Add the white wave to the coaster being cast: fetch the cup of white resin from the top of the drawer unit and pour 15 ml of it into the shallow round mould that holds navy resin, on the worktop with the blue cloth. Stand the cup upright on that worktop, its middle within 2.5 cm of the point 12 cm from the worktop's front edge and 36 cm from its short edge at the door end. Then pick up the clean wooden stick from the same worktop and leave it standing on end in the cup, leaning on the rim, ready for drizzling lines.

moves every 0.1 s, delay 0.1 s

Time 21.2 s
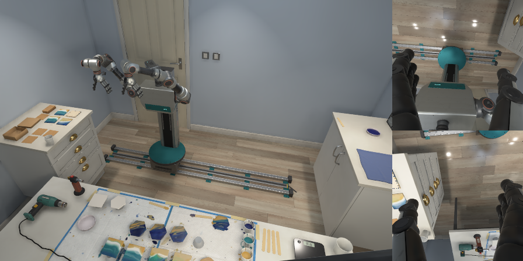C538 R295747713500600500597500476126t500425645i523574647m500574647r477574647e288712793 L373729664500600500403500524126t500576645i523426647m500426647r477426647e439712695

hold
B500498497
B500494488
B500489476
B500483464
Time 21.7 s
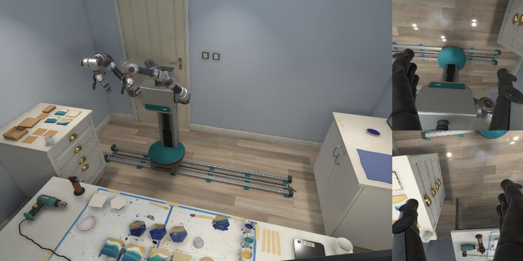C538 R293747716500600500597500474126t500425645i523574647m500574647r477574647e287712795 L370729665500600500403500526126t500576645i523426647m500426647r477426647e437712695

B501478453
B502473443
B503469436
B505466430
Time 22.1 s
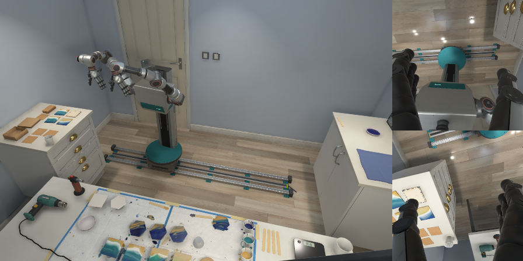C538 R274747738500600500591500460126t500425645i523574647m500574647r477574647e282712814 L343729675500600500409500541126t500576645i523426647m500426647r477426647e416712695

B507464426
B509463423
B511464423
B513466425
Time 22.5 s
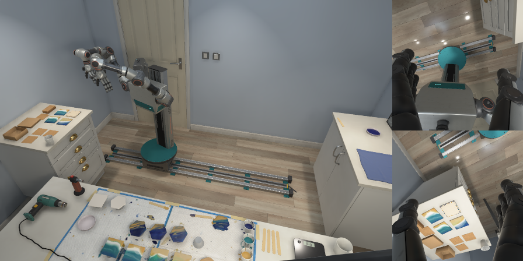C538 R252747772500600500580500440126t500425645i523574647m500574647r477574647e277713844 L304729696500600500420500560126t500576645i523426647m500426647r477426647e382712698

B515469429
B515472434
B514476442
B513480451
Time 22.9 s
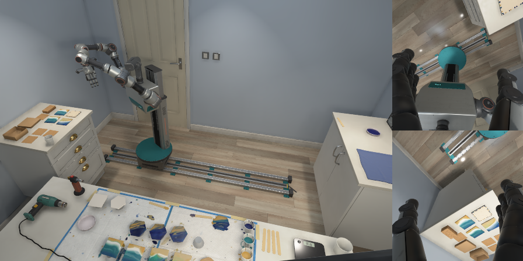C538 R238747804500600500566500424126t500425645i523574647m500574647r477574647e278713871 L273730718501600500435500576126t500576645i523426647m500426647r477426647e348713705

B510485461
B508490472
B505495484
hold
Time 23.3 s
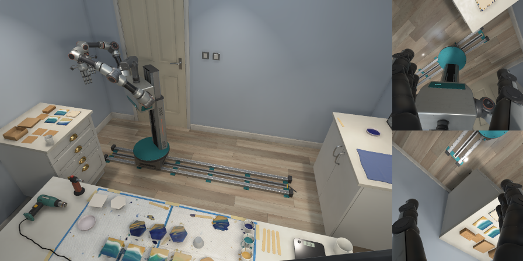C538 R233747820500600500557500418126t500425645i523574647m500574647r477574647e280713884 L259729732500600500443500582126t500576645i523426647m500426647r477426647e330713711

hold
hold
hold
hold
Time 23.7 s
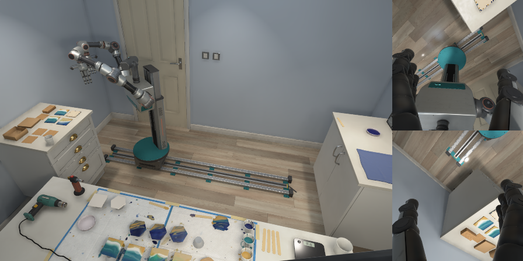C538 R234747820500600500557500418126t500425645i523574647m500574647r477574647e281712885 L259729732500600500443500582126t500576645i523426647m500426647r477426647e329712711

hold
hold
hold
L498504494499500501500t500495500i500505500m500505500r500505500
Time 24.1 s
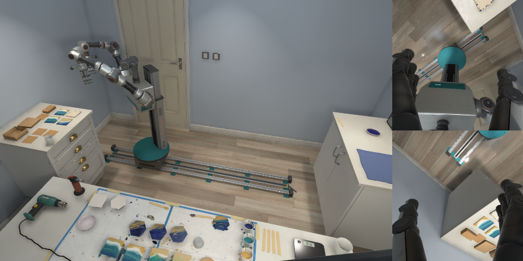C538 R233747820500600500557500418126t500425645i523574647m500574647r477574647e281712885 L259729732500600500443500582126t500576645i523426647m500426647r477426647e329712711

L495508487498499503500t500490500i500510500m500510500r500510500
L491513478496498506500t500488500i500512500m500512500r500512500
L489517471494498507500t500490500i500510500m500510500r500510500
L486521465493498509500t500493500i500504500m500504500r500504500
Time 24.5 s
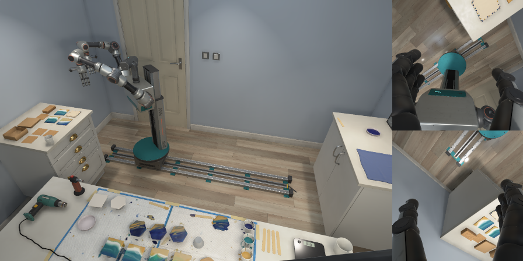C538 R233747821500600500557500418126t500425645i523574647m500574647r477574647e281712885 L256734725494600496442500581110t500565645i523438647m500438647r477438647e331711707

L484524461493498510500t500499500i500499500m500499500r500499500
L483526459492498511500t500497501i500504500m500504500r500504500
L483527458492497511500t500503500i500502500m500502500r500502500
L484526458492497511500t500498500i500499500m500499500r500499500e510505475
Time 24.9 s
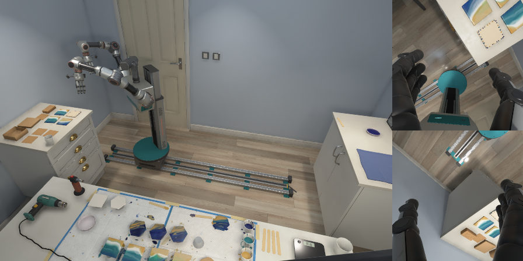C538 R233747820500600500557500418126t500425645i523574647m500574647r477574647e281712885 L248745707480597484439501579103t500562646i523441647m500441647r477441647e337711697

L484526459492497510500t500488501i500505501m500505501r500505501e508506476
L484527459491498510500t500499499i500501500m500501500r500501500e506507478
L483529459491498510500t500496500i500502500m500502500r500502500e504511476
L483529460492497510500t500488500i500506500m500506500r500506500e503513478
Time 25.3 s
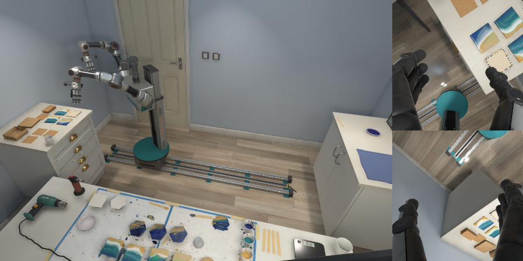C538 R233747820500600500557500418126t500425645i523574647m500574647r477574647e281712885 L241756689468590472436501577096t500557646i523443647m500443647r477443647e340714687

L483529460492497510500t500502499i500499499m500499499r500499499e502512481
L484530460491497510500e500515479
L484531461491498510500e498516481
L484531461491498510500i500498500m500498500r500498500e496518482
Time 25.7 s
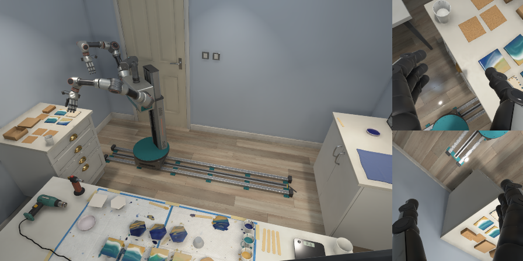C538 R233747821500600500557500418126t500425645i523574647m500574647r477574647e281712885 L233769671457581460433501574095t500557646i523444647m500444647r477444647e340720677

L484531461491497509500e494520483
L484531461492497509500e493523483
L484531462492498509500e492523485
L485529464492498509500e492522487
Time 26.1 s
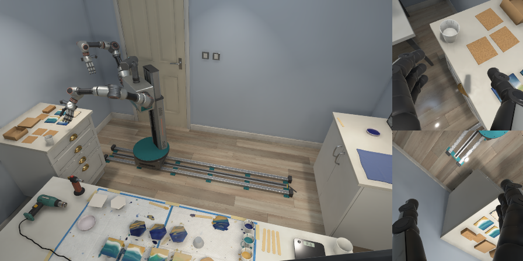C538 R233747821500600500557500418126t500425645i523574647m500574647r477574647e281712885 L226783654448569449430500572100t500559645i523442647m500442647r477442647e337729670

L488524469493498508500e492522488
L491518478494498506500e493518492
L493512485496498504500
L497506492
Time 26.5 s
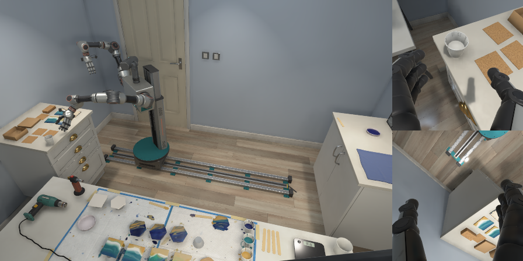C538 R233747820500600500557500418126t500425645i523574647m500574647r477574647e281713885 L221792643443559442429500570100t500559645i523442647m500442647r477442647e334738665

hold
hold
L500499500
L499500499t500496500i500503500m500503500r500503500
L496503496t500494500i500505500m500505500r500505500
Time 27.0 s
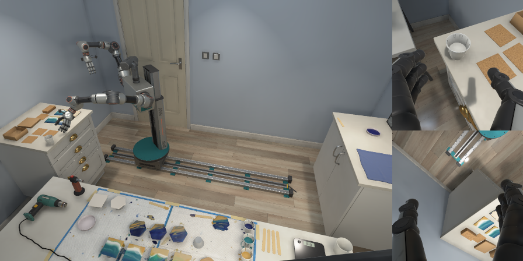C538 R233747820500600500557500418126t500425645i523574647m500574647r477574647e281713885 L221793641443558441428500569100t500559645i523442647m500442647r477442647e333739665

L493508491i500505500m500505500r500505500
L488513485t500497500i500505500m500505500r500505500
L484517480i500505500m500505500r500505500
L482519477t500499500
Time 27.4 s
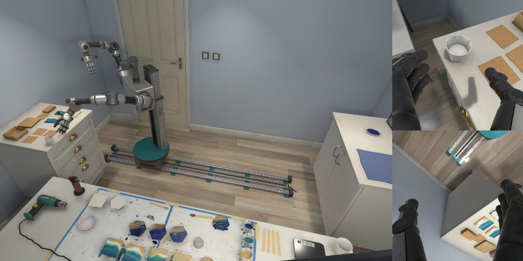C538 R233747821500600500557500418126t500425645i523574647m500574647r477574647e281713885 L217796637443558441428500569089t500554645i523447647m500447647r477447647e331743664

L482520476t500498500
L484517480t500501500
L487513484t500495500i500504500m500504500r500504500
L490510489t500498500i500501500m500501500r500501500
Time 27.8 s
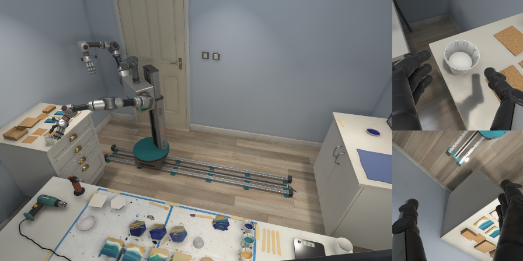C538 R233747820500600500557500418126t500425645i523574647m500574647r477574647e281713885 L210804628444558441428500569085t500554645i523451647m500451647r477451647e324754665

L493507493t500495500i500502500m500502500r500502500
L496503496t500499500i500499500m500499500r500498500
hold
hold
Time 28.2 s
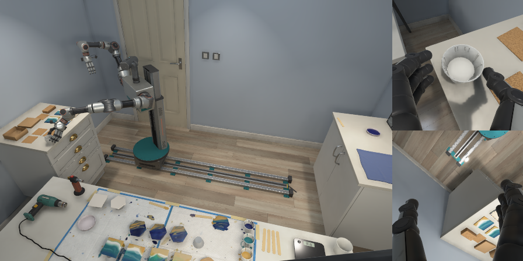C538 R233747820500600500557500418126t500425645i523574647m500574647r477574647e281713885 L206807624443558441428500569080t500550645i523452647m500453647r477452647e321759666

Li500499500m500499500
L500501500
L497504499
L495507498
L494508498
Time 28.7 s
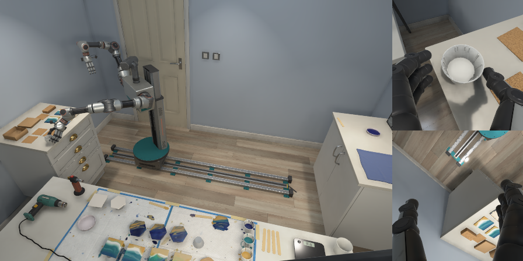C538 R233747821500600500557500418126t500425645i523574647m500574647r477574647e281713885 L206808624443558441428500569082t500551645i523452647m500452647r477451647e320760666

L494508498
hold
L499501499
hold
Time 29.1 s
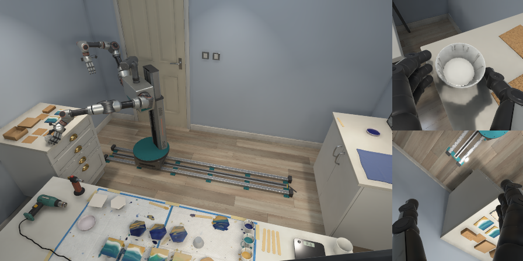C538 R233747820500600500557500418126t500425645i523574647m500574647r477574647e281713885 L204811623443558441428500569082t500551645i523452647m500452647r477451647e318763667

hold
Lt500497500i500503500m500503500r500503500
Lt500495500i500505500m500505500r500505500
Lt500495500i500505500m500505500r500505500
Li500505500m500505500r500505500
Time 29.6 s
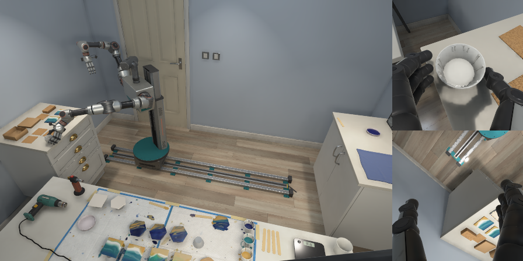C538 R233747820500600500557500418126t500425645i523574647m500574647r477574647e281713885 L204811623443558441428500569078t500549645i523454647m500454647r477453646e318763667

Li500505500m500505500r500505500
Lt500498500i500505500m500505500r500505500
Lt500497500i500505500m500505500r500505500
Lt500496500i500505500m500505500r500505500
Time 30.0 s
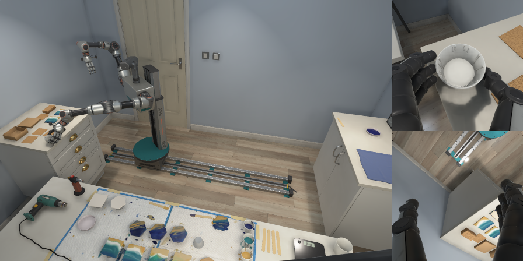C538 R233747820500600500557500418126t500425645i523574647m500574647r477574647e281713885 L204811623443558441428500569069t500546645i523460647m500460647r477459646e318763667

Lt500495500i500505500m500505500r500505500
Lt500495500i500505500m500505500r500505500
Lt500495500i500505500m500505500r500505500
Lt500495500i500505500m500505500r500505500
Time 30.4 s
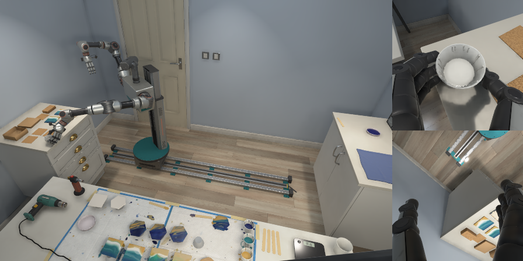C538 R233747820500600500557500418126t500425645i523574647m500574647r477574647e281713885 L204811623443558441428500569059t500541645i523465647m500465647r477465647e318763667

Lt500495500i500505500m500505500r500505500
Lt500499500i500501500m500505500r500505500
Lm500499500r500505500
Li500499500m500499500r500505500
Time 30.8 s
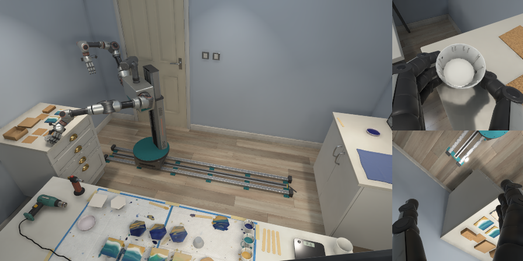C538 R233747820500600500557500418126t500425645i523574647m500574647r477574647e281713885 L204811623443558441428500569052t500538645i523469647m500469647r477470647e318763667

Lr500505500
Lr500505500
Li500501500m500501500r500501500
Lt500495499i500502499m500503499r500501499
Lt500492499i500504499m500504499r500503499
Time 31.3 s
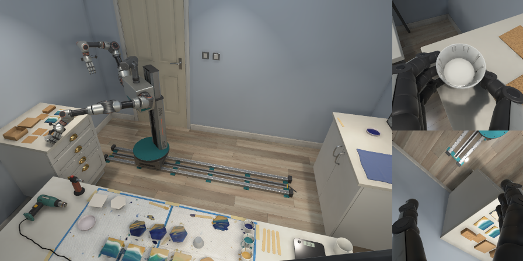C538 R233747820500600500557500418126t500425645i523574647m500574647r477574647e281713885 L204811623443558441428500569053t500539645i523468647m500468647r477475647e318763667

Lt500490498i500505499m500505499r500504499
hold
Li500505500r500505499
L500499500m500505499
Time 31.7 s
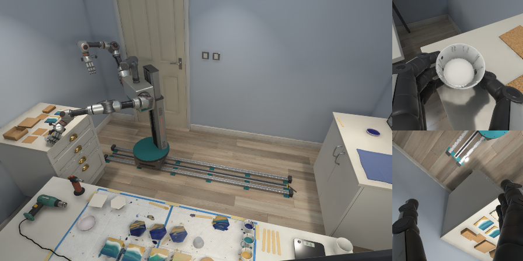C538 R233747820500600500557500418126t500425645i523574647m500574647r477574647e281713885 L204811623443558441428500569050t500537645i523469646m500469646r477475646e318763667

L500492500
L500484500i500505499r500505499
L501473500
L503465501
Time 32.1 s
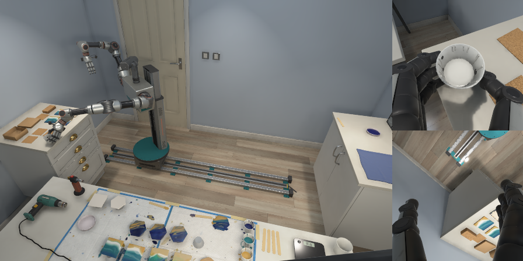C538 R233747820500600500557500418126t500425645i523574647m500574647r477574647e281713885 L204808623443558441428500569049t500536645i523469647m500470646r477475646e318762667

L511462504500499500500
L522466509500497500500
L535478514500495500500
L544490517500494500500e534462490
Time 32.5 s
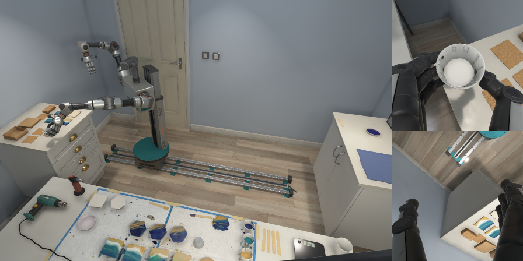C538 R233747820500600500557500418126t500425645i523574647m500574647r477574647e281713885 L209793625444557440427500568049t500537645i523470647m500470646r477476646e324752666

L549498517500494499500
L550501518501494499500e535479487
L550502519501493499500e533485487
L550502518501493499500e530484492
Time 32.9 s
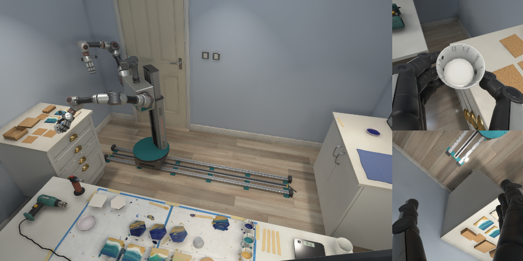C538 R233747821500600500557500418126t500425645i523574647m500574647r477574647e281713885 L229790632449557435421500562049t500537645i523470646m500470646r477476646e339738661

L550501519501493499500
L550502519500493499500
L550502519500493499500
L549502518501493499500
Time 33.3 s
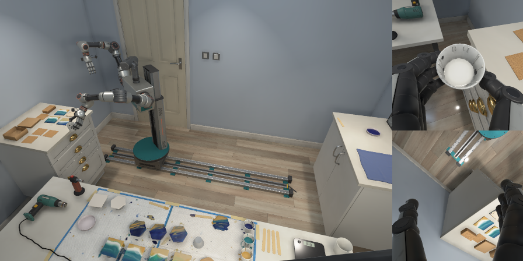C538 R233747821500600500557500418126t500425645i523574647m500574647r477574647e281713885 L251790640455557431416499554049t500537645i523470646m500470646r477476646e353731658

L544502516501494499500e522488501
L538502514501494499500
L529501511500495499500
L519501507500497499500
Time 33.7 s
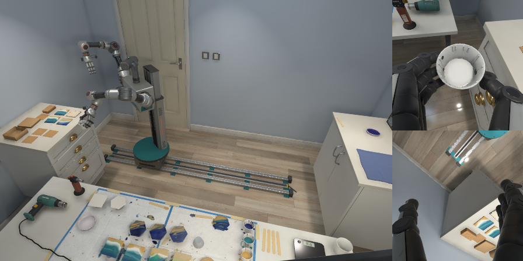C538 R233747820500600500557500418126t500425645i523574647m500574647r477574647e281713885 L271791647461557428411499546049t500537645i523470646m500470646r477476646e363726657

L510501503
hold
hold
hold
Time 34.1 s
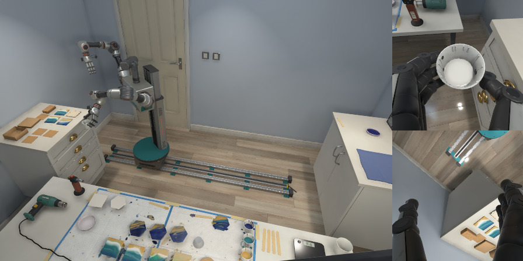C538 R233747820500600500557500418126t500425645i523574647m500574647r477574647e281713885 L276791649463557427410500544049t500537645i523470646m500470646r477476646e366725657

B499501501
B496504505
B492508510
L502500500 B488514515
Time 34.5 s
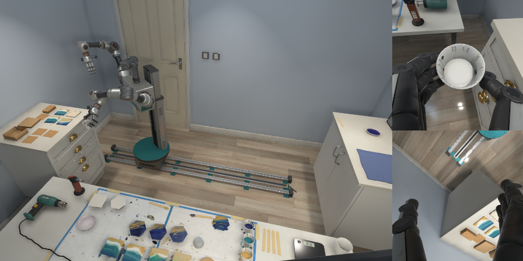C538 R234747820500600500557500418126t500425645i523574647m500574647r477574647e281713884 L277791649464558426410500544049t500537645i523470646m500470646r477476646e367725657

B485519520
B481523524
B478527529
B475532533
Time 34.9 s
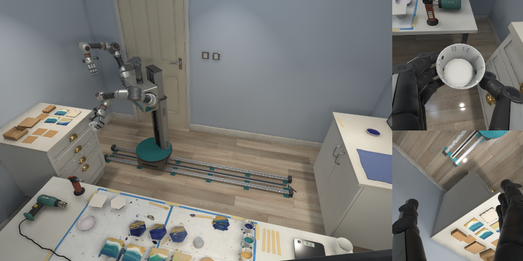C538 R242747809500600500562500421126t500425645i523574647m500574647r477574647e285713877 L295791641469558425408500538049t500537645i523470646m500470646r477476646e384725655

B472537537
B471543541
B470547545
B468551547
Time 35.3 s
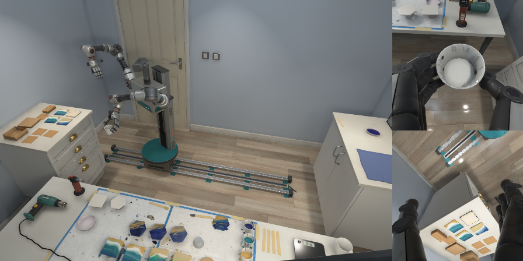C538 R260747790500600500570500429126t500425645i523574647m500574647r477574647e295713861 L331791629477557421404500528049t500537645i523470646m500470646r477476646e418725652

B469556549
B470560551
B471562554
B473565555
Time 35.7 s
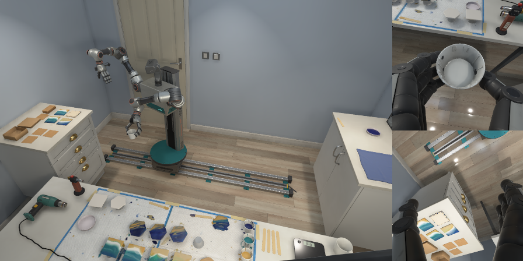C538 R287747763500600500580500440126t500425645i523574647m500574647r477574647e312712839 L382791614489557419401500513049t500537645i523470646m500470646r477476646e465725650

B475568555
B477569555
B481569555
B485569554
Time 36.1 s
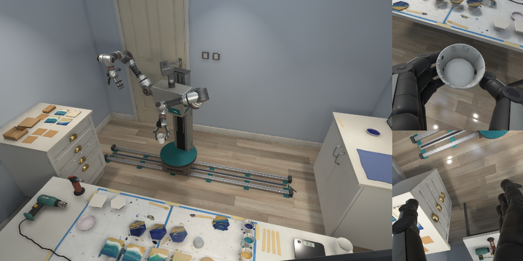C538 R322747733500600500589500454126t500425645i523574647m500574647r477574647e333712812 L441791602503558418400500496049t500537645i523470646m500470646r477476646e516725652

B487567553
B490565551
B494562549
B497559546
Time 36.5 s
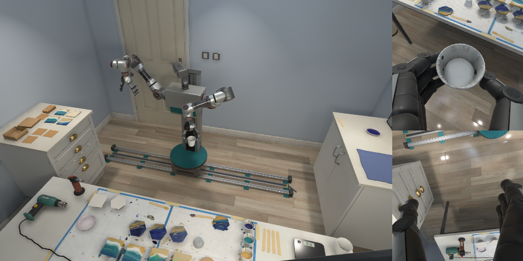C538 R359747705500600500595500469126t500425645i523574647m500574647r477574647e357712785 L497791595516558420402500480049t500537645i523470646m500470646r477476646e563725656

B499554543
B500550540
B501545536
B503539532
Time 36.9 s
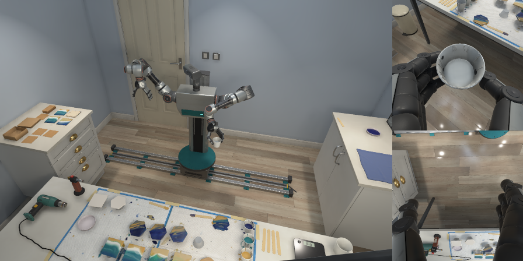C538 R391747683500600500598500482126t500425645i523574647m500574647r477574647e378712762 L543791592526558423405500467049t500537645i523470646m500470646r477476646e600725662

B504533527
B503527523
B503521518
B503515513
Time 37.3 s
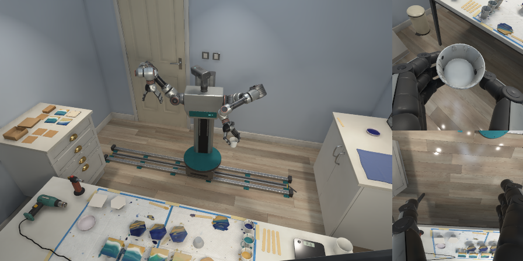C538 R412747669500600500600500491126t500425645i523574647m500574647r477574647e393712747 L571791592533558425409500459049t500537645i523470646m500470646r477476646e622725667

B501510508
B500505504
B501504503
B502507507
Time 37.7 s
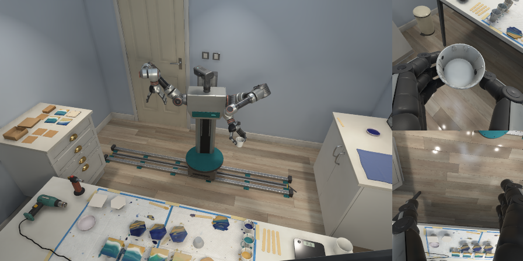C538 R419747666500600500600500494126t500425645i523574647m500574647r477574647e398712743 L580791593535558426410500457049t500537645i523470646m500470646r477476646e629725669

B503514512
B504521517
B505527522
B507532527
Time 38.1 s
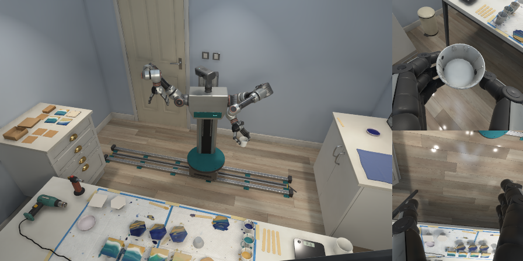C538 R427747661500600500600500497126t500425645i523574647m500574647r477574647e403713737 L590791594538557427411500454049t500537645i523470646m500470646r477476646e637725670

B509537531
B511542535
B514546539
B516550542
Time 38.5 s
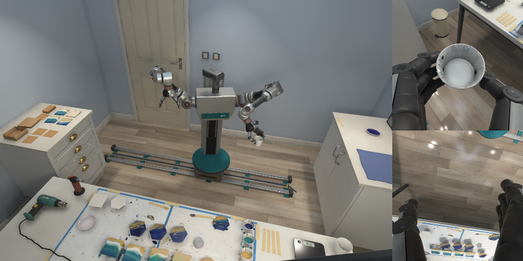C538 R451747648500600500600500506126t500425645i523574647m500574647r477574647e421713721 L620791596544557431416500446049t500537645i523470646m500470646r477476646e660725677

B519554545
B523557547
B526560550
B529562552
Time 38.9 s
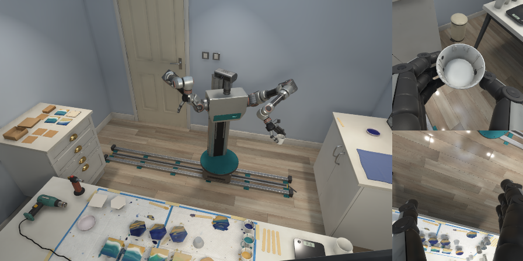C538 R489747630500600500598500520126t500425645i523574647m500574647r477574647e449712699 L664791602553557438424500435049t500537645i523470646m500470646r477476646e692725687

B532562553
B536561554
B539561555
B541560554
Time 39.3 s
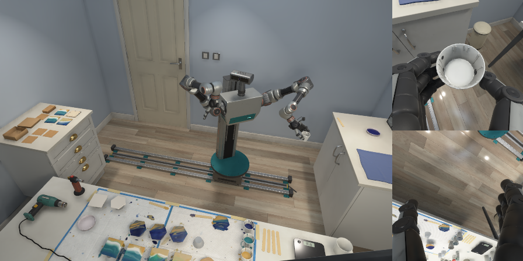C538 R538747611500600500594500535126t500425645i523574647m500574647r477574647e487712672 L714791611562558447436500424049t500537645i523470646m500470646r477476646e728725700

B544557554
B545554553
B545550551
B545546549
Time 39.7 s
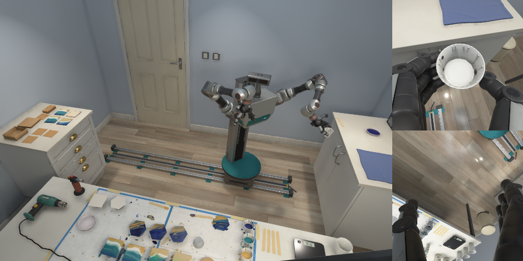C538 R589747595500600500586500550126t500425645i523574647m500574647r477574647e529712647 L763791624570558458449500414049t500537645i523470646m500470646r477476646e762725714

B544542547
B543538545
B541534542
B539529538
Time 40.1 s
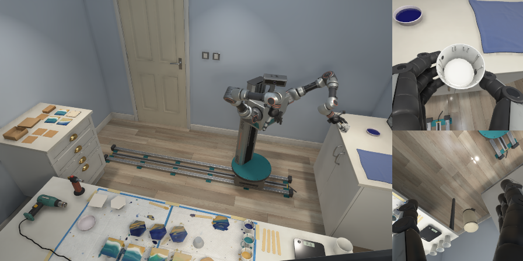C538 R635747584500600500578500562126t500425645i523574647m500574647r477574647e567712627 L803791638575558469462500408049t500537645i523470646m500470646r477476646e788725727

B535525534
B531521530
B527517525
B522513521
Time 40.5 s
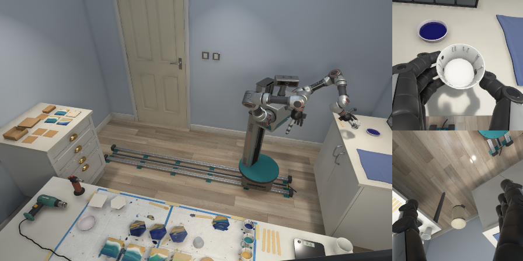C538 R668747577500600500571500570126t500425645i523574647m500574647r477574647e596712613 L829791649578558477472500404049t500537645i523470646m500470646r477476646e805725736

B517510516
B511507511
B506503506
hold
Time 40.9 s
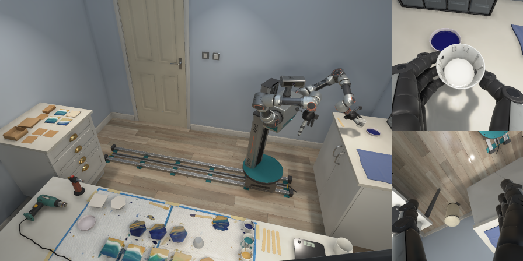C538 R684747575500600500568500574126t500425645i523574647m500574647r477574647e610712607 L841791655579558481477500403049t500537645i523470646m500470646r477476646e813725740

hold
hold
hold
hold
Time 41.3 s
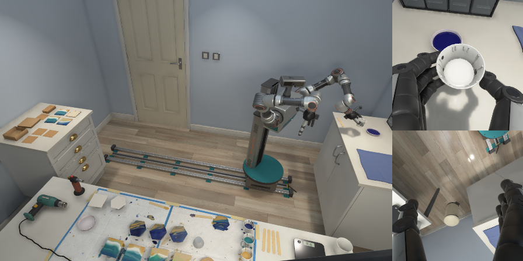C538 R684747575500600500567500574126t500425645i523574647m500574647r477574647e610713606 L841791655580557481477500403049t500537645i523470646m500470646r477476646e813725741

hold
hold
L504501501500500503500
L511503502501499506500
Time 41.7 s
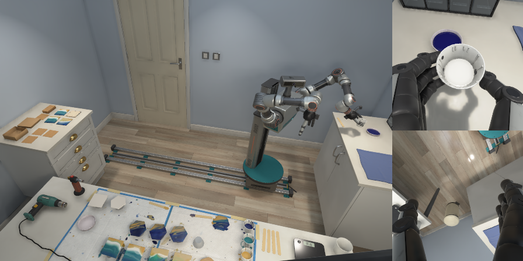C538 R684747575500600500567500574126t500425645i523574647m500574647r477574647e610713606 L841791655580558482477500403049t500537645i523470646m500470646r477476646e813725741

L519505504502499509500
L525506505502499513500
L529507505503499516500e517525514
L530509506504499517500e518529510
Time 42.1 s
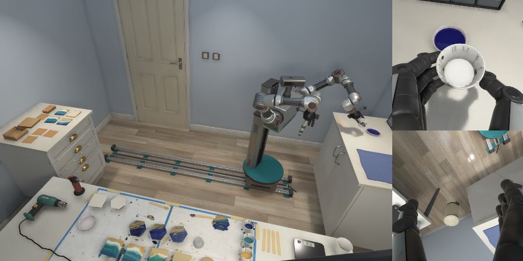C538 R684747575500600500567500574126t500425645i523574647m500574647r477574647e610713606 L848793657571568484479499402049t500537645i523470646m500470646r477476646e817730745

L529509506504499517500
L524507504503499517500
L519505502502499516500
L515505501502499515500
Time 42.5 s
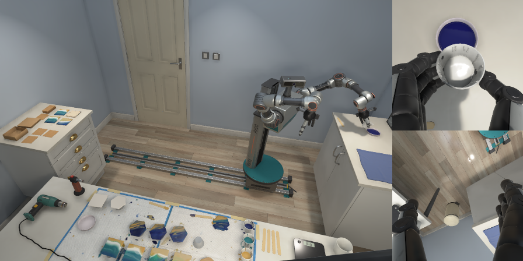C538 R684747575500600500567500574126t500425645i523574647m500574647r477574647e611713606 L860797659551586490481500402049t500537645i523470646m500470646r477476646e823740747

L511504501502500514500
L508504500502500513500
L506503499502500512500
L505502499503500512500
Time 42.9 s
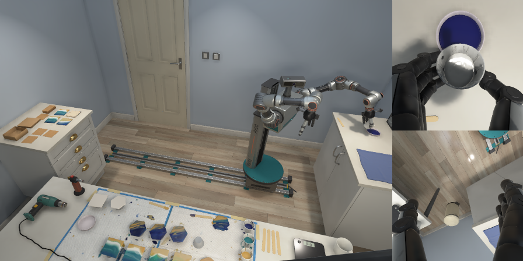C538 R684747575500600500567500574126t500425645i523574647m500574647r477574647e611713606 L865799659531595494482499402049t500537645i523470646m500470646r477476646e825745743

L505502499503500512500
L505503499502500512500
L504503500502500511500
L502501500502500509500
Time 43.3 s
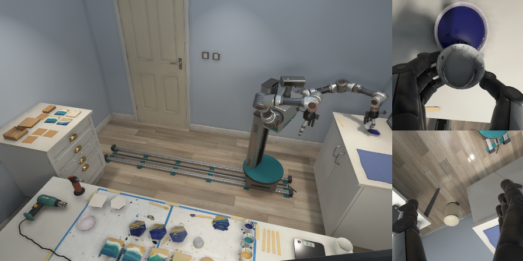C538 R684747575500600500567500574126t500425645i523574647m500574647r477574647e611713606 L867801659513599497482500402049t500537645i523470646m500470646r477476646e827749737

L501500500501500507500
L501501499501500505500
L502501500501500504500
L502501500501500504500
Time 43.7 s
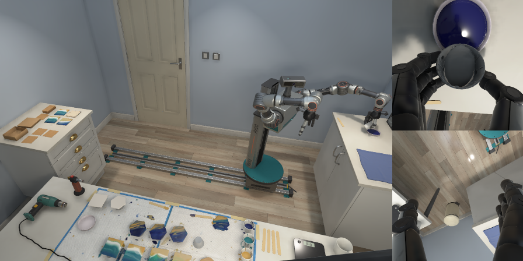C538 R684747575500600500567500574126t500425645i523574647m500574647r477574647e611713606 L867801659501600499481500402049t500537645i523470646m500470646r477476646e827752732

L501501500501500505500
L501500500501500505500
L501500499501500504500
L501501500501500504500
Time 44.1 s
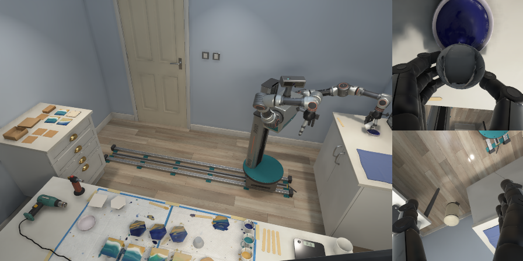C538 R684747575500600500567500574126t500425645i523574647m500574647r477574647e611713606 L868801659494600501481500402049t500537645i523470646m500470646r477476646e827754728

L501501500501500504500
L501500500501500504500
hold
hold
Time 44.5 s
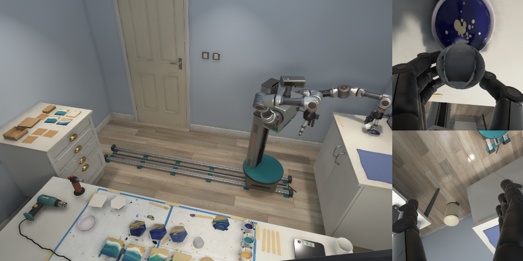C538 R684747575500600500567500574126t500425645i523574647m500574647r477574647e611713606 L868801659488599502482500402049t500537645i523470646m500470646r477476646e827756724

hold
hold
hold
hold
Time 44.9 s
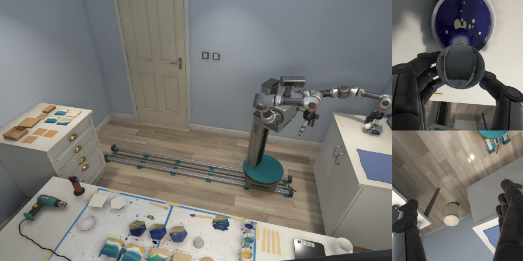C538 R684747575500600500567500574126t500425645i523574647m500574647r477574647e611713606 L868801659487599502481500402049t500537645i523470646m500470646r477476646e827756724

hold
hold
hold
hold
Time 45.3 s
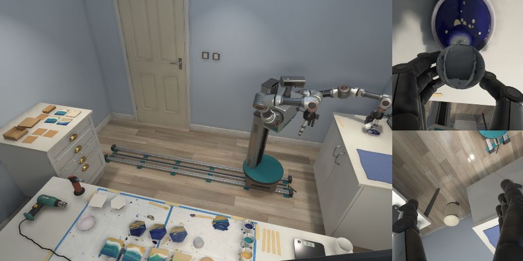C538 R684747575500600500567500574126t500425645i523574647m500574647r477574647e611713606 L868801659487599502481500402049t500537645i523470646m500470646r477476646e827756724

hold
hold
hold
hold
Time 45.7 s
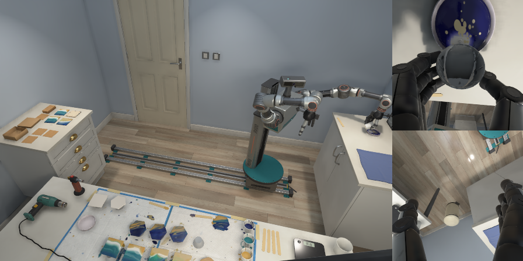C538 R684747575500600500567500574126t500425645i523574647m500574647r477574647e611713606 L868801659487599502481500402049t500537645i523470646m500470646r477476646e827756724

hold
hold
hold
hold
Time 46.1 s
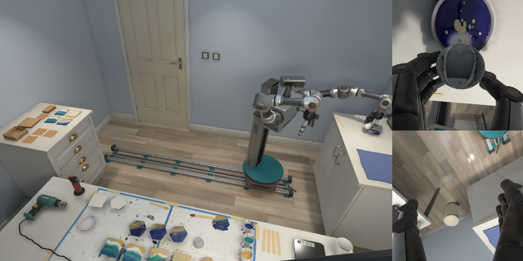C538 R684747575500600500567500574126t500425645i523574647m500574647r477574647e611713606 L868801659487599502481500402049t500537645i523470646m500470646r477476646e827756724

hold
hold
hold
hold
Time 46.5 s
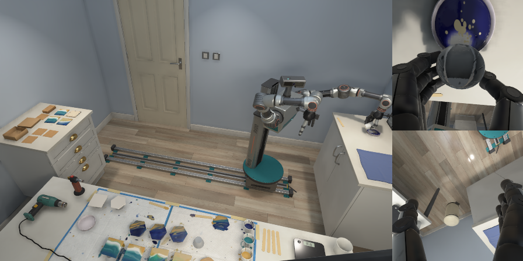C538 R684747575500600500567500574126t500425645i523574647m500574647r477574647e611713606 L868801659487599502481500402049t500537645i523470646m500470646r477476646e827756724

hold
hold
hold
hold
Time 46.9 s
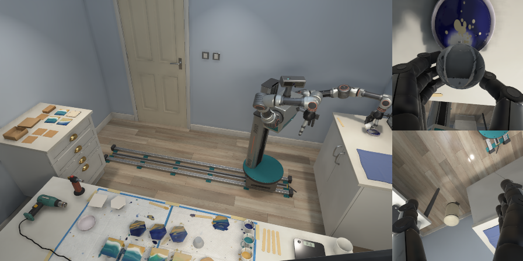C538 R684747575500600500567500574126t500425645i523574647m500574647r477574647e611713606 L868801659487599502481500402049t500537645i523470646m500470646r477476646e827756724

hold
hold
hold
hold
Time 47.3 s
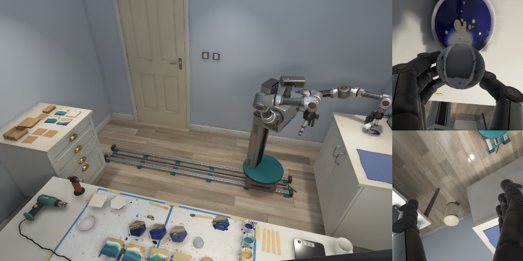C538 R684747575500600500567500574126t500425645i523574647m500574647r477574647e611713606 L868801659487599502481500402049t500537645i523470646m500470646r477476646e827756724

hold
hold
L500500500499500498500
L499500500499500495500
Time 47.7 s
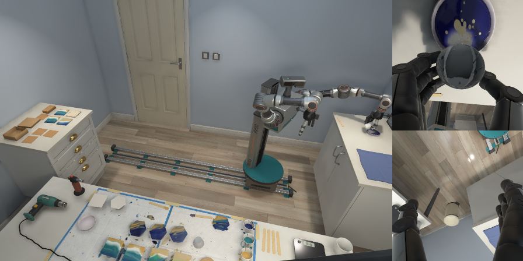C538 R684747575500600500567500574126t500425645i523574647m500574647r477574647e611713606 L868801659487599502481500402049t500537645i523470646m500470646r477476646e827756724

L498499501499500491500
L497498501498499488500
L496498500497500486500
L497498501497500485500
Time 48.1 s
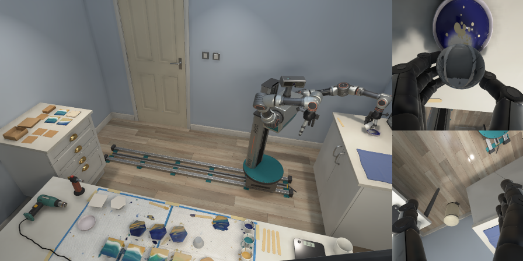C538 R684747575500600500567500574126t500425645i523574647m500574647r477574647e611713606 L868801659500600500482500402049t500537645i523470646m500470646r477476646e827753731

L497498501497500485500e497486521
L496499500497500486500
L496499500497500486500
L498499501497500486500
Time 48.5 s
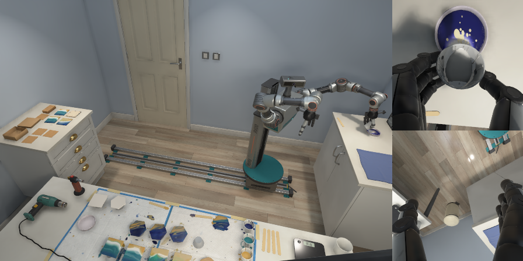C538 R684747575500600500567500574126t500425645i523574647m500574647r477574647e610713606 L867801659522597496482500402049t500537645i523470646m500470646r477476646e826747740

L499498500497500485500
L499498500497500485500
L499498500498500486500
L499498500498500486500
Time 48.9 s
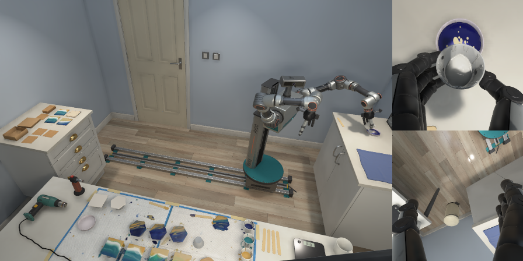C538 R684747575500600500567500574126t500425645i523574647m500574647r477574647e610713606 L866800659544590491482499402049t500537645i523470646m500470646r477476646e825744745

L499499500497500485500
L498498500497501485500
L489498496497503485500
L478497491497505486500
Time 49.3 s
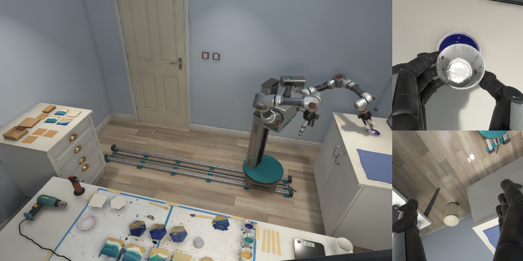C538 R684747575500600500567500574126t500425645i523574647m500574647r477574647e610713606 L866799659562577488481499402049t500537645i523470646m500470646r477476646e823741748

L465497486497508489500e498496496
L456496482498511491500
L454498481498512493500
L456502481498511494500
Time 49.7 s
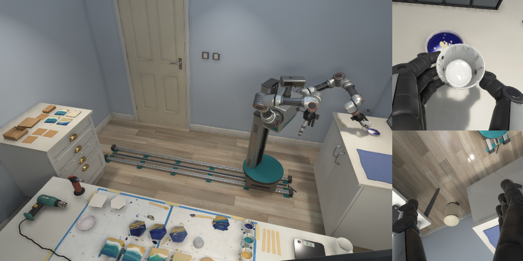C538 R684747575500600500567500574126t500425645i523574647m500574647r477574647e610713606 L853798653573564476469499405049t500537645i523470646m500470646r477476646e822738746

L467513486499509496500
L480522492500506498500
L491526496
L498525499e503507490
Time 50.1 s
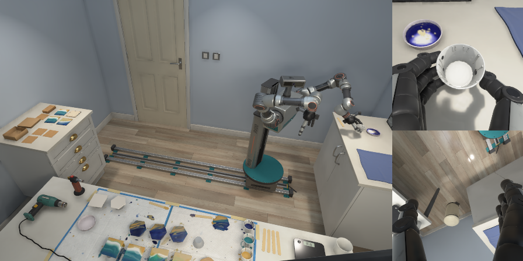C538 R684747575500600500567500574126t500425645i523574647m500574647r477574647e610713606 L838802647573559465457500410049t500537645i523470646m500470646r477476646e821737740

L500519500
L500512500
hold
L500502501
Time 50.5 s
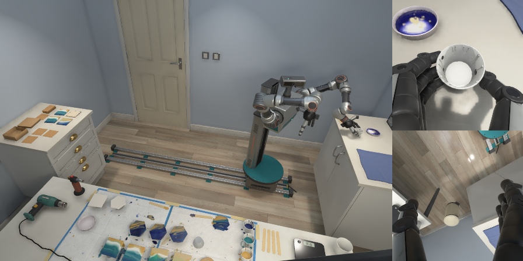C538 R684747575500600500567500574126t500425645i523574647m500574647r477574647e610713606 L837811647573559465457500410049t500537645i523470646m500470646r477476646e822740737

hold
hold
hold
hold
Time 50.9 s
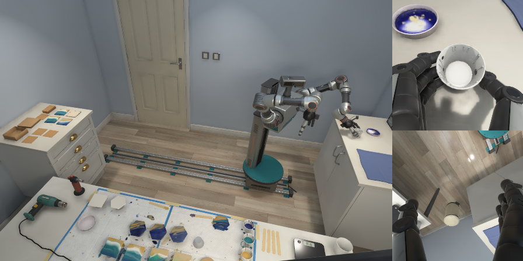C538 R684747575500600500567500574126t500425645i523574647m500574647r477574647e610713606 L837811647573559465457500410049t500537645i523470646m500470646r477476646e822740737

hold
hold
hold
Lt500491499i500504500m500504500r500504499
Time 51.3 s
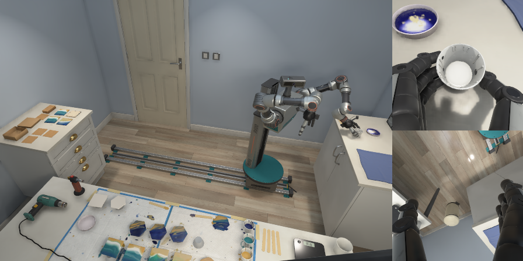C538 R684747575500600500567500574126t500425645i523574647m500574647r477574647e610713606 L837811647573559465457500410049t500537645i523470646m500470646r477476646e822740737

Lt500498502i500493502m500498502r500493502
Lt500513505i500472503m500487503r500467504
Lt500530503i500442491m500468502r500438493
Lt500534499i500445486m500465499r500432482
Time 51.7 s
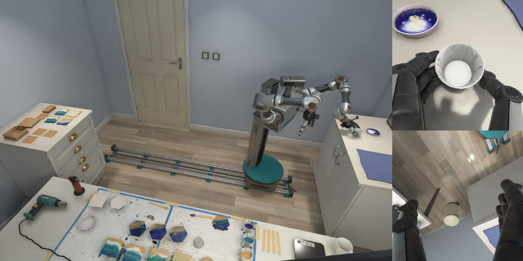C538 R684747575500600500567500574126t500425645i523574647m500574647r477574647e610713606 L837811647573559465457500410055t500539647i523461649m500466648r477468649e822740737

Lt500527497i500458481m500474498
Lt500514497i500482490m500484497
Lt500508498i500492494r500491493
Lt500505498i500495496
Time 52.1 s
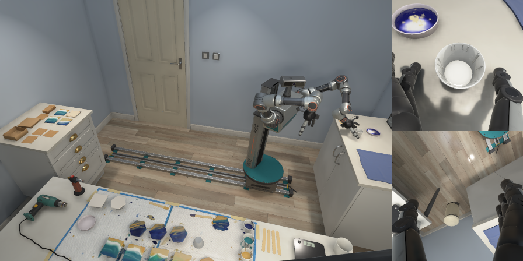C538 R684747575500600500567500574126t500425645i523574647m500574647r477574647e611713606 L838811647573559465457500410124t500572647i523403633m500430648r477402633e822740737

Lt500503498
L499499500t500498499m500502500
L494495502t500492500m500508500
L488490505t500489500m500511500
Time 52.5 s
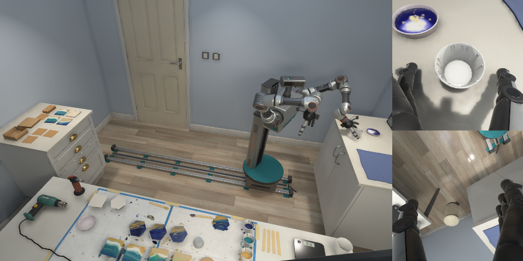C538 R684747575500600500567500574126t500425645i523574647m500574647r477574647e610713606 L837811647573559465457500410126t500574645i523398630m500427647r477398630e822740737

L482480509t500489499m500510499
L479471511t500491499m500510499
L480462512501502501500t500493499m500511499e489480519
L485458512502504503500t500494500m500512500e489482528
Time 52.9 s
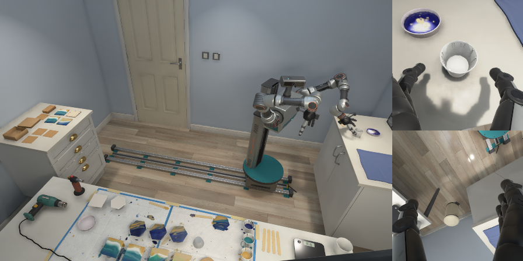C538 R684747575500600500567500574126t500425645i523574647m500574647r477574647e610713606 L830803650573559465456500410103t500562645i523398629m500441647r477398629e820735740

L492469514504508505500t500494500m500513499
L499485516506513508500t500493500m500513494
L503495516507515510500t500492500m500513489
L504498516507515510500t500491500m500512486
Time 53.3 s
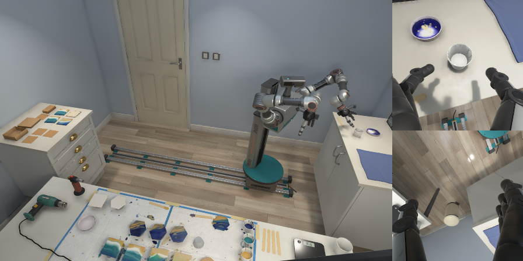C538 R684747575500600500567500574126t500425645i523574647m500574647r477574647e610713606 L826790656564566460446502416080t500555645i523398629m500457645r477398629e818733755

L503499516508515509500t500491497m500510490
L503499515508515509500t500490494m500509495
L503499515508515508500t500490491m500502499
L504500516509515508500t500490488m500503500
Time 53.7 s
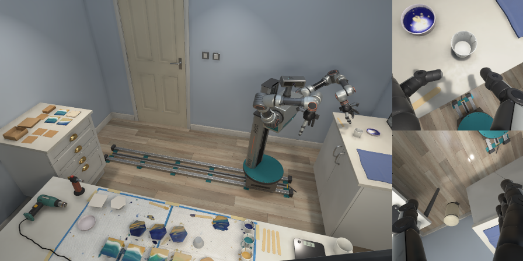C538 R684747575500600500567500574126t500425645i523574647m500574647r477574647e610713606 L826790663544579456428502431055t500545643i523398629m500472631r477398629e820742769

L503502516510515508500t500489489
L503502515510515507500t500491493
L502502514510515506500t500494497m500501499
L502502515511515505500t500501503i500502501m500508497r500502501e501503502
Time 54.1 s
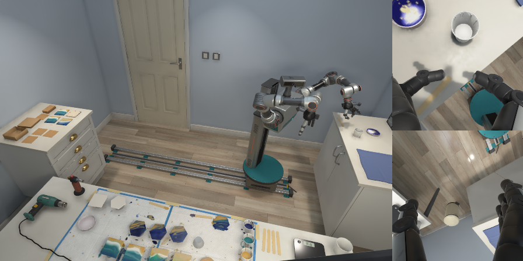C538 R684747575500600500567500574126t500425645i523574647m500574647r477574647e610713606 L827790670525588460414502449039t500531630i523398629m500474631r477398629e822748775

L503503515511514504500t500506503i500499500m500501500r500500499
L503503514511514504500t500499500r500499499
L502504514512515504500t500495498
L502505514512515503500
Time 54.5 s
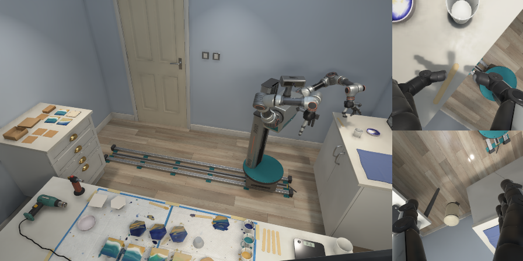C538 R684747575500600500567500574126t500425645i523574647m500574647r477574647e610712606 L828791677511595471405502470038t500532631i523398629m500477630r477398629e822750776

L501505514512515502500t500497499m500499500
L501505514512514502500
L501507514512514502500
L502512514512514501500e501497493
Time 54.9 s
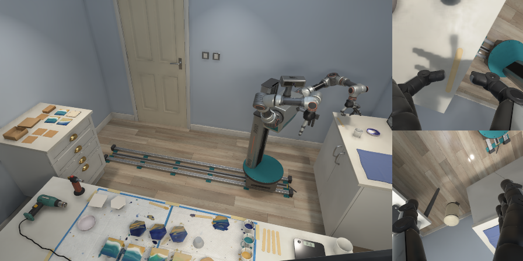C538 R684747575500600500567500574126t500425645i523574647m500574647r477574647e610712606 L828793683502599487400501492034t500527629i523398629m500475631r477397629e823750773

L501524510509510500500e502502496
L500533505505505500500e504509499
L501531502e504510500
L501522501500501500500
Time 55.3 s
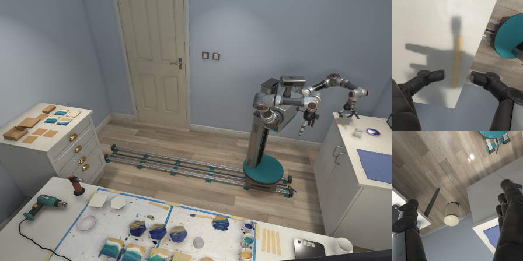C538 R684747575500600500567500574126t500425645i523574647m500574647r477574647e610713606 L829803688500600500400500508035t500527629i523398629m500475631r477397629e824751771

L500511500
hold
hold
hold
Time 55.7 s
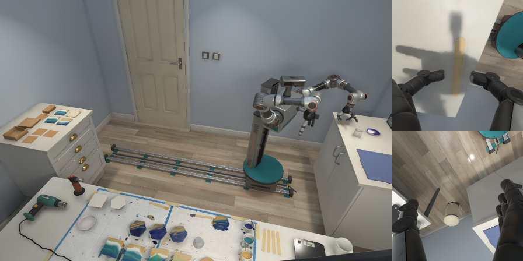C538 R684747575500600500567500574126t500425645i523574647m500574647r477574647e610712606 L829809688500600500400500509035t500527629i523398629m500475631r477397629e825753771

L500505500
L500512500500501500500
L500517500
L500518499500502500500
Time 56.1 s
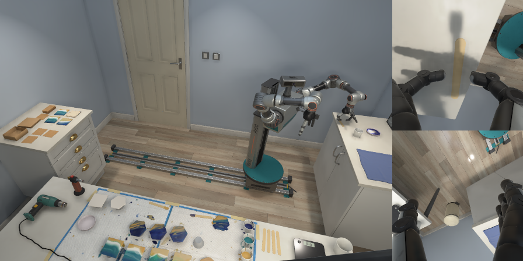C538 R684747575500600500567500574126t500425645i523574647m500574647r477574647e610712606 L829811688500600500400500509035t500527629i523398629m500475631r477397629e825754771

L500515500
L500511500
L500509500
L500508500
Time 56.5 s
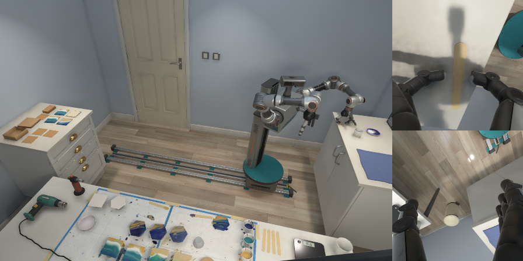C538 R684747575500600500567500574126t500425645i523574647m500574647r477574647e610712606 L829818688500600500401500511035t500527629i523398629m500475631r477397629e826757771

hold
hold
hold
Lt500498501m500502501
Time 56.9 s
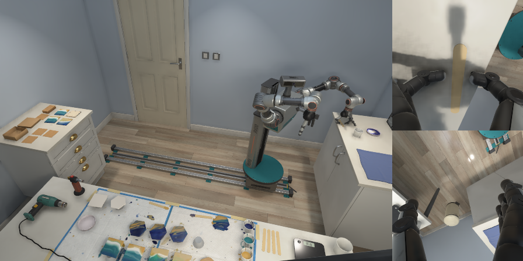C538 R684747575500600500567500574126t500425645i523574647m500574647r477574647e610712606 L829819688500600500401500511034t500527629i523398629m500475630r477397629e827758771

Lt500496501m500504501
L501503500t500496500m500505500
Lt500496500m500505500
Lm500505500
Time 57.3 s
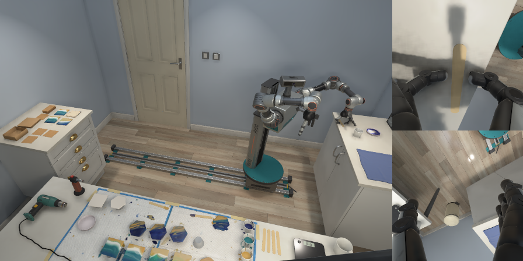C538 R684747575500600500567500574126t500425645i523574647m500574647r477574647e610712606 L829819688500600500401500511029t500525629i523398629m500478630r477397629e827758771

Lt500498501m500504501
Lt500497501m500504501
Lt500497501m500504501
Lt500496500m500505500
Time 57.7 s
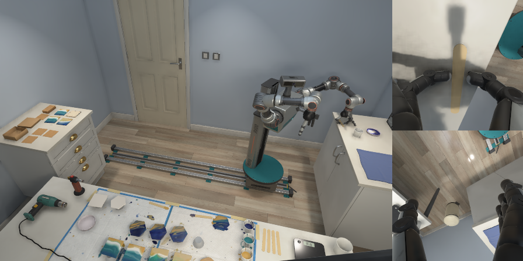C538 R684747575500600500567500574126t500425645i523574647m500574647r477574647e610712606 L829819688500600500401500511021t500522629i523398629m500483630r477397629e827758771

Lt500496500m500505500
Lt500496500m500505500
Lt500496501m500504501
Lt500501500m500501500
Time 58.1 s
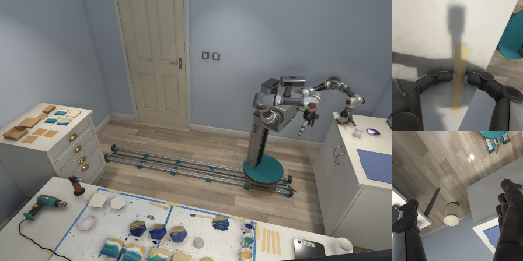C538 R684747575500600500567500574126t500425645i523574647m500574647r477574647e610712606 L829820688500600500401500511013t500518628i523398629m500488630r477397629e827758771

Lt500499499i500504503m500504498r500504504
Li500506505m500505497r500506505
Lt500497499i500506505m500505498r500506505
L500502500i500506505r500506505
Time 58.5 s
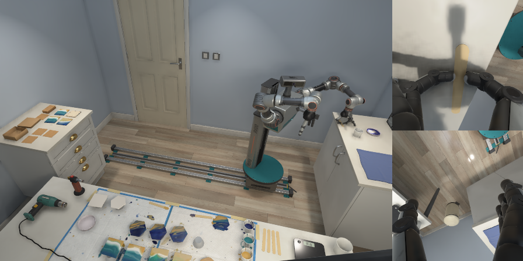C538 R684747575500600500567500574126t500425645i523574647m500574647r477574647e610712606 L829820688500600500401500511012t500519628i523400631m500489630r477399631e827758771

L500499500i500506505r500506505
L500495500
L500492500t500496499i500506505m500506498r500506505
L500490500i500507505r500506504e498494500
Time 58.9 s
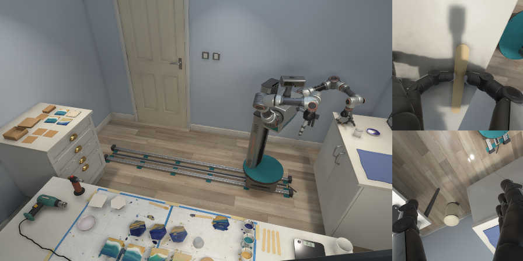C538 R684747575500600500567500574126t500425645i523574647m500574647r477574647e610712606 L829819688501600500401501511012t500519629i523404635m500489630r477404635e826757771

L500488500i500507504e497492500
L500484499i500504502m500506497
L500475498499500501500i500504502r500504502
L500468495498500501500i500505503r500505503
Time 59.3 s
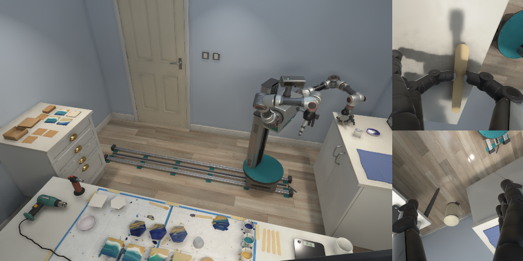C538 R684747575500600500567500574126t500425645i523574647m500574647r477574647e611713606 L829813688500600500401500511012t500518629i523412640m500489631r477410639e825755771

L502467485492501501500
L503470474487503502500i500504502r500505502
L505475468484503502500
L506479466483503502500e501500497
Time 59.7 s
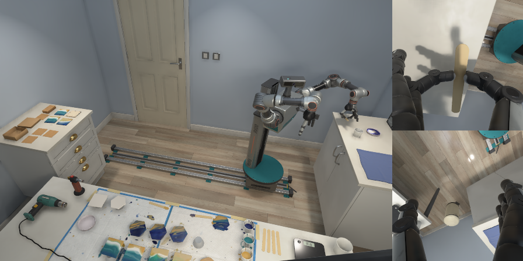C538 R684747575500600500567500574126t500425645i523574647m500574647r477574647e611713606 L830799681498599489401500513012t500518629i523417643m500489631r477415642e825752770

L506481466482503503500e502502497
L505482466481503503500e503505497
L505484466481503503500
L505486466482503503500
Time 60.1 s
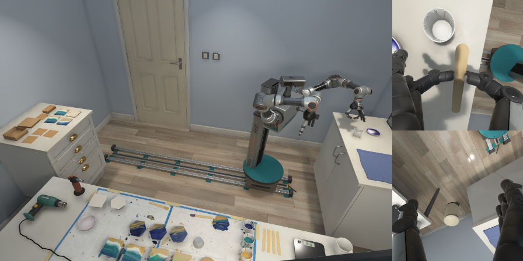C538 R684747575500600500567500574126t500425645i523574647m500574647r477574647e610712606 L832790666493593464402499518012t500518629i523418643m500489631r477418642e826753768

L505487466482503504500
L505488466481502504500
L506490466481502504500
L505491466482503504500
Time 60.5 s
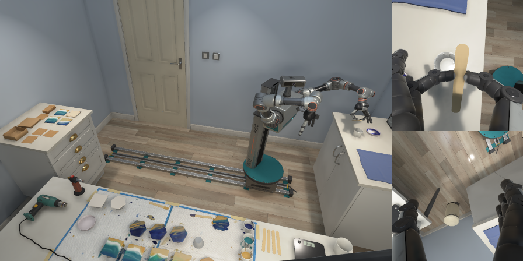C538 R684747575500600500567500574126t500425645i523574647m500574647r477574647e610712606 L834784650486580441403499522012t500518629i523418643m500489631r477418642e828757764

L505493469484502503500
L504494473486502503500
L503495480489502503500
L502497487492501502500e502507496
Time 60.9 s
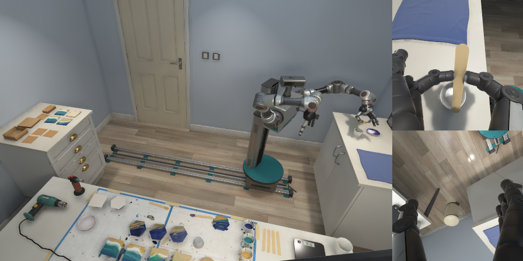C538 R684747575500600500567500574126t500425645i523574647m500574647r477574647e610712606 L836780636479564426404500527012t500518629i523418643m500489631r477418642e831764759

L502499494
L500500498
L500501500499500500500
L500501500
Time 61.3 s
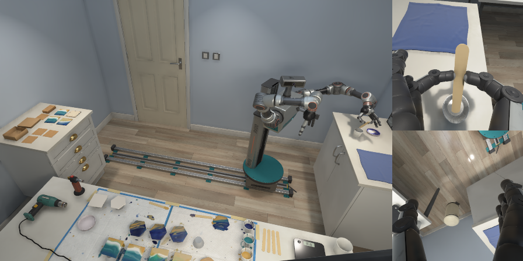C538 R684747575500600500567500574126t500425645i523574647m500574647r477574647e610713606 L836779633477558422404500528012t500518629i523418643m500489631r477418642e831765757

hold
L500501500
L499506501
L500513501
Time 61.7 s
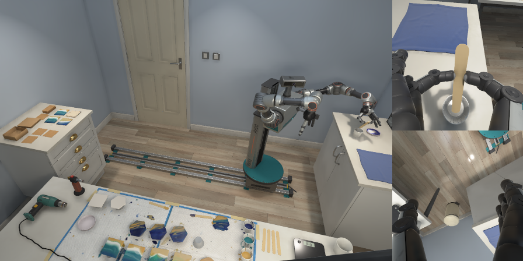C538 R684747575500600500567500574126t500425645i523574647m500574647r477574647e610713606 L836779633477557421404500528012t500518629i523418643m500489631r477418642e831766758

L500520502
L500525503
L500526503
L500524502
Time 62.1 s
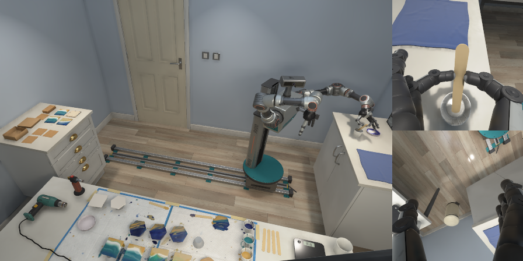C538 R684747575500600500567500574126t500425645i523574647m500574647r477574647e610713606 L836787634477557421404500528012t500518629i523418643m500489631r477418642e832770760

L500519502
L500514502
L500510501e500501502
L500508501
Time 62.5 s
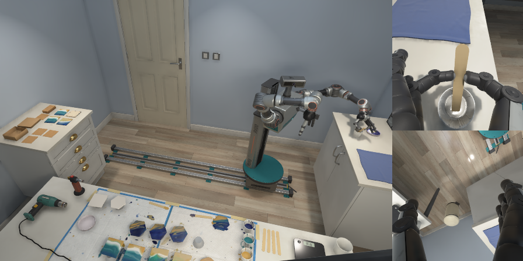C538 R684747575500600500567500574126t500425645i523574647m500574647r477574647e610713606 L836796635477557421404500528012t500518629i523418643m500489631r477418642e832774761

L500504500
L500502500
hold
hold
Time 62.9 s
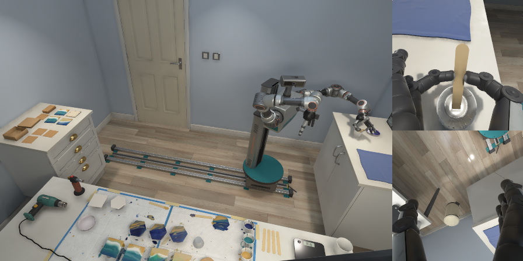C538 R684747575500600500567500574126t500425645i523574647m500574647r477574647e610712606 L836798635477557421404500528012t500518629i523418643m500489631r477418642e832774762

Lt500497498m500504497
Lt500499499m500502499
Lt500501500m500499500
Lt500502500
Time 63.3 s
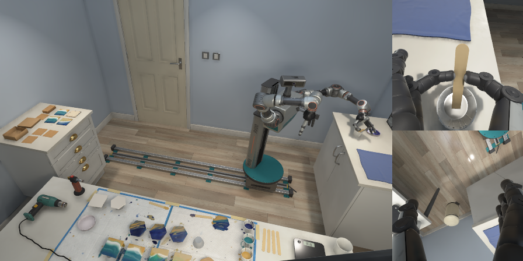C538 R684747575500600500567500574126t500425645i523574647m500574647r477574647e610712606 L836798635477557421404500528012t500518629i523418643m500489631r477418642e832774762

Lt500503500m500497500
Lt500506500i500491495m500491500r500492496
Lt500510500i500487492m500487500r500489493
Lt500511501i500487491m500486500r500488492
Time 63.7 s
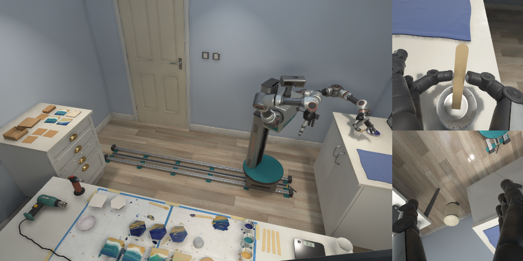C538 R684747575500600500567500574126t500425645i523574647m500574647r477574647e610712606 L836798635477557421404500528018t500521629i523416642m500486631r477416642e832774762

Lt500506501i500488492r500490493
Li500492494
L500499501i500494495r500495497
L502496505t500500499r500495497
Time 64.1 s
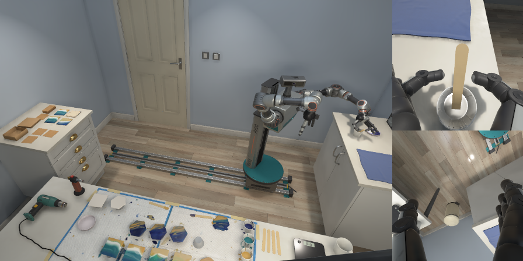C538 R684747575500600500567500574126t500425645i523574647m500574647r477574647e610712606 L836798635477557421404500528040t500530630i523401632m500472631r477403633e832774762

L503492511i500498498r500496497
L505485517
L506478521
L506469521
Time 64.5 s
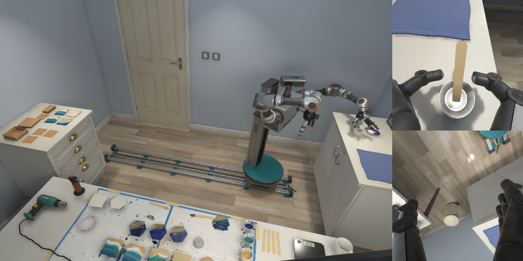C538 R684747575500600500567500574126t500425645i523574647m500574647r477574647e610712606 L837794639477557421404500528040t500530629i523398629m500472631r477398630e831773765

L505462519
L504463516e495484508
L503467512e496486504
L503475509
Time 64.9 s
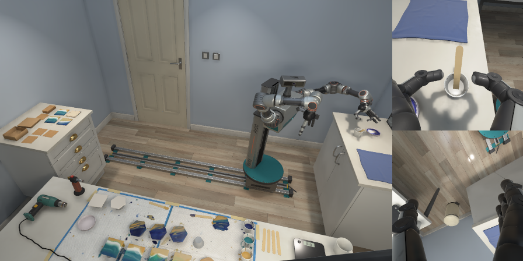C538 R684747575500600500567500574126t500425645i523574647m500574647r477574647e610712606 L840779648477557421404500527040t500530629i523398629m500472631r477397629e829769770

L502483506
L501492503
hold
hold
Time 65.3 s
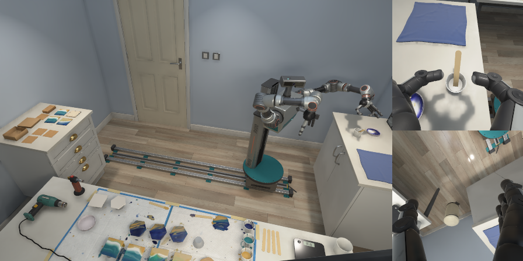C538 R684747575500600500567500574126t500425645i523574647m500574647r477574647e611713606 L841771651477557421404500528040t500530629i523398629m500472631r477397629e829766771

hold
L500500500
hold
hold
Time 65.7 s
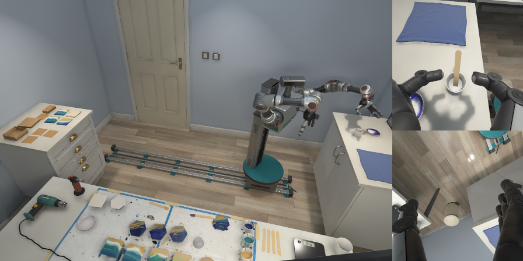C538 R684747575500600500567500574126t500425645i523574647m500574647r477574647e611713606 L841771650477557421404500528040t500530629i523398629m500472631r477397629e829766771

hold
hold
hold
hold
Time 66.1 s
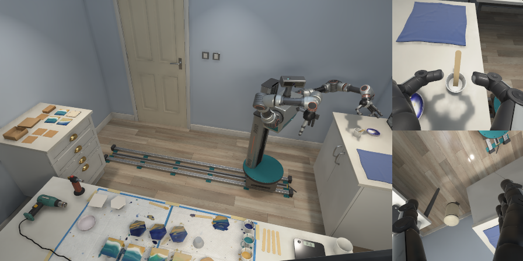C538 R684747575500600500567500574126t500425645i523574647m500574647r477574647e611713606 L841771650477557421404500528040t500530629i523398629m500472631r477397629e829766771

hold
hold
hold
hold
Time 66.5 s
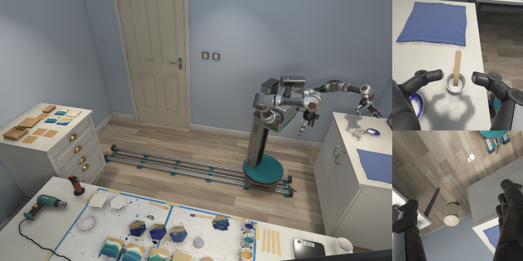C538 R684747575500600500567500574126t500425645i523574647m500574647r477574647e611713606 L841771650477557421404500528040t500530629i523398629m500472631r477397629e829766771

hold
hold
hold
hold
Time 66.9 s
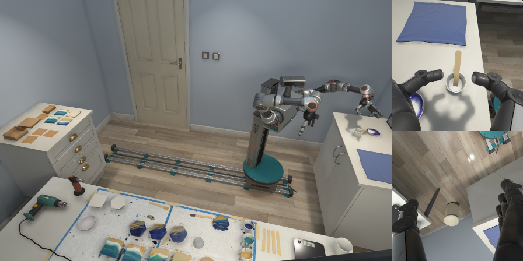C538 R684747575500600500567500574126t500425645i523574647m500574647r477574647e611713606 L841771650477557421404500528040t500530629i523398629m500472631r477397629e829766771

done
